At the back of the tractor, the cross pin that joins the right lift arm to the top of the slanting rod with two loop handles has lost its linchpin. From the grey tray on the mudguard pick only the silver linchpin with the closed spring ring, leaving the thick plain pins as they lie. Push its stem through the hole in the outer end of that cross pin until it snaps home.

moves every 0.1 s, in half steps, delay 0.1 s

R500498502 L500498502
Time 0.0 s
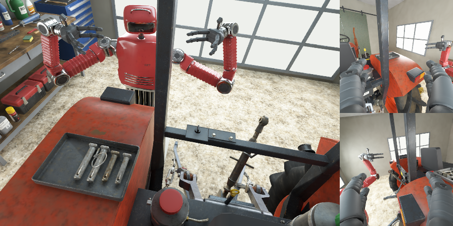C545 R416605470594507467467513407126t518426647i518574647m482574647r482426647e342679501 L543602474426507433433499574126t518574647i518426647m482426647r482574647e601676501

Rt500504500i500496500m500496500r500504500 L492496501502504500500t500496500i500504500m500504500r500496500
Rt500507500i500493500m500493500r500507500 L478494501504510502500t500493500i500508500m500508500r500492500
Rt500510500i500491500m500491500r500509500 L462490501506518503500t500490500i500510500m500510500r500490500
Rt500510500i500490500m500490500r500510500 L449488502508524503500t500490500i500510500m500510500r500490500
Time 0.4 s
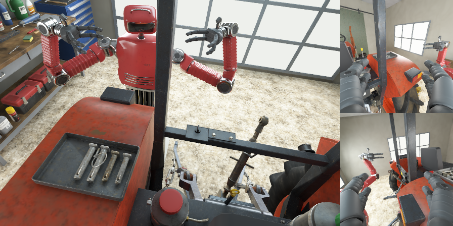C545 R416605470594507467467513407119t518432647i518568647m482568647r482432647e342679501 L540601474423508437437497577120t518568647i518432647m482432647r482568647e601676501

Rt500508500i500490500m500490500r500510500 L439486503512530503500t500492500i500510500m500510500r500490500
Rt500506500i500490500m500490500r500510500 L427484503514534504500t500494500i500510500m500510500r500490500
Rt500505500i500489500m500489500r500511500 L421484505514534504500t500494500i500511500m500511500r500489500
Rt500506500i500489500m500489500r500511500 L421484505516534504500t500494500i500511500m500511500r500489500
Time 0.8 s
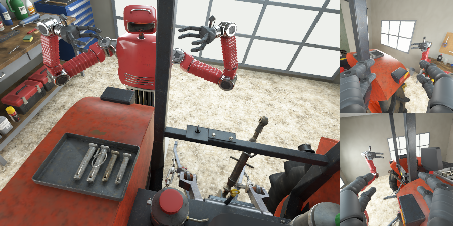C545 R416605470594507467467513407096t518443647i518555647m482555647r482445647e342679501 L525598475411511457456488589097t518557647i518445647m482445647r482555647e603670502

Rt500507500i500489500m500489500r500511500 L429486506516530504500t500493500i500511500m500511500r500489500e517448528
Rt500507500i500489500m500489500r500511500 L447488504512522503500t500493500i500511500m500511500r500489500e517454530
Rt500508500i500489500m500489500r500511500e500498500 L461490503510516503500t500492500i500510500m500510500r500490500e505468509
Rt500508500i500489500m500489500r500511500 L463490504510514503500t500492500i500505500m500505500r500495500e488484468
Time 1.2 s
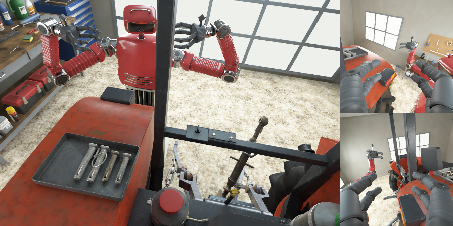C545 R416605470594507467467513407074t518451647i518542647m482542647r482458647e342679501 L511596476404513476474477594075t518549647i518458647m482458647r482542647e606660508

Rt500509500i500489500m500489500r500511500 L455490503512516501500t500491500i500504500m500504500r500496500e467500423
Rt500508500i500489500m500489500r500511500 L432488500516520500500t500492500e446494395
Rt500509500i500488500m500488500r500512500 L411486501522524499500t500499499i500506499m500506499r500494499
Rt500510499i500494499m500494499r500506499 L399482504529524497500t500499500i500501500m500501500r500499500
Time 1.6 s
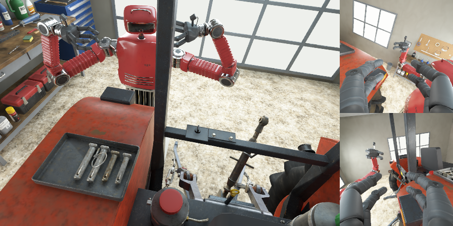C545 R417605470594507467466513407050t518462647i518529647m482529647r482471647e342679501 L499594477401514491487467593059t518538647i518463647m482463647r482537647e599657494

Rt500511499i500494499m500494499r500506499 L395482501531518496500t500499500i500501500m500501500r500499500
Rt500511500i500497500m500497500r500503500 L394484495531510494500t500494499i500506499m500506499r500494499
Rt500501500i500497500m500497500r500503500 L393484485533504490500t500498500i500499500m500499500r500501500
Rt500503499i500491498m500491498r500509498 L396486473532494488500t500499500
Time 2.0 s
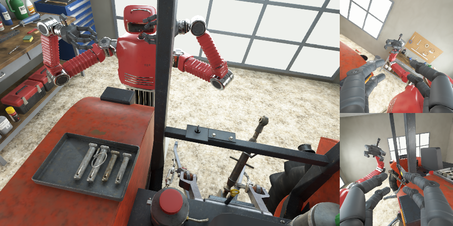C545 R416605470594507467466513407030t518475647i518522647m482522647r482478647e342679501 L476591476402519507495446584052t518536646i518468646m482468646r482532646e582649474

Rt500502500i500499500m500499500r500501500 L402488464528488485500
Rt500504500 L405490452524480483500
Rt500499501i500503501m500503501r500497501 L414492443522476481500
Rt500503499i500495498m500495498r500505498 L417494434519472480500
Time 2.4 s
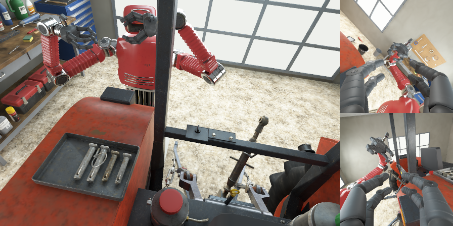C545 R416605470594507467467513407026t518477646i518519646m482519646r482481646e342679501 L455590467405530502480432570056t518536646i518465647m482465647r482535647e566636465

Rt500502500i500501500m500501500r500499500 L422496428515470480500
L429498423511468479500
Ri500504501m500504501r500496501 L437500420508468481500
L440502412506466481500e430442510
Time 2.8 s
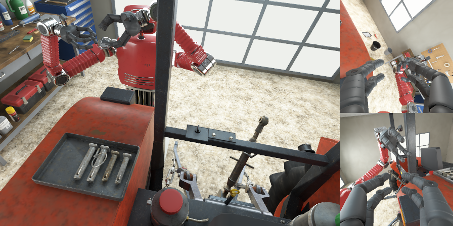C545 R416605470594507467467513407024t518479646i518520646m482520646r482480646e342679501 L438591451412546487455430556056t518536646i518464647m482464647r482536647e550622463

L445504409502466480500
L451506405498466480500
L455510404496466479500
L461514403494468479500
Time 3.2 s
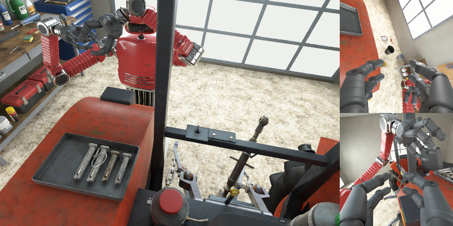C545 R416605470594507467467513407026t518479646i518521646m482521646r482479646e342679501 L426593430426559468433438540056t518536646i518464647m482464647r482536647e533611466

L468518401492468481500
L474522400490468481500
L482526401488468480500
L489530404484470480500
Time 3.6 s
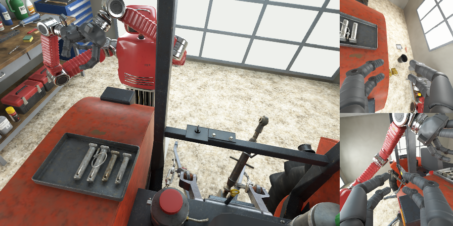C545 R416605470594507467467513407026t518479646i518521646m482521646r482479646e342679501 L419598409446567450416452526056t518536646i518464647m482464647r482536647e513605469

L499534405482472480500
L509540408480472481500
L518544414478474481500
L528550415474476481500
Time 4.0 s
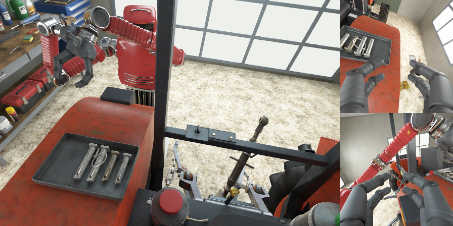C545 R416605470594507467467513407026t518479646i518521646m482521646r482479646e342679501 L420608386471565430406469511056t518536646i518464647m482464647r482536647e494609472

L536554422472478481500
L547556429472478481500
L554556436472480483500
L563560445472484483500
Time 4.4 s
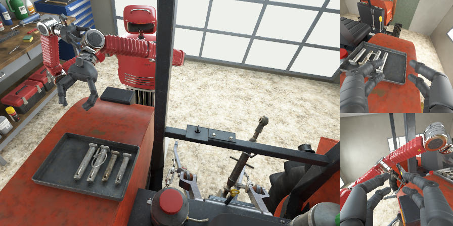C545 R416605469594507467467513407026t518479646i518521646m482521646r482479646e342679501 L429618371489554416402483501056t518536646i518464647m482464647r482536647e495613469

L568564450470486482500
L569558460472488483500
L562550471477490487500
L553540480481492490500
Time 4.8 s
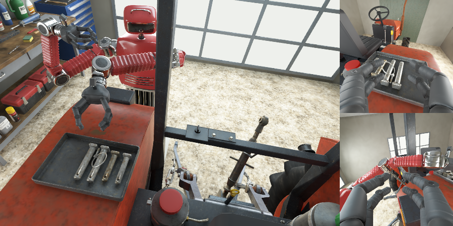C545 R416605469594507467467513407026t518479646i518521646m482521646r482479646e342679501 L443631361504535406400495494056t518536646i518464647m482464647r482536647e507617463

L542530485485494492500
L531520490489496493500
L521512494495498495500
hold
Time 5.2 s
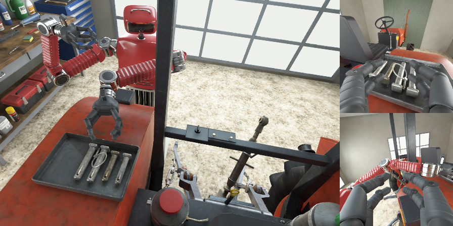C545 R416605469594507467467513407026t518479646i518521646m482521646r482479646e342679501 L452637357509525404400500490056t518536646i518464647m482464647r482536647e514620460

hold
hold
L502496502498500500500
R502496502
R502494504
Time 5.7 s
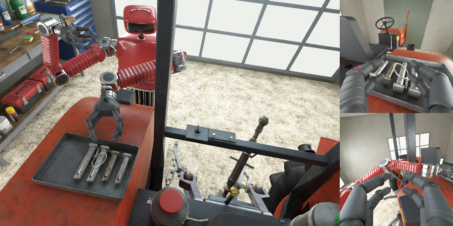C545 R416605470594507467467513407026t518479646i518521646m482521646r482479646e342679501 L452637357509524403400500490056t518536646i518464647m482464647r482536647e515620460

hold
hold
hold
L503500494500498500500t500498500i500502500m500502500r500498500
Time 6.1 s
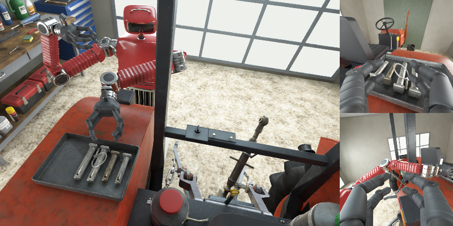C545 R416605470594507467467513407026t518479646i518521646m482521646r482479646e342679501 L452637357510524403400500490056t518536646i518464647m482464647r482536647e515620460

L504504486502498500500t500495500i500506500m500506500r500494500
L504508482502498500500t500492500i500509500m500509500r500491500
L506506481t500490500i500511500m500511500r500489500
L509508477500496500500t500489500i500511500m500511500r500489500
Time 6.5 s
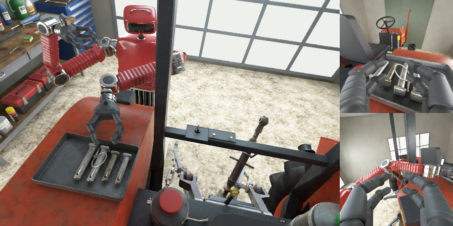C545 R416605470594507467467513407026t518479646i518521646m482521646r482479646e342679501 L454639353511525404401500489039t518528646i518473647m482473647r482527647e513623459

L509510473t500489500i500511500m500511500r500489500
L505512472502498500500t500492497i500512496m500512496r500488496
L507510473t500500501i500501500m500501500r500499500
L505510478500498500500t500499501i500501501m500501501r500499501
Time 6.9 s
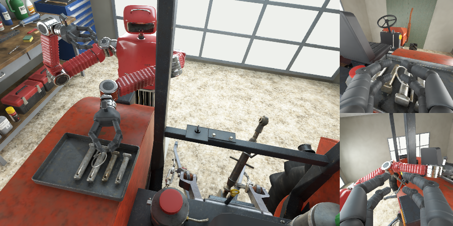C545 R416605470594507467467513407026t518479646i518521646m482521646r482479646e342679501 L455643346513526404401500487017t518517645i518485645m482485645r482515645e509627458

L506506483t500492498i500511497m500511497r500489497
L502506486t500479491i500529486m500529486r500471486
L501504488t500498499i500502499m500502499r500498499
L503502492t500508504i500488505m500490504r500510504
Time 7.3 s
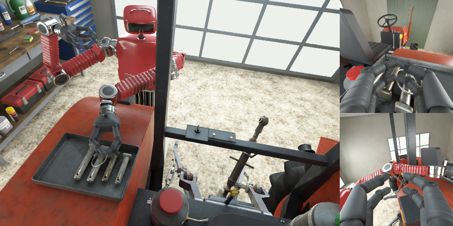C545 R416605470594507467467513407026t518479646i518521646m482521646r482479646e342679501 L456644343514526404401500486000t518508643i518496641m482493643r482508643e506630458

L503502494t500506504i500492505m500492504r500508504
L506500499t500499502i500499503
L510498501t500495500i500503501
L512496501t500494500i500505500
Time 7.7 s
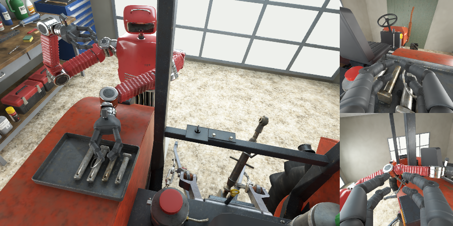C545 R416605470594507467467513407026t518479646i518521646m482521646r482479646e342679501 L457645342514526404401500486009t518513647i518488647m482484647r482516647e505631457

L512496499t500495500i500506500
L512496501t500495500i500506500
L510496501t500496499i500506498m500507498r500493498
L508496501t500486493i500520489m500524490r500476490
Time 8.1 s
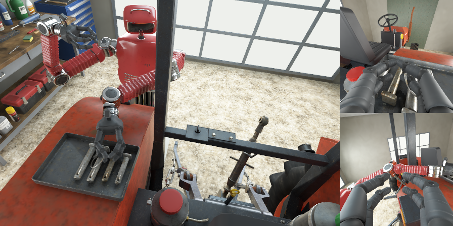C545 R416605470594507467467513407026t518479646i518521646m482521646r482479646e342679501 L459645341514526404401500486000t518507647i518493647m482484647r482516647e508631457

Lt500481490i500526484m500529486r500471486
L500494502500502496500t500488495i500516492m500512495r500488495
L498490504501502492500t500497498i500506497m500500501r500500501
L496486503501502488500t500498498i500504498m500498501r500502501
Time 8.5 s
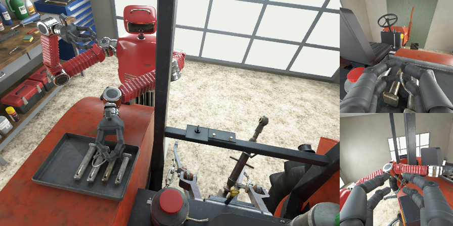C545 R416605470594507467467513407026t518479646i518521646m482521646r482479646e342679501 L459645341513526404401502487000t518505646i518495646m482494644r482506644e509630457

L494484503500504486500t500498498i500504498
L492482503500504482500
L492480503500504480500r500499500
L488478503501506476500t500497499
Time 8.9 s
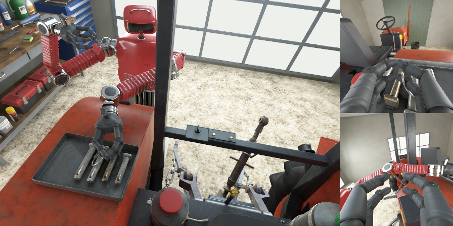C545 R416605470594507467467513407026t518479646i518521646m482521646r482479646e342679501 L458642341514525404402514489000t518507646i518494646m482493645r482508645e506630458

L484476502501506474500i500503499m500501500
L479474504501506472500
L477476505502508470500
L475476505502508470500
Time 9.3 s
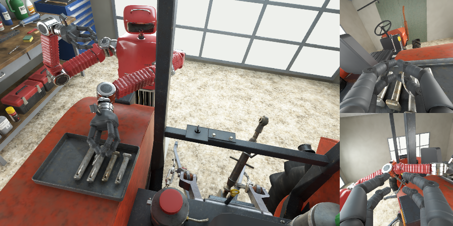C545 R416605470594507467467513407026t518479646i518521646m482521646r482479646e342679501 L453637341514523404407536495000t518507646i518494646m482493645r482508645e500629459

L475476503502506470500
L473476505502506470500
L471474509501508472500
L473464521500506480500
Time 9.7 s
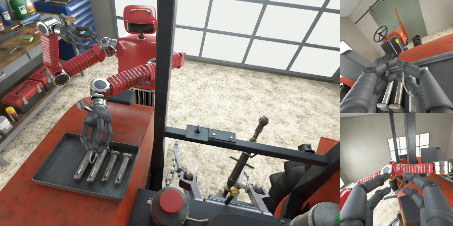C545 R416605470594507467467513407026t518479646i518521646m482521646r482479646e342679501 L448634342514522403416554500000t518507646i518494646m482493645r482508645e493630461

L480456534503504488500
L485460541513506495500
L491470539520508500500
L496480534522508503500
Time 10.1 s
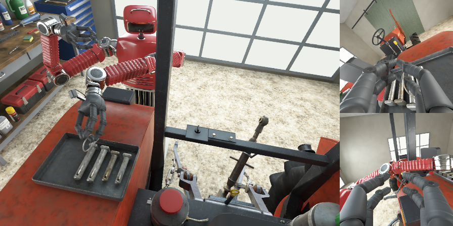C545 R416605470594507467467513407026t518479646i518521646m482521646r482479646e342679501 L444626348511527404420560507000t518507646i518494646m482493645r482508645e492625464

L499488526522508503500i500503498
L497488522520506502500t500498498
L498490520516506502500t500498499
L498492518512506501500t500498499
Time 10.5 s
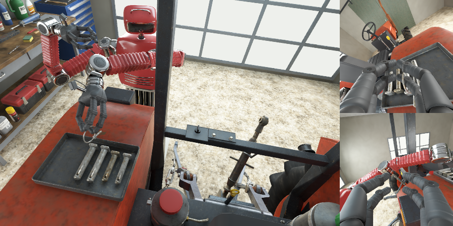C545 R416605470594507467467513407026t518479646i518521646m482521646r482479646e342679501 L443624354506541409420556520000t518507646i518494646m482493645r482508645e495620465

L500492514510504501500
L501494508506502501500t500503500i500497501m500498501r500502501
Lt500500501i500500501m500502501r500498501
L500496502m500502501
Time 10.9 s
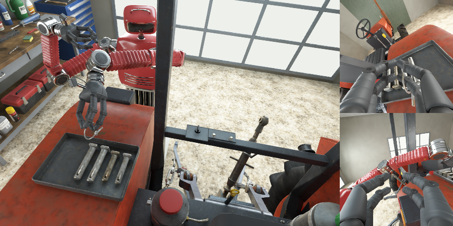C545 R416605470594507467467513407026t518479646i518521646m482521646r482479646e342679501 L443624356503547412420554526000t518508646i518493646m482492646r482508646e495619465

Lm500503501r500496501
Lt500495497i500508496m500508496r500491496
Lt500481489i500527484m500527484r500473484
Lt500471480i500540468m500540468r500460468
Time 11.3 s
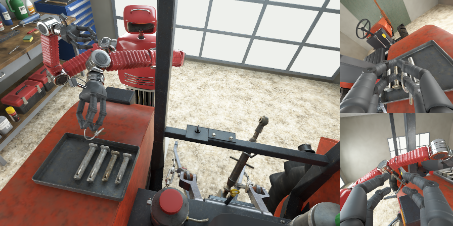C545 R416605470594507467467513407026t518479646i518521646m482521646r482479646e342679501 L443624356503547412420554526000t518506646i518495646m482495646r482505646e495619465

L502494504t500477485i500534476m500534476r500466476
Lt500484490i500525484m500525484r500475484
Lt500491495i500515492m500515492r500484491
Lt500498498i500505497m500505497r500494497
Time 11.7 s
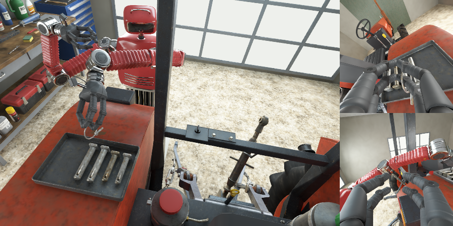C545 R416605470594507467467513407026t518479646i518521646m482521646r482479646e342679501 L443624356503547412420554526000t518505645i518495645m482495645r482505646e495619466

Lt500501500i500500499m500500499r500499499
Lt500501500r500499499
Li500501500
Lt500500499
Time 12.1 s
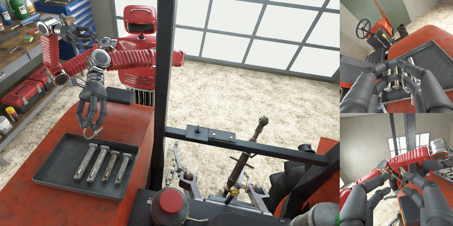C545 R416605470594507467467513407026t518479646i518521646m482521646r482479646e342679501 L443624356503547412420554526000t518508645i518494645m482493645r482507646e495619466

Lt500488493i500518490m500518490r500481489
Lt500476484i500533475m500533476r500466475
Lt500473481i500536470m500537470r500463470
Lt500481487i500528479m500528479r500471479
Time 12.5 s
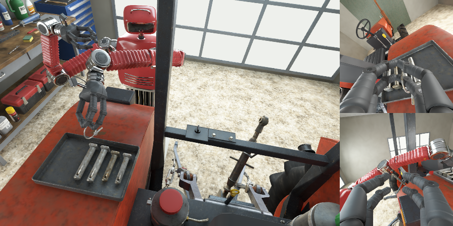C545 R416605470594507467467513407026t518479646i518521646m482521646r482479646e342679501 L443624356503547412420554526000t518506643i518496644m482495644r482505644e495619466

Lt500488492i500519488m500520488r500480487
Lt500495497i500510495m500510495r500489494
Lt500501500i500500501m500501499r500499499
Lt500503501i500496502m500497501r500503501
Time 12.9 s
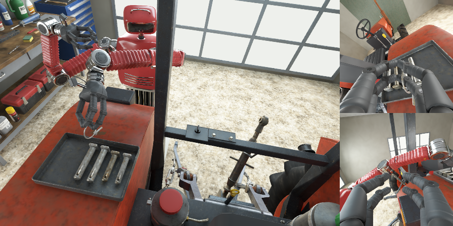C545 R416605470594507467467513407026t518479646i518521646m482521646r482479646e342679501 L443624356503547412420554526000t518507643i518496644m482495643r482506644e495619466

Lt500503501m500497501
hold
Lt500486493i500518489m500519489r500481489
Lt500474484i500535474m500535475r500465475
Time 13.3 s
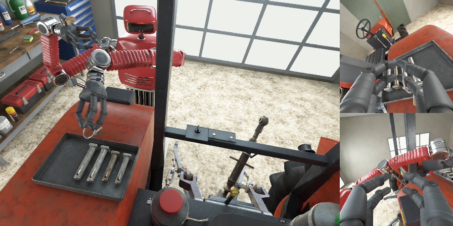C545 R416605470594507467467513407026t518479646i518521646m482521646r482479646e342679501 L443624356503547412420554526000t518510644i518493645m482492644r482508645e495619466

Lt500472480i500537467m500538468r500462468
Lt500479486i500530477m500530478r500469477
Lt500486491i500522485m500521486r500477485
Lt500493496i500513493m500513493r500486492
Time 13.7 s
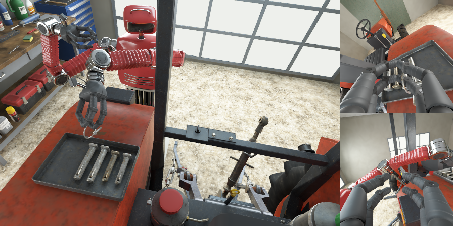C545 R416605470594507467467513407026t518479646i518521646m482521646r482479646e342679501 L443624356503547412420554526000t518506642i518496643m482496642r482505643e495619466

Lt500499500i500504499m500503499r500496498
Lt500505502i500496503m500495502r500504502
R502500502i500499500m500499500r500501500 L499496510502502498500i500496502
R500504498498498500500t500504499i500494499m500494499r500506499 L497496522502506498500t500502501
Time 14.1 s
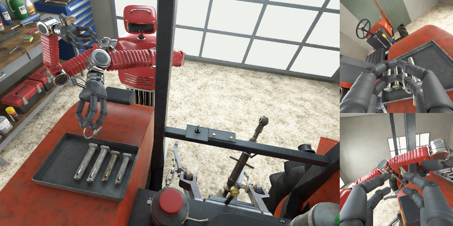C545 R416605470594507467467513407026t518479646i518521646m482521646r482479646e342679501 L443624356503547412420554526000t518509643i518494645m482493644r482508644e495619466

R501508494498496502500t500501500i500499500m500499500r500501500 L498496536502512498500t500488494i500517490m500517491r500483491
R503512492498494502500t500502499i500497499m500497499r500503499 L498496548502516498500t500475485i500534475m500534477r500466476
R503516488498494502500t500500501i500501501m500501501r500499501 L499496560502520498500t500472480i500538467m500538469r500462468
R500520486498492502500 L495496572502524498500t500478486i500530477m500530478r500470477
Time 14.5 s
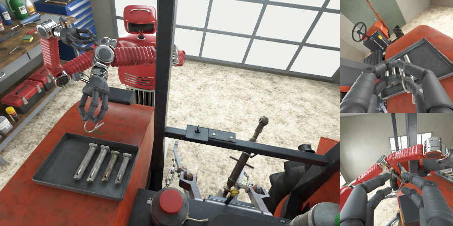C545 R417607468595507470470511405020t518481646i518518646m482518646r482482646e343681501 L442623364495548412424555534000t518506642i518497643m482496642r482505642e506614465

R500524484498492502500 L494496584504528497500t500485491i500522485m500522486r500478485e583466512
R502526480498490504500 L495496594504530497500t500492496i500514492m500513493r500486492
R502528480496490503500 L496496602504532497500t500499499i500505498m500504498r500495498
R503530478496490503500 L496498604504534498500t500505502i500496503m500495503r500504502
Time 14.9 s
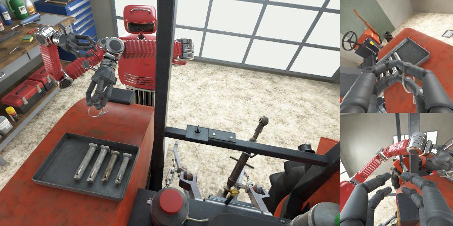C545 R417613464597508477476509403022t518481647i518519647m482519647r482481647e346685500 L440623382478550416434556550000t518506642i518496643m482495642r482506642e523607467

R501530478496490503500 L494498602502534498500
R501530478498488504500 L493500606502534500500
R503530478498488502500 L496500604502534500500t500488495i500517490m500516491r500483491
R501530478496490503500 L496498604502534502500t500475486i500534475m500533476r500466477
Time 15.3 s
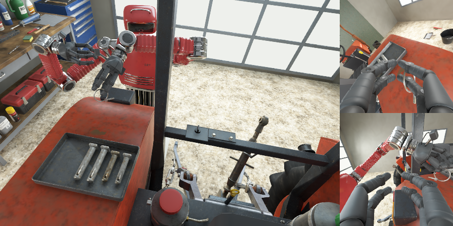C545 R417621458598510486485505401022t518481647i518519647m482519647r482481647e350690498 L438623408456551426451556567000t518508643i518496644m482494643r482507643e543606471

R503528478496490503500 L496500600502532502500t500471480i500537467m500538468r500462469e550504516
R501528478496490503500 L496504600502530502500t500478486i500530477m500530478r500470478e548504516
R500526480498490502500 L495504592502528502500t500485491i500523485m500522486r500478486e541508511
R502524484498490502500 L496502582500526504500t500492496i500514492m500513493r500487493e535510508
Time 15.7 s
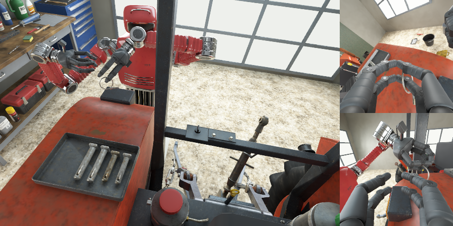C545 R417627454599511492492502400022t518481647i518519647m482519647r482481647e353692497 L437624427442550436464555575000t518505642i518496643m482495642r482505642e551606473

R502520486498492502500 L498504570500524504500t500499499i500505498m500504498r500496498
R499516488498494502500 L497502562500520502500t500505502i500496503m500496503r500505503
R501514490498496502500 L498502552502516502500i500496502m500496502
R501510492498496502500 L497500542500512502500
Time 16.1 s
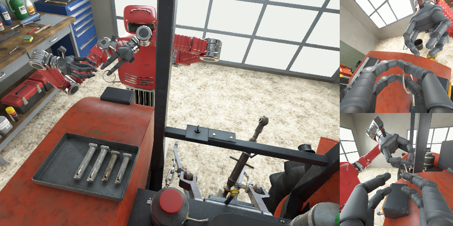C545 R417632450599512498498501400022t518481647i518519647m482519647r482481647e355693496 L436625441431548446475555580000t518509643i518494645m482493644r482508644e558608475

R501506494 L498500530500510502500t500488494i500517490m500516491r500483491
R500502498500498502500 L500500518t500475485i500534475m500534477r500466476
L501500512500504500500t500472480i500538467m500538469r500462468
R500498502 L499498506500502500500t500479486i500530477m500530478r500469477
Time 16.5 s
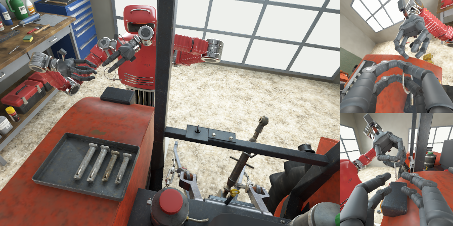C545 R417634449599513500500500400022t518481647i518519647m482519647r482481647e356694495 L436626447427547450479555581000t518506642i518496643m482496642r482505642e560610475

Lt500485491i500523485m500521486r500477485
Lt500492496i500514492m500513493r500486492
Lt500499499i500505498m500503498r500495498
Lt500505502i500496503m500495503r500504502
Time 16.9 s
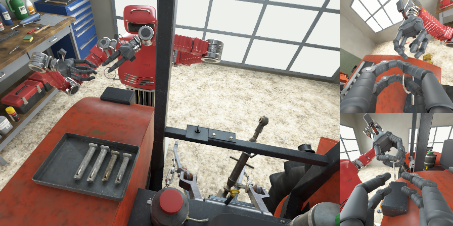C545 R417634449599513500500500400022t518481647i518519647m482519647r482481647e356693495 L436626447427547451480554581000t518506642i518496643m482495642r482506643e560610475

L502496502
hold
Lt500487494i500518489m500518490r500482490
Lt500474485i500535473m500535475r500465475
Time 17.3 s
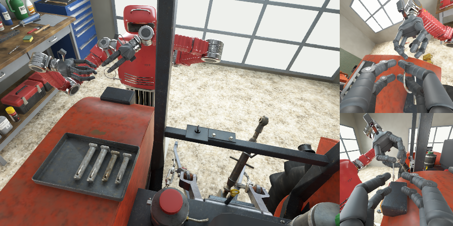C545 R417634449599513500499500400022t518481647i518519647m482519647r482481647e356693495 L436626447427547451480554581001t518510643i518493645m482492644r482509644e560610475

Lt500472481i500537467m500538468r500462469
Lt500479487i500530478m500529479r500471479
Lt500486492i500522486m500521487r500479487
Lt500493496i500513492m500513493r500488493
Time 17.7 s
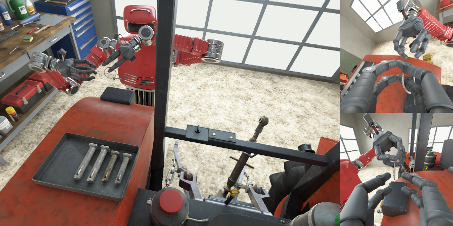C545 R417634449599513500499500400022t518481647i518519647m482519647r482481647e356693495 L436626447427547451480554581000t518506642i518496643m482495642r482505642e560610475

Lt500500499i500504499m500503499r500497499
Lt500505502i500496502m500495502r500505502
Lm500496502r500504502
hold
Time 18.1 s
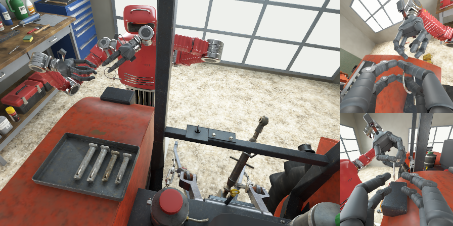C545 R417634449599513500499500400022t518481647i518519647m482519647r482481647e356693495 L436626447427547451480554581000t518509643i518494645m482492643r482508643e560610475

Lt500489495i500515492m500515493r500485493
Lt500476487i500533478m500532479r500467479
Lt500471481i500538468m500538469r500462469
Lt500478486i500532476m500531477r500469477
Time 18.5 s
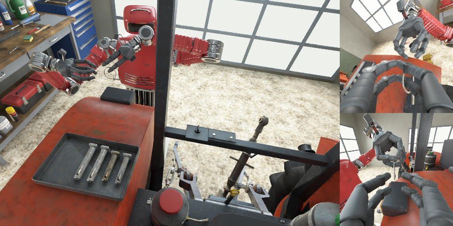C545 R417634449599513500499500400022t518481647i518519647m482519647r482481647e356693495 L436626447427547451480554581000t518506642i518496643m482495642r482505642e560610475

Lt500485490i500524484m500523485r500477485
Lt500492495i500516491m500515492r500486492
Lt500498498i500506497m500505497r500495497
Lt500505501i500496502m500496502r500504502
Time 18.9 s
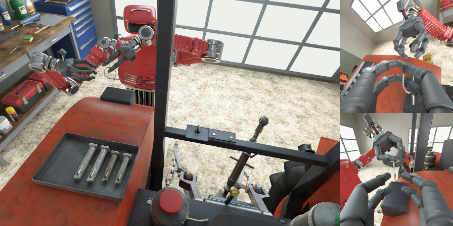C545 R417634449599513500499500400022t518481647i518519647m482519647r482481647e356693495 L436626447427547451480554581000t518506642i518496643m482495642r482506642e560610475

Lt500504501m500496502r500504502
Li500497502
Lt500489496i500515493m500514493r500485493
Lt500476487i500532477m500532478r500468478
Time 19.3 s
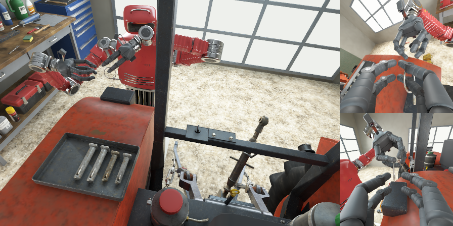C545 R417634449599513500499500400022t518481647i518519647m482519647r482481647e356693495 L436626447427547451480554581002t518510643i518493645m482492644r482509644e560610475

Lt500471481i500538467m500538469r500462469
Lt500478486i500532475m500531477r500469477
Lt500485491i500524484m500523485r500477485
Lt500492495i500516491m500514492r500485492
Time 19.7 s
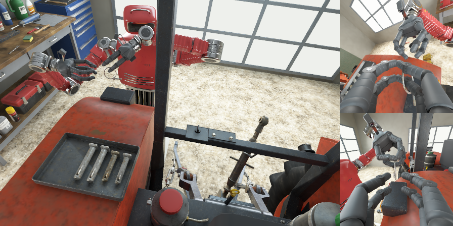C545 R417634449599513500499500400022t518481647i518519647m482519647r482481647e356693495 L436626447427547451480554581000t518505642i518496643m482496642r482505642e560610475

Lt500499499i500506497m500505498r500495498
Lt500505502i500497502m500495502r500504502
Li500496502m500496502r500504502
hold
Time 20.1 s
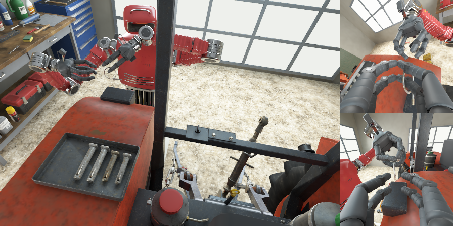C545 R417634449599513500499500400022t518481647i518519647m482519647r482481647e356693495 L436626447427547451480554581000t518510643i518494645m482492644r482508644e560610475

Lt500489495i500515492m500515493r500485493
Lt500476487i500532477m500532479r500468479
Lt500471481i500538467m500538469r500462469
Lt500478485i500532475m500531476r500469476
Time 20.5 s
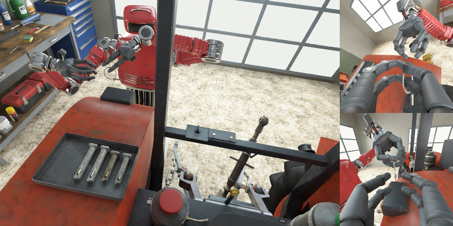C545 R417634449599513500499500400022t518481647i518519647m482519647r482481647e356693495 L436626447427547451480554581000t518505642i518496643m482496642r482505642e560610475

Lt500485490i500524484m500523485r500477485
Lt500492495i500516491m500514492r500485492
Lt500499499i500506497m500505498r500495498
Lt500505502i500496502m500495502r500504502
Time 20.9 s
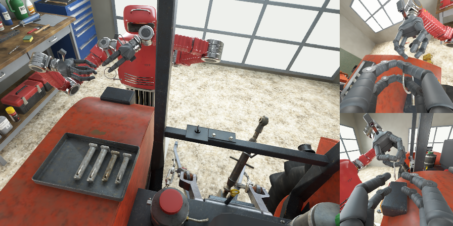C545 R417634449599513500499500400022t518481647i518519647m482519647r482481647e356693495 L436626447427547451480554581000t518506642i518496644m482495642r482506642e560610475

hold
hold
Lt500489495i500515492m500515493r500485492
Lt500476486i500532477m500532479r500468478
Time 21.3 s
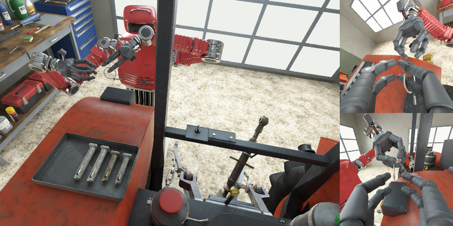C545 R417634449599513500499500400022t518481647i518519647m482519647r482481647e356693495 L436626447427547451480554581001t518510644i518493645m482491644r482509644e560610475

Lt500471480i500538467m500538469r500462469
Lt500478486i500531476m500531477r500469477
Lt500485491i500524484m500523485r500477485
Lt500492495i500515491m500514492r500485492
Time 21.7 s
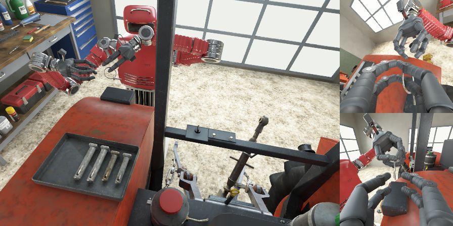C545 R417634449599513500499500400022t518481647i518519647m482519647r482481647e356693495 L436626447427547451480554581000t518505642i518496643m482496642r482505642e560610475

Lt500498499i500506498m500505498r500495498
Lt500505502i500496503m500495503r500504503
Lm500496502r500504502
hold
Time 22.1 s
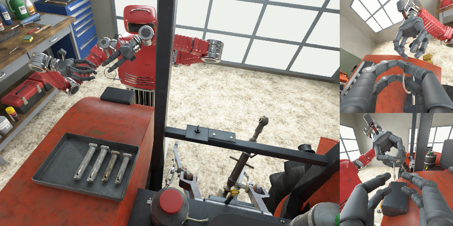C545 R417634449599513500499500400022t518481647i518519647m482519647r482481647e356693495 L436626447427547451480554581000t518509643i518494645m482493644r482508644e560610475

Lt500489495i500515491m500515492r500485492
Lt500476486i500532476m500532478r500468478
Lt500471481i500538467m500538469r500462469
Lt500478486i500531476m500531477r500469477
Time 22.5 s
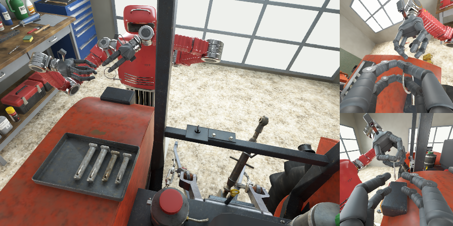C545 R417634449599513500499500400022t518481647i518519647m482519647r482481647e356693495 L436626447427547451480554581000t518506642i518496643m482495642r482505642e560610475

Lt500485490i500523484m500523485r500477485
Lt500491495i500515491m500514492r500485492
Lt500498499i500506498m500505498r500495498
Lt500505502i500496502m500495502r500504502
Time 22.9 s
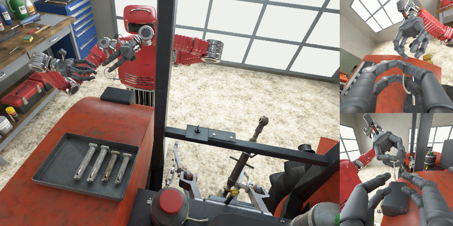C545 R417634449599513500499500400022t518481647i518519647m482519647r482481647e356693495 L436626447427547451480554581000t518506642i518495643m482495642r482505642e560610475

Lm500496502r500504502
hold
Lt500489495i500515492m500515493r500485493
Lt500476487i500532478m500532479r500468479
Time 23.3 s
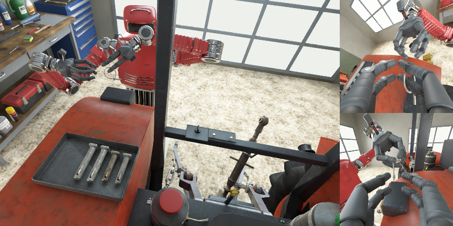C545 R417634449599513500499500400022t518481647i518519647m482519647r482481647e356693495 L436626447427547451480554581001t518510643i518493645m482492644r482509644e560610475

Lt500471481i500538468m500538469r500462469
Lt500478486i500532476m500531477r500469477
Lt500485490i500524484m500522485r500477484
Lt500492495i500516491m500514492r500485492
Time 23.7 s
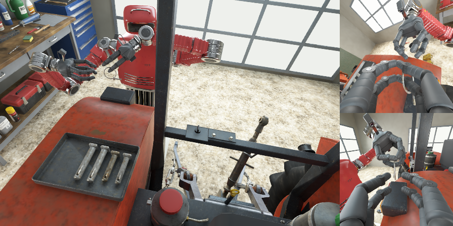C545 R417634449599513500499500400022t518481647i518519647m482519647r482481647e356693495 L436626447427547451480554581000t518505642i518496643m482496642r482505642e560610475

Lt500499498i500506497m500505497r500494497
Lt500505501i500496502m500495502r500504502
Lt500504501m500496502r500504502
Li500497502
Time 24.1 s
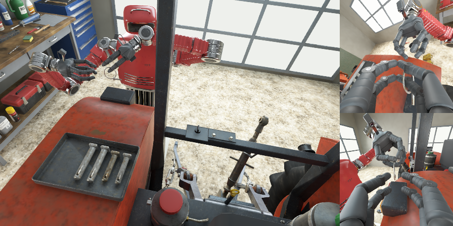C545 R417634449599513500499500400022t518481647i518519647m482519647r482481647e356693495 L436626447427547451480554581000t518509643i518494644m482493643r482507643e560610475

Lt500488495i500517491m500516491r500484491
Lt500475486i500534476m500533477r500466477
Lt500472481i500538467m500537469r500462469
R502498502498500500500 Lt500479486i500531476m500530478r500470478
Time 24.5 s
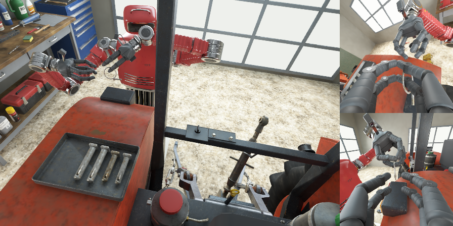C545 R417634449599513500499500400022t518481647i518519647m482519647r482481647e356693495 L436626447427547451480554581000t518506642i518496643m482495641r482505642e560610475

R510498503498498496500 Lt500486492i500523485m500522487r500478486
R518500502497496494500t500503500i500497500m500497500r500503500 Lt500493496i500515491m500513493r500487492
R524502503497494492500t500504498i500495498m500495498r500505498 Lt500499500i500505498m500504499r500496499
R528504503497494490500t500508497i500489496m500489496r500511496 Lt500505502i500496502m500495503r500504502
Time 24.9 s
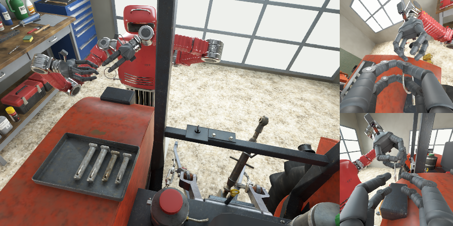C545 R420634449599510501501499400019t518483647i518518647m482518647r482482647e358695495 L436626447427547451480554581000t518506642i518496644m482495642r482506642e560610475

R534502504497494490500t500501500i500499500m500499500r500501500 Lr500504502
R536500504497496494500
R532500502498498496500t500497502 Lt500487494i500519489m500518490r500482490
R524500503i500502501m500502501r500498501 Lt500474485i500535474m500535475r500465475
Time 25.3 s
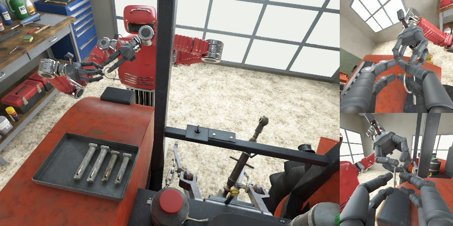C545 R427635450600504505505497400013t518485646i518514646m482514646r482486646e363699494 L436626447427547451480554581001t518510643i518493645m482491644r482509644e560610475

R518498504 Lt500472481i500537468m500537469r500462469
R512498503498500500500 Lt500479487i500530478m500529479r500471479
R508498501 Lt500487492i500522486m500521487r500479487
Lt500493496i500514493m500513494r500488494
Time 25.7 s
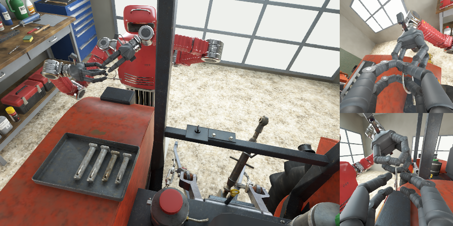C545 R430635450600503505505496400015t518484647i518516647m482516647r482484647e365700493 L436626447427547451480554581000t518505642i518496643m482495642r482505642e560610475

Lt500500499i500504498m500503499r500497499
Rt500503500i500498500m500498500r500502500 Lt500505502i500496503m500495503r500505503
Rt500506500i500495500m500495500r500505500 Li500496502m500496502r500504502
Rt500506500i500495500m500495500r500505500
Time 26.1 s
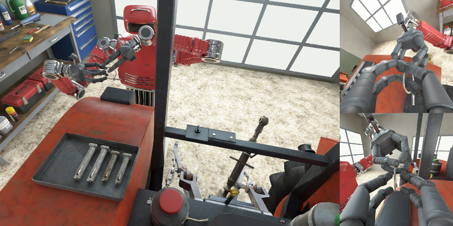C545 R430635450600503505505496400013t518486647i518515647m482515647r482485647e365700493 L436626447427547451480554581000t518509643i518494645m482492644r482508644e560610475

Rt500506500i500495500m500495500r500505500 Lt500486494i500519489m500518490r500481490
Rt500506500i500494500m500494500r500506500 Lt500474484i500535474m500535475r500465475
Rt500505500i500494500m500494500r500506500 Lt500472481i500537468m500537469r500462469
Rt500502499i500498499m500498499r500502499 Lt500479486i500530477m500529478r500471478
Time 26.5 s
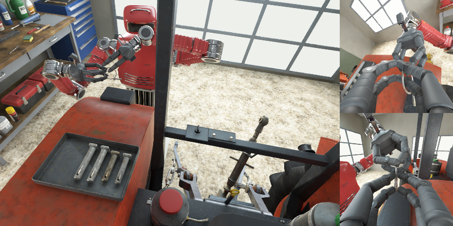C545 R430635450600503505505496400001t518493647i518510648m482509647r482491647e365700493 L436626447427547451480554581000t518506642i518496643m482495642r482505642e560610475

Rt500506497i500491496m500492496r500507496 Lt500486492i500522486m500521487r500479487
Rt500510494i500485492m500486493r500513493 Lt500493496i500513493m500512494r500487494
Rt500512494i500482491m500483492r500517492 Lt500500499i500504499m500503499r500497499
Rm500484492r500516492 Lt500505502i500496503m500495503r500505503
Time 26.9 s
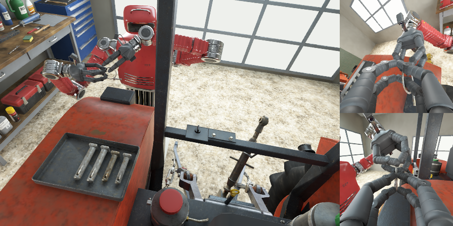C545 R430635450600503505505496400000t518494646i518509647m482507646r482492646e365700493 L436626447427547451480554581000t518507642i518496643m482494643r482506643e560610475

Lm500496502r500504502
Lt500502501
Lt500486494i500519489m500519490r500481490
Lt500474484i500535473m500535475r500465475
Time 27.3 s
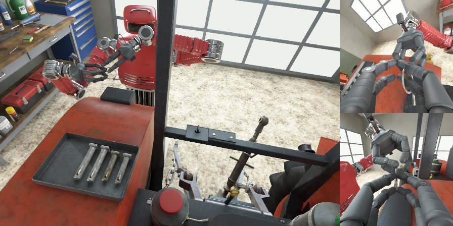C545 R430635450600504505505496400000t518494646i518508647m482507646r482493646e365700493 L436626447427547451480554581001t518510644i518493646m482491644r482509644e560610475

Lt500472481i500537467m500537469r500463469
Lt500480487i500529478m500529479r500471479
Lt500487492i500521486m500520487r500479487
Lt500493497i500513493m500511494r500488494
Lt500501500i500503499m500502499r500498499
Lt500505502i500496502m500495502r500505502
Lm500496502r500504502
hold
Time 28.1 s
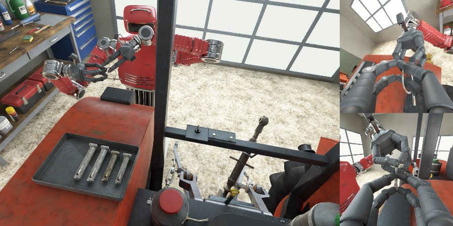C545 R430635450600503505505496400000t518494646i518508647m482507646r482493646e365700493 L436626447427547451480554581000t518508643i518495644m482493643r482507643e560610475

Lt500489495i500515492m500515493r500485493
Lt500476486i500533477m500532478r500467478
Lt500471481i500538467m500538469r500462469
Lt500478486i500532476m500531477r500469477
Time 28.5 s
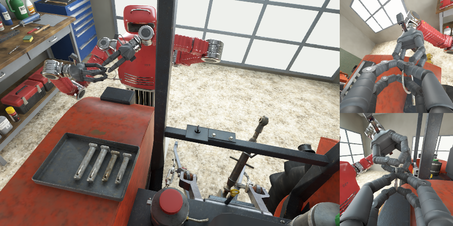C545 R430635450600503505505496400000t518494646i518508647m482507646r482493646e365700493 L436626447427547451480554581000t518506642i518496643m482495642r482505643e560610475

Lt500485491i500524484m500523486r500477485
Lt500492495i500516491m500514492r500485492
Lt500498498i500506497m500505498r500495497
Lt500505501i500496502m500495502r500504502
Lt500504501m500496502r500504502
Lt500503502
Lt500492497i500511494m500511495r500489494
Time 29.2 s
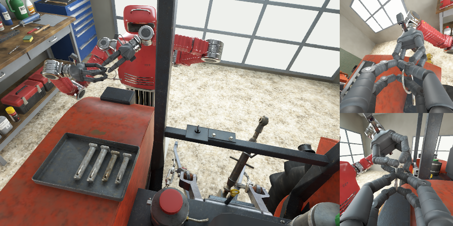C545 R430635450600504505505496400000t518494646i518508647m482507646r482493646e365700493 L436626447427547451480554581002t518510643i518493645m482492644r482509644e560610475

Lt500478489i500530481m500529482r500471482
Lt500471480i500539467m500538469r500461468
Lt500476484i500533474m500532475r500467475
Lt500483490i500525483m500524484r500475484
Lt500490494i500517490m500516491r500484491
Lt500497498i500508496m500507497r500493496
Rr500515493 Lt500504501i500498501m500497501r500502501
Lt500504501i500496502m500495502r500504502
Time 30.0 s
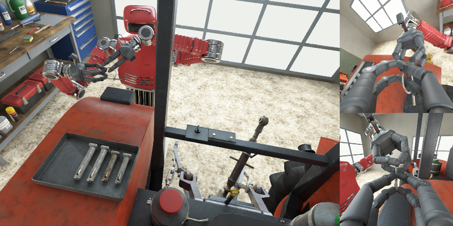C545 R430635450600503505505496400000t518494646i518508647m482507646r482493646e365700493 L436626447427547451480554581000t518506642i518496643m482495642r482506642e560610475

Lt500503501m500496502
Lt500492497i500511495m500510495r500489495
Lt500479489i500529481m500529482r500471482
Lt500472482i500538469m500538470r500462470
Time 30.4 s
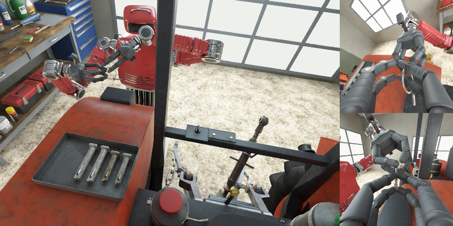C545 R430635450600504505505496400000t518494646i518508647m482507646r482493646e365700493 L436626447427547451480554581000t518508643i518495644m482493643r482507643e560610475

Lt500480487i500529478m500529480r500471479
Lt500487492i500521486m500520488r500479487
Lt500494497i500513494m500511495r500488494
Lt500501500i500503499m500502500r500498499
Lt500505502i500496502m500495502r500504502
hold
Lt500501500i500499500m500499500r500500501
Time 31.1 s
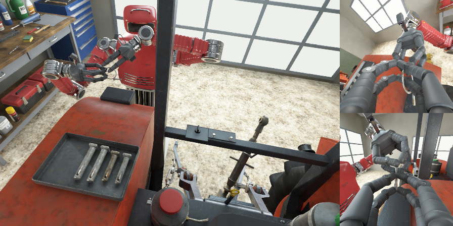C545 R430635450600504505505496400000t518494646i518508647m482507646r482493646e365700493 L436626447427547451480554581000t518509643i518494645m482493643r482508644e560610475

Lt500485493i500520488m500520489r500480489
Lt500473484i500536473m500536475r500464474
Lt500473482i500536470m500536471r500463470
Lt500480488i500529479m500528480r500471479
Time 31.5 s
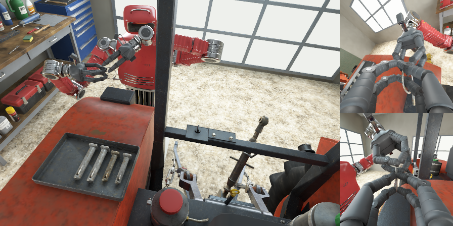C545 R430635450600503505505496400000t518494646i518508647m482507646r482493646e365700493 L436626447427547451480554581000t518506642i518496643m482496642r482505643e560610475

Lt500487492i500522486m500520487r500479486
Lt500494496i500513493m500511494r500488493
Lt500501499i500503499m500501499r500497498
Lt500505502i500496503m500495503r500504502
hold
Lt500501501i500499501m500499501r500500501
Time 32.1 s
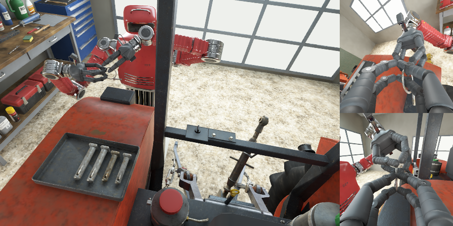C545 R430635450600504505505496400000t518494646i518508647m482507646r482493646e365700493 L436626447427547451480554581000t518510643i518494645m482493643r482508644e560610475

Lt500485493i500520488m500520489r500480489
L500498504t500486494i500519489m500518490r500481490
L499498506t500500499i500502498m500502498r500498498
L501496510t500514502i500484503m500485503r500514503
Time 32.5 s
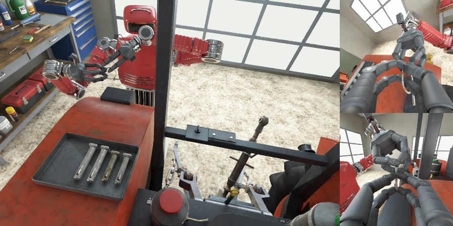C545 R430635450600503505505496400000t518494646i518508647m482507646r482493646e365700493 L436626447427547451480554581000t518507643i518496644m482495642r482506643e560610475

L501496510t500519503i500479504m500480504r500520504
L501496510t500514503m500483504r500516504
L501496510t500505501i500492501m500492501
L501496510t500500501m500499500r500501500
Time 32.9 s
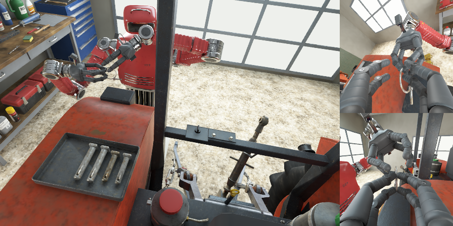C545 R430635450600504505505496400000t518494646i518508647m482507646r482493646e365700493 L436626449427547450480554581031t518524646i518477647m482477646r482523647e560609475

Ri500482491r500514494 L501498510t500498501i500501500m500501500
L505492511i500502500m500502501r500498500
L511480511t500498500m500502500
L518468514e514488518
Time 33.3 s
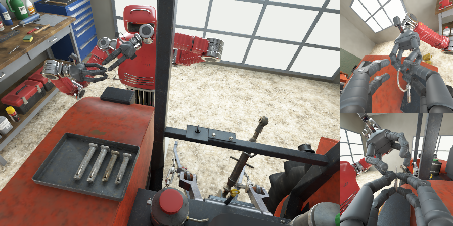C545 R430635450600503505505496400000t518494647i518508647m482507646r482492646e365700493 L436625451427547451480554581029t518522647i518478647m482477647r482522647e560609476

L524458517t500499500r500499500
R500496504510500499500 L526464515503502504500t500499500i500501500m500501500
R500496504526500499500 L528480505508508513500
R502498500548502500500 L531494498512512520500r500499500
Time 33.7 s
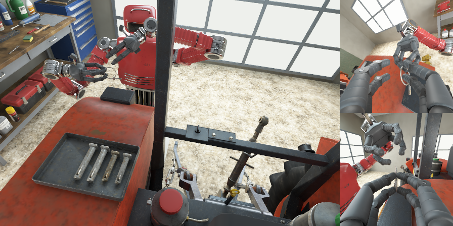C545 R430635450600503505505502400000t518494647i518508647m482507646r482492646e365700493 L441618454425546452480553583027t518521646i518479647m482479646r482522647e565608479

R502496498567502498500 L531502494513514524500t500499500i500501499m500501500
R500494502587500498500 L531508494515514526500
R500494504603498498500 L531508494515516526500r500499500
R500492502613498497500 L531508492515516526500
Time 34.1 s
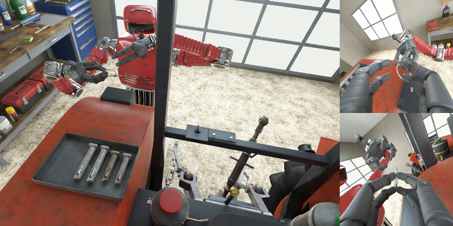C545 R430634450600498506505562422000t518494647i518508647m482507646r482492646e359699496 L449619452412534467481538590024t518520646i518480646m482480646r482521647e578624479

R500494502619496496500 L531508492515516526500
R500494502619494496500e472494519 L529508493515516526500
R500494502617492498500 L525508495515514526500
R500494502619490498500 L519514494517514528500
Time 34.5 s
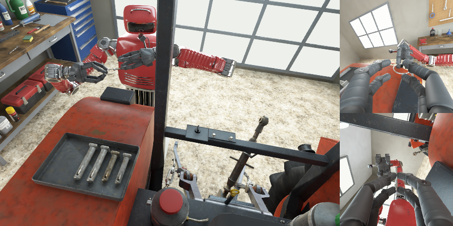C545 R430634450600492505509599487000t518494647i518508646m482507646r482492646e354698500 L454620450405521479484526595024t518520646i518480646m482480646r482520647e584634480

R500494502619488496500 L508520497517516528500
R500494502617486496500 L498522498515516526500
R500494502615484498500 L492522499513514524500
R500494502609482497500 L490520501513512522500
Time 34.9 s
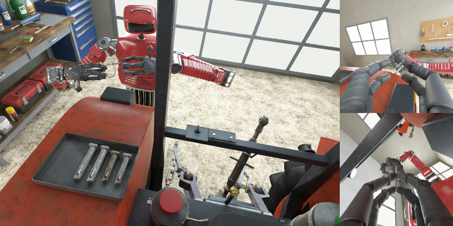C545 R430633450599485505507572569000t518494647i518508646m482507646r482492646e347694504 L455624450400504491491512599024t518520646i518480646m482480646r482520647e587649479

R500494504595482497500 L490518501512512520500
R500494502577486497500 L492516501510510517500
R500496502557490499500 L494514501508508515500
R502496502536492500500 L496510503507506513500
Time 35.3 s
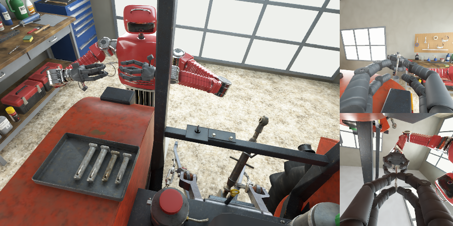C545 R430632450598480505498515599000t518494647i518508646m482507646r482492646e341690507 L453628449401490498498502600024t518520646i518480646m482480646r482520647e584663475

R502496502 L498506504505506509500
L498502502503504506500
hold
L500498502
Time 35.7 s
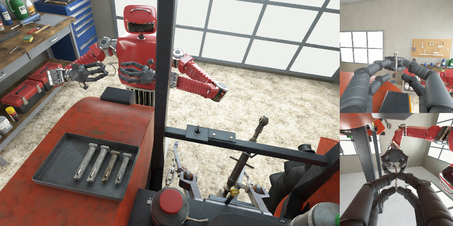C545 R430632450598480505495504600000t518494647i518508646m482507646r482492646e340688507 L453630449401484501501499600024t518520646i518480646m482480646r482520647e582672474

hold
hold
Rr500515493 L490496503e495488493
L479494504498500500500
L471492505498498500500
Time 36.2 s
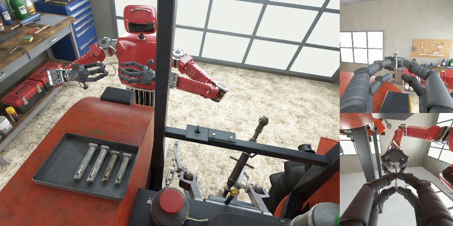C545 R430632450598480505496504600000t518494647i518508646m482507646r482492646e340688507 L451630450401484501501499600024t518520646i518480646m482480646r482520647e581670473

L467492504
L465492504
L468494500
L472494501
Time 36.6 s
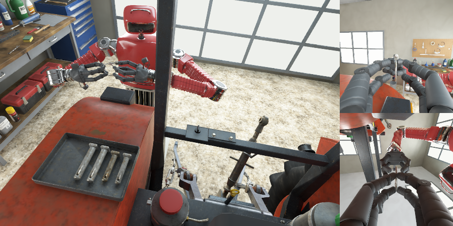C545 R430632450598480505496504600000t518494647i518508646m482507646r482492646e340688507 L445629450401484501501500600024t518520646i518480646m482480646r482520647e577667470

L477492503
L483494504
L490496503
L496496502
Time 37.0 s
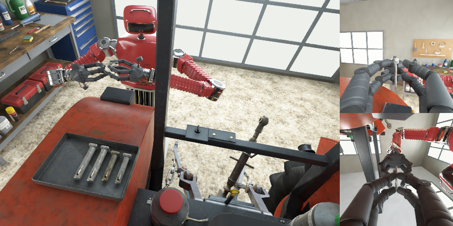C545 R430632450598480505496504600000t518494647i518508646m482507646r482492646e340688507 L439628450401484501501500600024t518520646i518480646m482480646r482520647e573663466

hold
hold
Lt500499500i500501500m500501500r500498500
Lt500495500i500504500m500504500r500495500
Lm500504500r500495500
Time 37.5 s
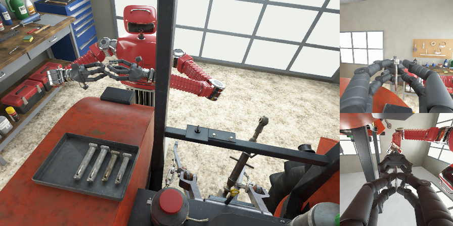C545 R430632450598480505496504600000t518494647i518508646m482507646r482492646e340688507 L439628450401484500501500600023t518519646i518480646m482480646r482519647e573663466

Lt500495500i500504500m500504500r500494500
Lt500495500i500504500m500504500r500494500
Lt500495500i500504500m500504500r500494500
Lt500495500i500504500m500505500r500494499
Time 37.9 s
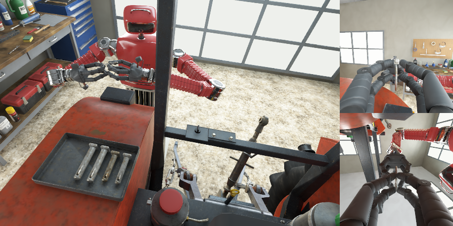C545 R430632450598480505496504600000t518494647i518508646m482507646r482492646e340688507 L439628450401484500501500600010t518512646i518486646m482486646r482511647e573663466

Lt500495500i500504500m500505500r500494499
Lt500501500i500499500m500505500r500495500
Lm500505500r500496500
Lm500505500
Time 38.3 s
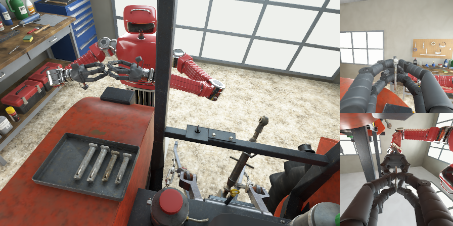C545 R430632450598480505496504600000t518494647i518508646m482507646r482492646e340688507 L439628450401484500501500600010t518511647i518486647m482491647r482506647e573663466

Lt500498499i500501499m500501499r500499499
Lt500485494i500520492m500518490r500481490
Lt500474485i500536479m500534476r500465475
Lt500468478i500544467m500543465r500457463
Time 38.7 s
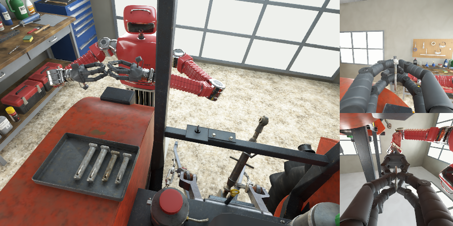C545 R430632450598480505496504600000t518494647i518508646m482507646r482492646e340688507 L439628450401484500501500600005t518509646i518489646m482493646r482504646e573663466

Li500542468m500542466r500458464
L502494502498500502500t500472481i500539470
Lt500473482
R498500502502500500500
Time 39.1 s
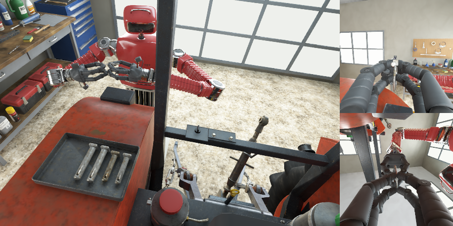C545 R431631450598480505496504600000t518494647i518508647m482507646r482494646e340688507 L439628450401484500500500600000t518505644i518492644m482494645r482503645e573663466

hold
hold
R498500502500500500500 Lt500479488i500532480m500534477r500466476
Lt500493497i500512495m500513494r500487494
Lt500500499i500501500m500501500r500499500
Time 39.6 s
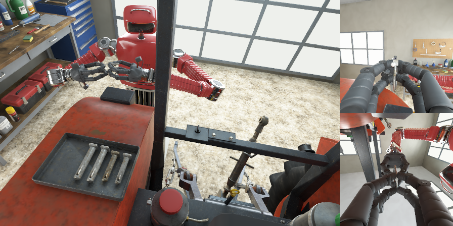C545 R430631450598479505496504600000t518494647i518508647m482507646r482494646e340688507 L439628450401484500500500600000t518505644i518492644m482494645r482503645e573663466

Lt500500499i500500499m500499500r500500499
Rm500486493r500512494 Lt500500499i500500499r500500499
Li500500499m500500499r500500499
Lt500502499i500498499m500498499r500502499
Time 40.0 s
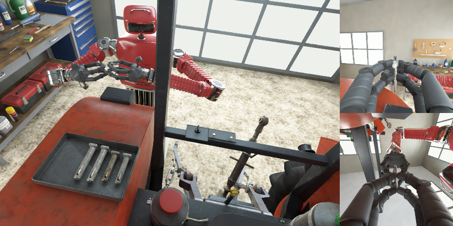C545 R430631450598479505496504600000t519494647i518508647m482505645r482495645e340688507 L439628450401483501500501600003t518508644i518489645m482491646r482505646e573663466

Rt500509495i500484492m500490495r500510495 Lt500507501i500493501m500493500r500508500
Lt500510502i500492502m500491501r500512501
Rt500510495
Rr500512494 Lt500504502r500507501
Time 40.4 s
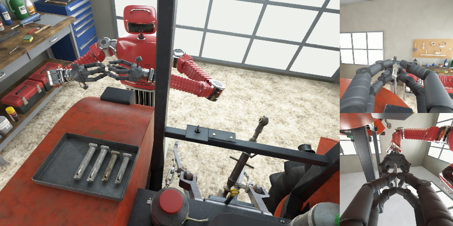C545 R430632450598480505496504600000t519493646i518508646m482505645r482494645e340688507 L439628450401483501500500600016t518515645i518483646m482485646r482514646e573664466

Lt500502501m500498500
Rt500511495i500484492m500488494
Ri500483492m500487494r500513494 L508500503m500499500
Ri500483491r500514493 L512500503
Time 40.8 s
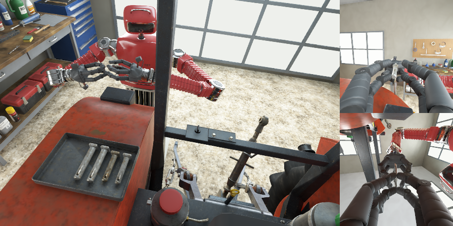C545 R430632450598480505496504600000t519493646i518508646m482505645r482494645e340688507 L439628450401483501501500600021t518518646i518482646m482482646r482519647e573664466

Rt500512495 L510498503
L504498502
hold
hold
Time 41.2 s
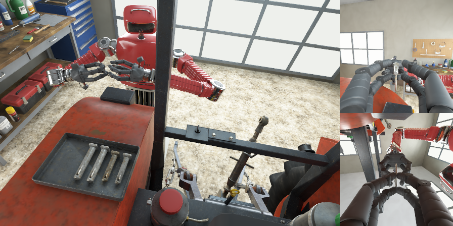C545 R430632450598480505496504600000t519493647i518508646m482505645r482494645e340688507 L441628450401483501501500600021t518518646i518482646m482482646r482519647e574665467

L502498502501500506500
L502500502503500512500
L502502502502500518500
L500502502502500520500
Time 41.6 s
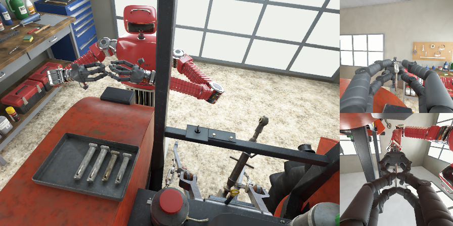C545 R430632450598480505496504600000t519493647i518508646m482505645r482494645e340688507 L441628450403477500500499600021t518518646i518482646m482482646r482519647e574669467

L500502502501500522500
L502500504501500522500
L502502502501502522500
L502500502502502520500
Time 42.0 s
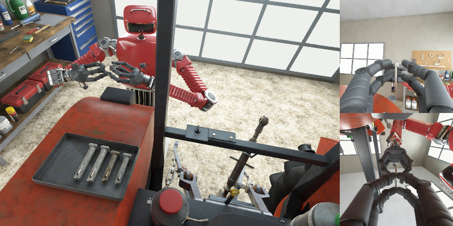C545 R430632450598480505496504600000t519493647i518508646m482505645r482494645e340688507 L441629450407463500501498600021t518518646i518482646m482482646r482519647e568686468

L500500500502500514500
L500500502501500510500
L502498504499500506500
hold
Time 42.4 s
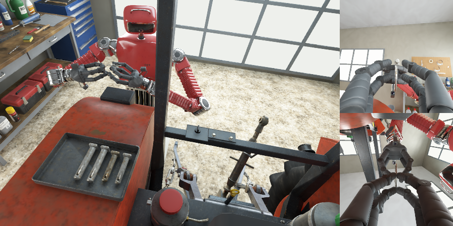C545 R430632450598480505496504600000t519493647i518508646m482505645r482494645e340688507 L442629450412453500502497600021t518518646i518482646m482482646r482519647e561699470

hold
L500498502
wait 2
Lt501497500i500502500m500503500r500496500
Lt501495500i500504500m500504500r500495500
Lm500504500r500495500
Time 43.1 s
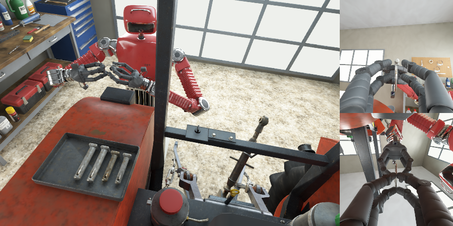C545 R430632450598480505496504600000t519493647i518508646m482505645r482494645e340688507 L442629450412453500502497600018t518517646i518483646m482483646r482517647e560700470

Lt500495500i500504500m500504500r500495500
Lt500495500i500504500m500504500r500495500
Lt500495500m500504500r500495500
Lt499500500i500501500m500504500r500495500
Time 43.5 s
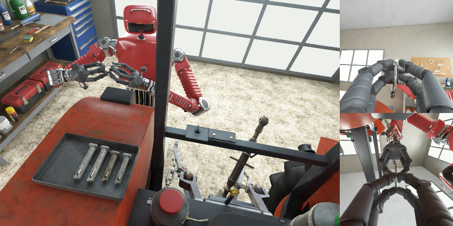C545 R430632450598480505496504600000t519493647i518508646m482505645r482494645e340688507 L442629450412453500502497600008t519511647i518487646m482488646r482511647e560700470

Lt500501500i500499500m500504500r500495500
Lm500504500r500495500
Lm500505500
Lt500499500m500502500r500499500
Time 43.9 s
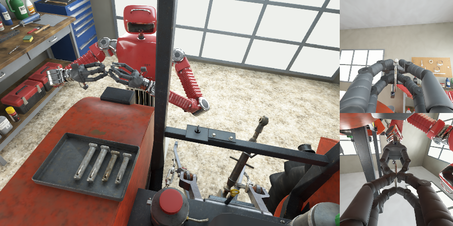C545 R430632450598480505496504600000t519493647i518508646m482505645r482494645e340688507 L442629450412453500502497600010t519512647i518486647m482492647r482506647e560700470

Rt499512494i501483492 Lt500488495i500516494m500515493r500484492
Lt500478489i500530484m500529482r500469481
Lt500472483i500539475m500537472r500461470
hold
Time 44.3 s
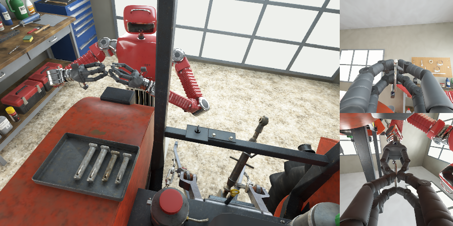C545 R430632450598480505496504600000t518494647i518508646m482505645r482494645e340688507 L442629450412453500502497600004t519508646i518489646m482494646r482504646e560700470

Lr500463471
Lm500536474
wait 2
Rt500506497i500491496m500493497r500507497
Rt501500500i500499500m500499500r500501500
Rt500499500i500501500m500501500r500499500
hold
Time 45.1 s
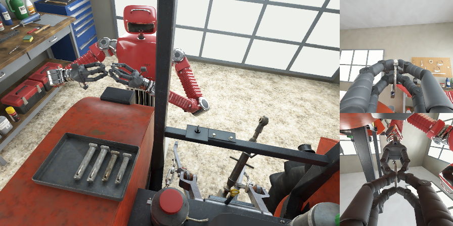C545 R430632450598480505496504600001t518492647i518509647m482506646r482493646e340688507 L442629450412453500502497600004t519508646i518489646m482494645r482503646e560700470

Rt499499499i500500499m500501499r500499499
Ri500501500
Rt500495500i500505500m500504500r500496500
Rt501494500i500506500m500506501r500494501
Ri500504500m500506501
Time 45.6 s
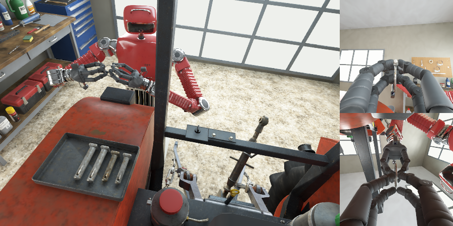C545 R430632450598480505496504600005t518490646i518512647m482508645r482491645e340688507 L442629450412453500502497600004t519508646i518489646m482494645r482503646e560700470

Ri500501500m500504501r500496501
R496498502 L506500503
R484502500 L518506502
R468504500m500501500 L534512500502498498500
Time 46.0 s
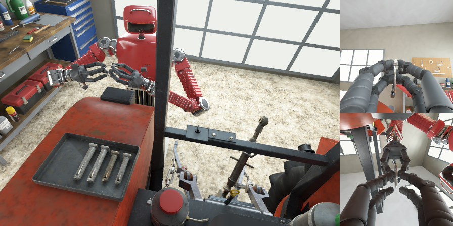C545 R430632450598480505496504600014t519485646i518515647m482514646r482486647e340688507 L442629450412453500502497600004t519508646i518489646m482494645r482503646e560700471

R458506501 L547516498509494495500
R449508502 L559518493513490490500
R443510501 L566516486520488486500
R442508499 L571518480524486483500
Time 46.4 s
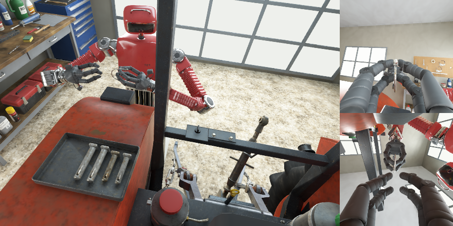C545 R421634449598479505496504600013t519485646i518515647m482515646r482486647e338689511 L451633448410457494497492600004t519508646i518489646m482494645r482503646e571699477

R450506498 L575520477528486483500
R464504500 L577524477530486483500
R476502501 L577526477530486483500
R484502502 L577526479532486484500
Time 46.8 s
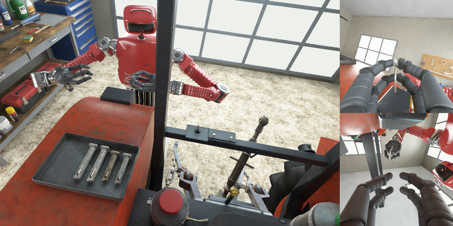C545 R410636449598480505496504600013t519485646i518515647m482515646r482485647e335689514 L467639443407472477485473595004t519508646i518489646m482494645r482503646e592682489

L575530483534486486500
R500498502 L574532485534486488500
L572536489533486490500
L568538490533486490500
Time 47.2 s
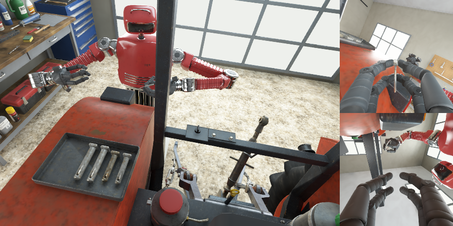C545 R408636449598479505496504600013t519485646i518515647m482515646r482485647e335689515 L484646438408489462471453583004t519508646i518489646m482494645r482503646e605667506

L563542492535486492500
L561546491535484494500
L559552493535482494500
L555558493533482496500e507466543
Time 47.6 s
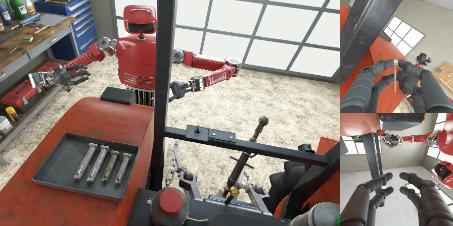C545 R408636449598480505496504600013t519485646i518515647m482515646r482485647e335689515 L500658435414507450459433562004t519508646i518489646m482494645r482503646e610652522

L551562492532482498500e502472532
L548568488532480498500
L546580485532478498500
L540584483528476499500
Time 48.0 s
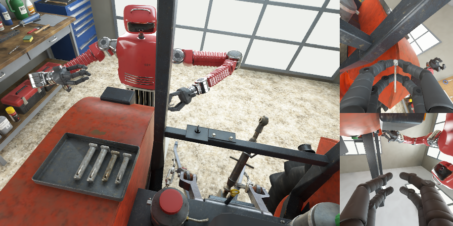C545 R408636449598480505496504600013t519485646i518515647m482515646r482485647e335689515 L509671433420520443451423541004t519508646i518489646m482494645r482503646e611647527

L539590480526476501500
L535596476524474503500
L527596473520474504500
L523600473515476508500
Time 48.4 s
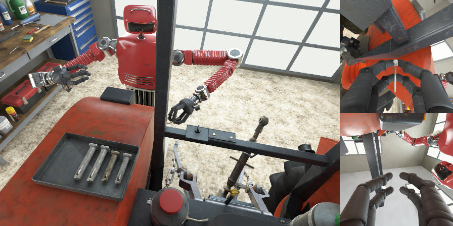C545 R408636449598480505496504600013t519485646i518515647m482515646r482485647e335689515 L518691428431532435447416515004t519508646i518489646m482494645r482503646e610645525

L520600470509476509500
L516598470505476511500
L512602469503474512500
L508602469498474516500
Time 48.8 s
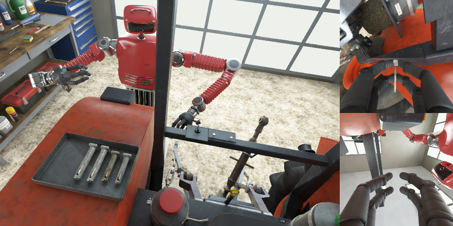C545 R408636449598480505496504600013t519485646i518515647m482515646r482485647e335689515 L522713421441533426452412499004t519508646i518489646m482494645r482503646e609660518

L508602471496472518500
L507604473494470519500
L505596476491470521500
L506590483489468521500
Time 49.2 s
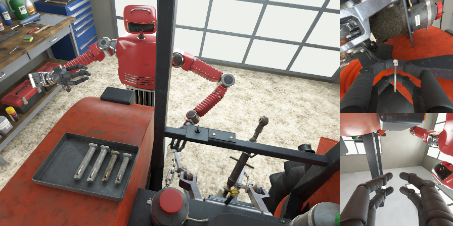C545 R408636449598480505496504600013t519485646i518515647m482515646r482485647e335689515 L524736413454524414465407492004t519508646i518489646m482494645r482503646e604685515

L506586487489468521500
L505584489491468521500
L507580493492468519500
L505572495492468517500
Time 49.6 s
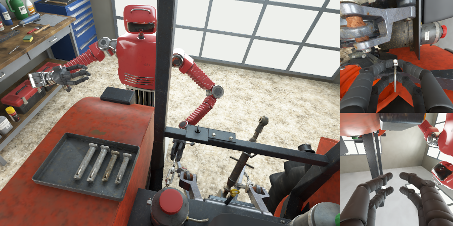C545 R408636449598480505496504600013t519485646i518515647m482515646r482485647e335689515 L526755410472512405482402493004t519508646i518489646m482494645r482503646e592710519

L502562496492472517500
L502552498494476515500
L502542498497480512500
L502528498497484508500
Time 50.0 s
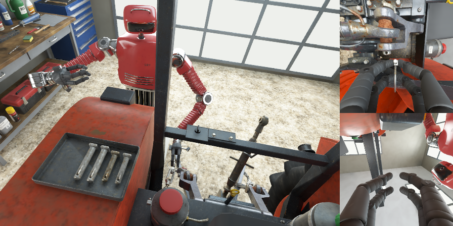C545 R408636449598480505496504600013t519485646i518515647m482515646r482485647e335689515 L528771409494503400497400497004t519508646i518489646m482494645r482503646e575728522

L500518500497488506500
L500508500
hold
L500498500
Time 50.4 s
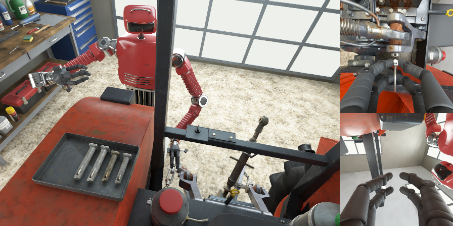C545 R408636449598480505496504600013t519485646i518515647m482515646r482485647e335689515 L528775408501502400501400498004t519508646i518489646m482494645r482503646e572730522

hold
Lt499475485i500538475
hold
hold
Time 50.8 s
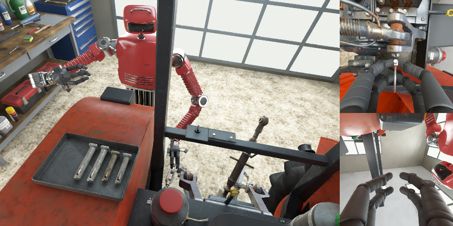C545 R408636449598480505496504600013t519485646i518515647m482515646r482485647e335689515 L528775408500502400500400498004t518508646i518489646m482494645r482503646e571730522

L500498500
hold
hold
hold
L497498488500496502500
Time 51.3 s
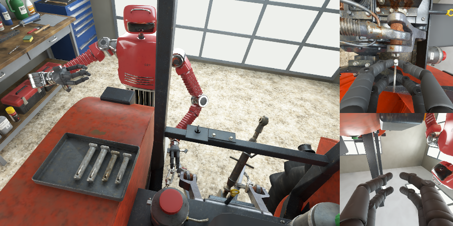C545 R408636449598480505496504600013t519485646i518515647m482515646r482485647e335689515 L528775408500502400500400498004t518508646i518489646m482494645r482503646e571731522

L493498475500494502500e482508480
L490496467500494502500
L488498462500494502500
L485498456500492502500
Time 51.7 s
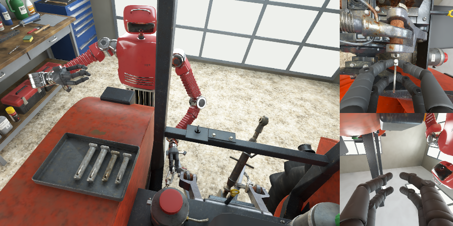C545 R408636449598480505496504600013t519485646i518515647m482515646r482485647e335689515 L527775402504502400502400498004t518508646i518489646m482494645r482503646e568732518

L486498452500490502500
L484498446500490502500
L485498440500490502500
L487496442500490500500
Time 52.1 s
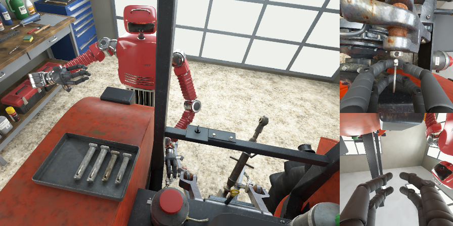C545 R408636449598480505496504600013t519485646i518515647m482515646r482485647e335689515 L523775391511501401504400499004t518508646i518489646m482494645r482503646e558735511

L490496448500490500500
L497496459502488500500
L505496472502488500500
L512498487500488500500
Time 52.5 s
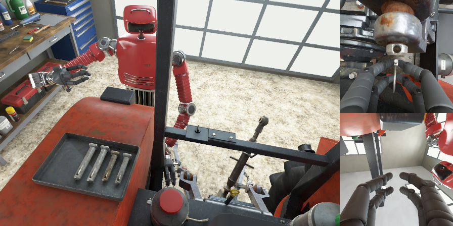C545 R408636449598480505496504600013t519485646i518515647m482515646r482485647e335689515 L522775380519502402504400499004t518508646i518489646m482494645r482503646e547735502

L516498498500488500500t501475485i499538474
L514498502500490500500
L512496501500492500500
L508496501500494500500
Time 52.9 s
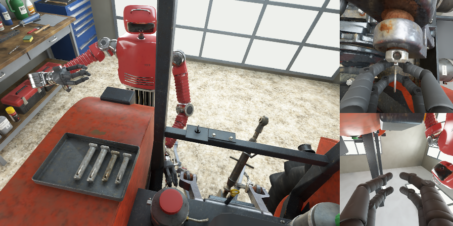C545 R408636449598480505496504600013t519485646i518515647m482515646r482485647e335689515 L525776379527502404504400499004t519508646i518489646m482494645r482503646e544735500

L506496501500496500500
hold
L502496502500498500500
hold
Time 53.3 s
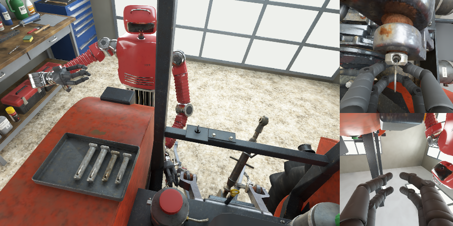C545 R408636449598480505496504600013t519485646i518515647m482515646r482485647e335689515 L526775379529502404504400499004t519508646i518489646m482494645r482503646e543735500

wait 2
L502496504
L501496506
L503498510
L503498512
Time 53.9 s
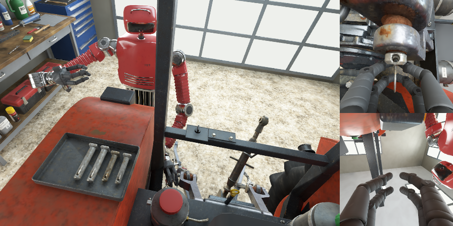C545 R408636449598480505496504600013t519485646i518515647m482515646r482485647e335689515 L526775380530502405504400499004t519508646i518489646m482494645r482503646e543735500

L504496515
L505496513
L505496513
L505496513i499538474
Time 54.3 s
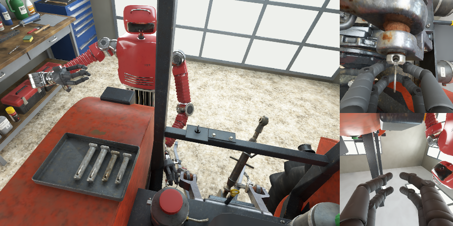C545 R408636449598479505496504600013t519485646i518515647m482515646r482485647e335689515 L527775382530502404504400499004t518508646i518489646m482494645r482503646e545736502

L505498513i499538474
L505498513i499538474
L505496513i499538474
L505496513i499538474
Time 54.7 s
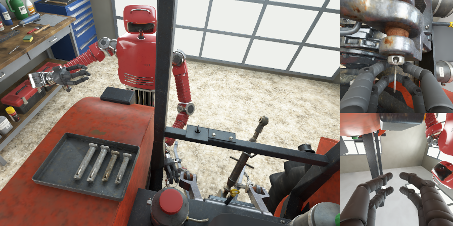C545 R408636449598479505496504600013t519485646i518515647m482515646r482485647e335689515 L527775385530502404504400499004t518508646i518489646m482494645r482503646e546737505

L505498513i499538474
L505498513i498538474
L504496515i498538474
L506496517i498538474
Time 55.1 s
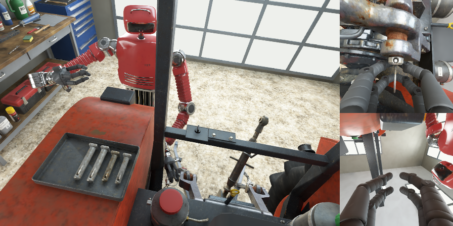C545 R408636448598479505496504600013t519485646i518515647m482515646r482485647e335689515 L527775387529502404504400499004t518508646i518489646m482494645r482503646e548737506

L506498517i498538474
L504498517i498538474
L506500519i498538474
L502496502500500500500i498538474
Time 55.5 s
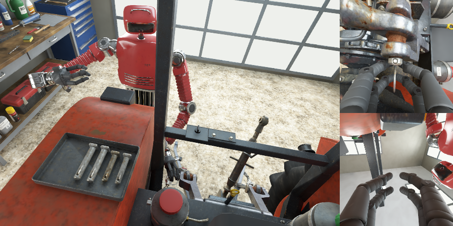C545 R408637448598479505496504600013t519485646i518515647m482515646r482485647e335689515 L528775389529502404504400499004t518508646i518489646m482494645r482503646e549737508

L500498500i498538474
Li498539474
Li498539474
Li498538474
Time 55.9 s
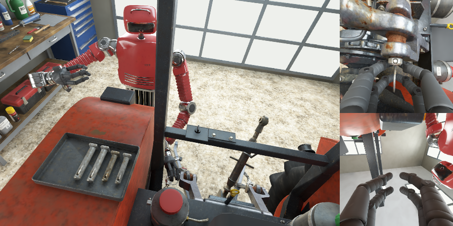C545 R408636449598480505496504600013t519485646i518515647m482515646r482485647e335689515 L528775388529502404504400499004t518508646i518489646m482494645r482503646e549737508

Li498538474
L502498502t501479489i498532481m500530481r500469479
L502498502500498500500t500492496i499514494m500513494r500487493
Lt500501500i500501500m500501500r500499500
Li500499500m500499500r500501500
hold
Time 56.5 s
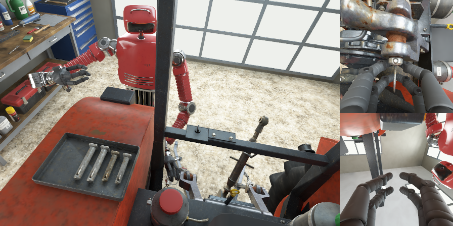C545 R408636449598480505496504600013t519485646i518515647m482515646r482485647e335689515 L528775389530502404503400499007t518510646i518487646m482493646r482505647e549737508

Lt500501499i500500499m500500499r500500499
Lt500503499i500499499m500499499r500501499
Lt501506500i500496500m500494500r500505500
Lt501507501i500495500r500509500
Lt501507502i500497501m500495501
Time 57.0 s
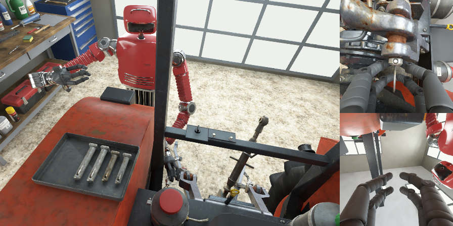C545 R408636449598480505496504600013t519485646i518515647m482515646r482485647e335689515 L528775389530502405504400499013t518513645i518484646m482489646r482509646e549737508

Lt501506502
L498498500t501505502i500501500m500498500
L494498497500502502500i500502500m500499500
L493498495i500503500
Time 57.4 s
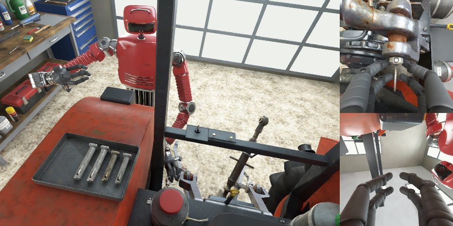C545 R408636449598480505496504600013t519485646i518515647m482515646r482485647e335689515 L527775389530502405504400499020t519518647i518482647m482485646r482515646e548737508

L490498497500502500500t500499500i500502500
L486498496t499496499
L488498497500502500500
L490500497
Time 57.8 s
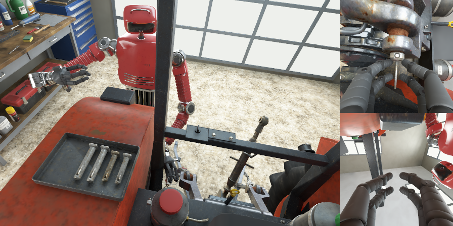C545 R408636449598480505496504600013t519485646i518515647m482515646r482485647e335689515 L525776387528502404504400499017t519517647i518484647m482485646r482515646e547737507

L494500499500502500500t500499500
hold
hold
Lt500498500i500502500m500502500r500498500
Lt500495500i500505500m500504500r500495500
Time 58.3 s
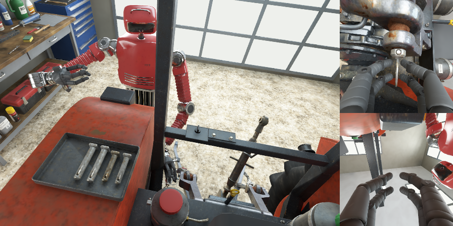C545 R408636449598480505496504600013t519485646i518515647m482515646r482485647e335689515 L524776387527502404504400499016t518516647i518484647m482485646r482515646e546737506

Lm500505500
Lt500495500i500505500m500505500r500495500
Lt500495500i500505500m500505500r500495500
Lt500495500i500505500m500505500r500495500
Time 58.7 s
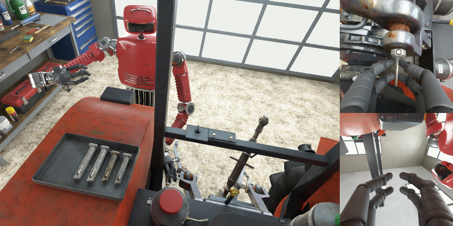C545 R408636449598480505496504600013t519485646i518515647m482515646r482485647e335689515 L524776387527502404504400499004t518510647i518490647m482490647r482510647e546737506

L502496502t500495500i500505500m500505500r500495500
L503496504t500495498i500507497m500507497r500493497
L505496509t500484491i500524487m500523487r500477487
L507498511t500491495i500514493m500514493r500486493
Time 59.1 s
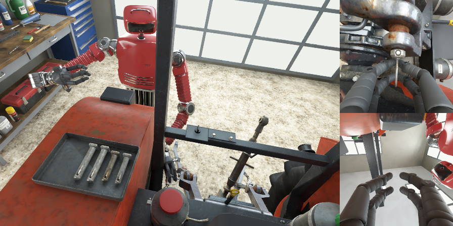C545 R408636449598480505496504600013t519485646i518515647m482515646r482485647e335689515 L524776388527502404504400499000t518505647i518493647m482494646r482506646e547737506

L509498511t500489495i500516492m500516492r500484492
L510498513t501482490i500526484m500528483r500472483
L512498516t501473482i500538472m500539471r500461471
L516500520t501472479i500540467m500542466r500458466
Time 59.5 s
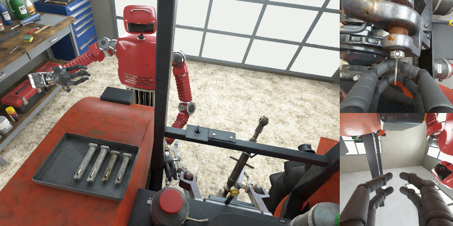C545 R408637448598479505496504600013t519485646i518515647m482515646r482485647e335689515 L525776388526502404504400499000t518502645i518497645m482495646r482505646e548737508

L517500522t501471478i500541465m500543464r500457464
L519498522
L519500522t503476482i500542463
L523502525i500542463
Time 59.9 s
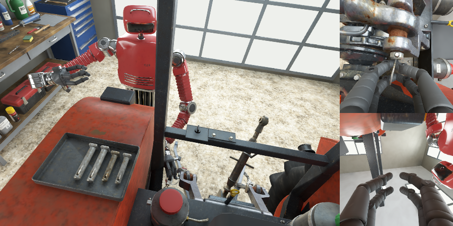C545 R408637448598479505496503600013t519485646i518515647m482515646r482485647e335689515 L525775390525502403505400499000t515498643i518497646m482495645r482504646e550737509

L527502529
L528502532
L503494504500500500500
hold
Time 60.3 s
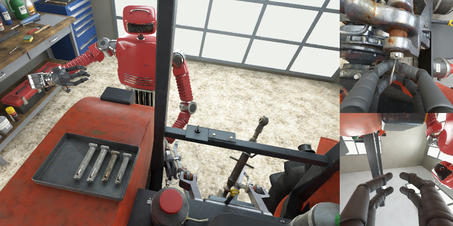C545 R408637448598479505496503600013t519485646i518515647m482515646r482485647e335689515 L525775390524502403505400499000t515498642i518496646m482495645r482504646e551737509

hold
hold
hold
hold
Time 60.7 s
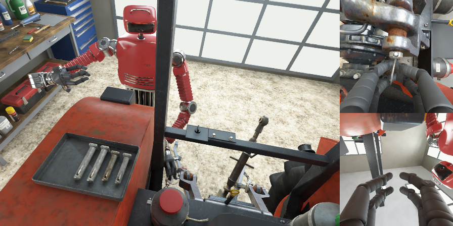C545 R408637448598479505496504600013t519485646i518515647m482515646r482485647e335689515 L525775390524502403505400499000t515498642i518496647m482495645r482504646e551737509

L503498504i500543462
L500498500
L498498498
L497498496
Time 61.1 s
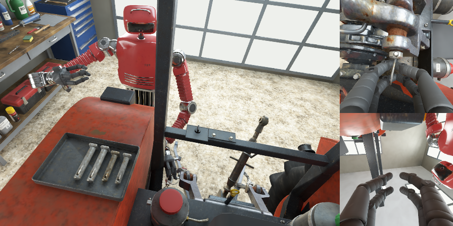C545 R408636449598480505496504600013t519485646i518515647m482515646r482485647e335689515 L525775390524502403505400499000t515498642i518495647m482495645r482504646e550737509

L495498491t504481488i500537471m500537473r500463473
L493496489t504487492i500530479m500530481r500470481
L495496489t504489494i500528482m500527484r500473484
L497498490t504486492i500533478m500531480r500469480
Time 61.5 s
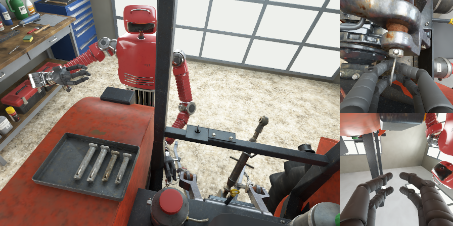C545 R408636449598480505496504600013t519485646i518515647m482515646r482485647e335689515 L524775388525502403505400499000t515497642i518494647m482495646r482505646e548737507

L495496487t504483490i500538473m500535476r500465475
L492496485t504481487i500542467m500538471r500461470
L500498500500500500500t504477483i500547460m500542465r500456463
Li500546459m500541465r500457463
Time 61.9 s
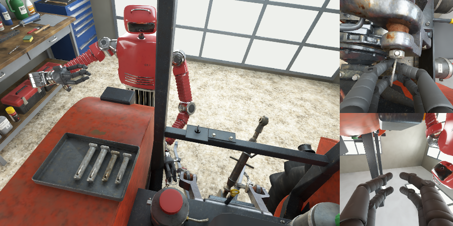C545 R408636449598480505496504600013t519485646i518515647m482515646r482485647e335689515 L524775387524502403504400499000t515497642i518492648m482496645r482505646e548737507

Lt504479483i500545460m500541465
Lm500540465r500459463
Lt504480483i500544461m500539465r500459464
Lt503481482i500543461m500539465r500460464
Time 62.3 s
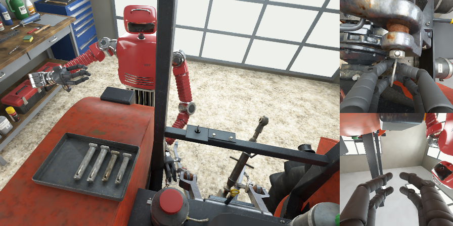C545 R408636449598480505496504600013t519485646i518515647m482515646r482485647e335689515 L524776387525502403504400499000t515497641i518493648m482496645r482505645e548737506

Lt502483484i500540465m500536468r500463467
Lt501496493i500524482m500520484r500480483
Lt501516502i500495498m500493498r500507498
Lt501527505i500479503m500478503r500522503
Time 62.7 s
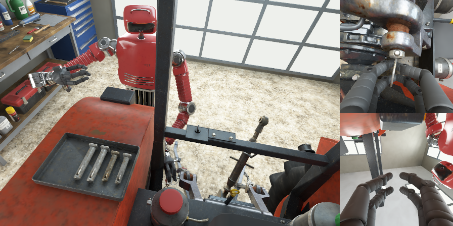C545 R408636449598480505496504600013t519485646i518515647m482515646r482485647e335689515 L524776387525502403504400499000t515500638i518495645m482495643r482505643e548737506

Lt500526506i500478504m500478504r500522504
Lt502514503i500485503m500482504r500515503
L496498503t502506502i500492501m500485504r500508501
L493498509t502505501i500494499m500484503r500506500
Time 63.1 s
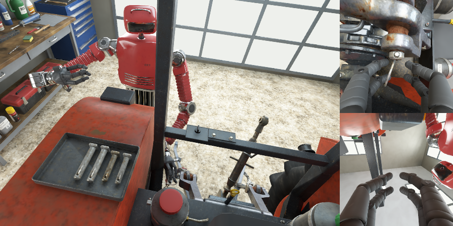C545 R408636449598480505496504600013t519485646i518515647m482515646r482485647e335689515 L525775387525502403504400499036t517526644i518475649m482479645r482526646e548737507

L490498519t501504501m500485503
L492500533t501502501i500498499m500494500r500502500
L494500550500504500500t500500501m500502499
L496496564500508500500t500499501m500505499r500499500
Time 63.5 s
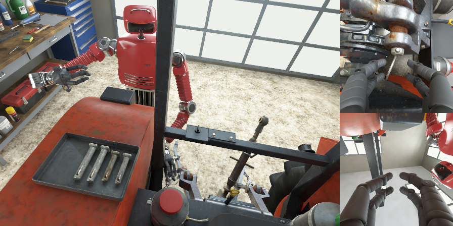C545 R408636449598480505496504600013t519485646i518515647m482515646r482485647e335689515 L523776392524502403504400499045t518531646i518470648m482465647r482530646e549738510

L499494572500514500500i500501499m500505499
L505492577498522500500t500499500r500499500
L511490578498528500500t500499500m500502500r500499500
L513488574498530500500
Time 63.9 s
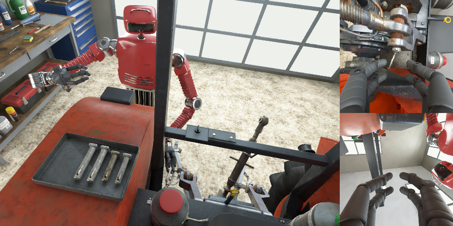C545 R408636449598479505496504600013t519485646i518515647m482515646r482485647e335689515 L523775410509502400504400498042t518529646i518471647m482470646r482529646e565735524

L514488568500528500500t500499500i500501500m500502500r500499500
L513490558500524500500r500499500
L509492543498520500500
L506494531498514500500
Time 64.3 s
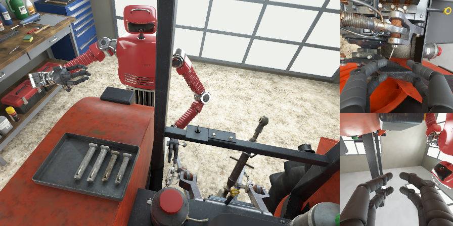C545 R408636449598479505496504600013t519485646i518515647m482515646r482485647e335689515 L525773422492502400504400497041t518529646i518472647m482472646r482529646e577728529

L504494521500508500500
L503496508500504500500
hold
hold
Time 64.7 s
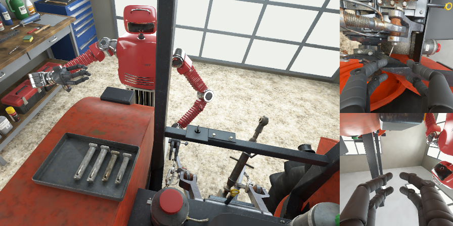C545 R408636449598480505496504600013t519485646i518515647m482515646r482485647e335689515 L526773425487502401504400497041t518528646i518472647m482472646r482528646e582724530

hold
hold
hold
hold
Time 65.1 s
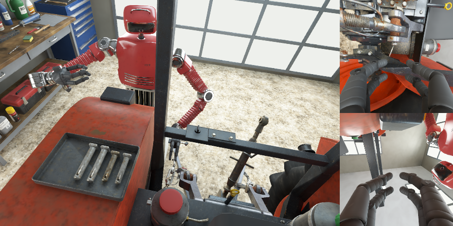C545 R408636449598480505496504600013t519485646i518515647m482515646r482485647e335689515 L526773425487502401504400497041t518528646i518472647m482472646r482528646e582724530

hold
hold
hold
hold
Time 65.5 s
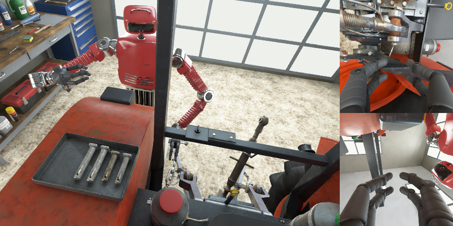C545 R408636449598480505496504600013t519485646i518515647m482515646r482485647e335689515 L526773425487502401504400497041t518528646i518472647m482472646r482528646e582724530

done
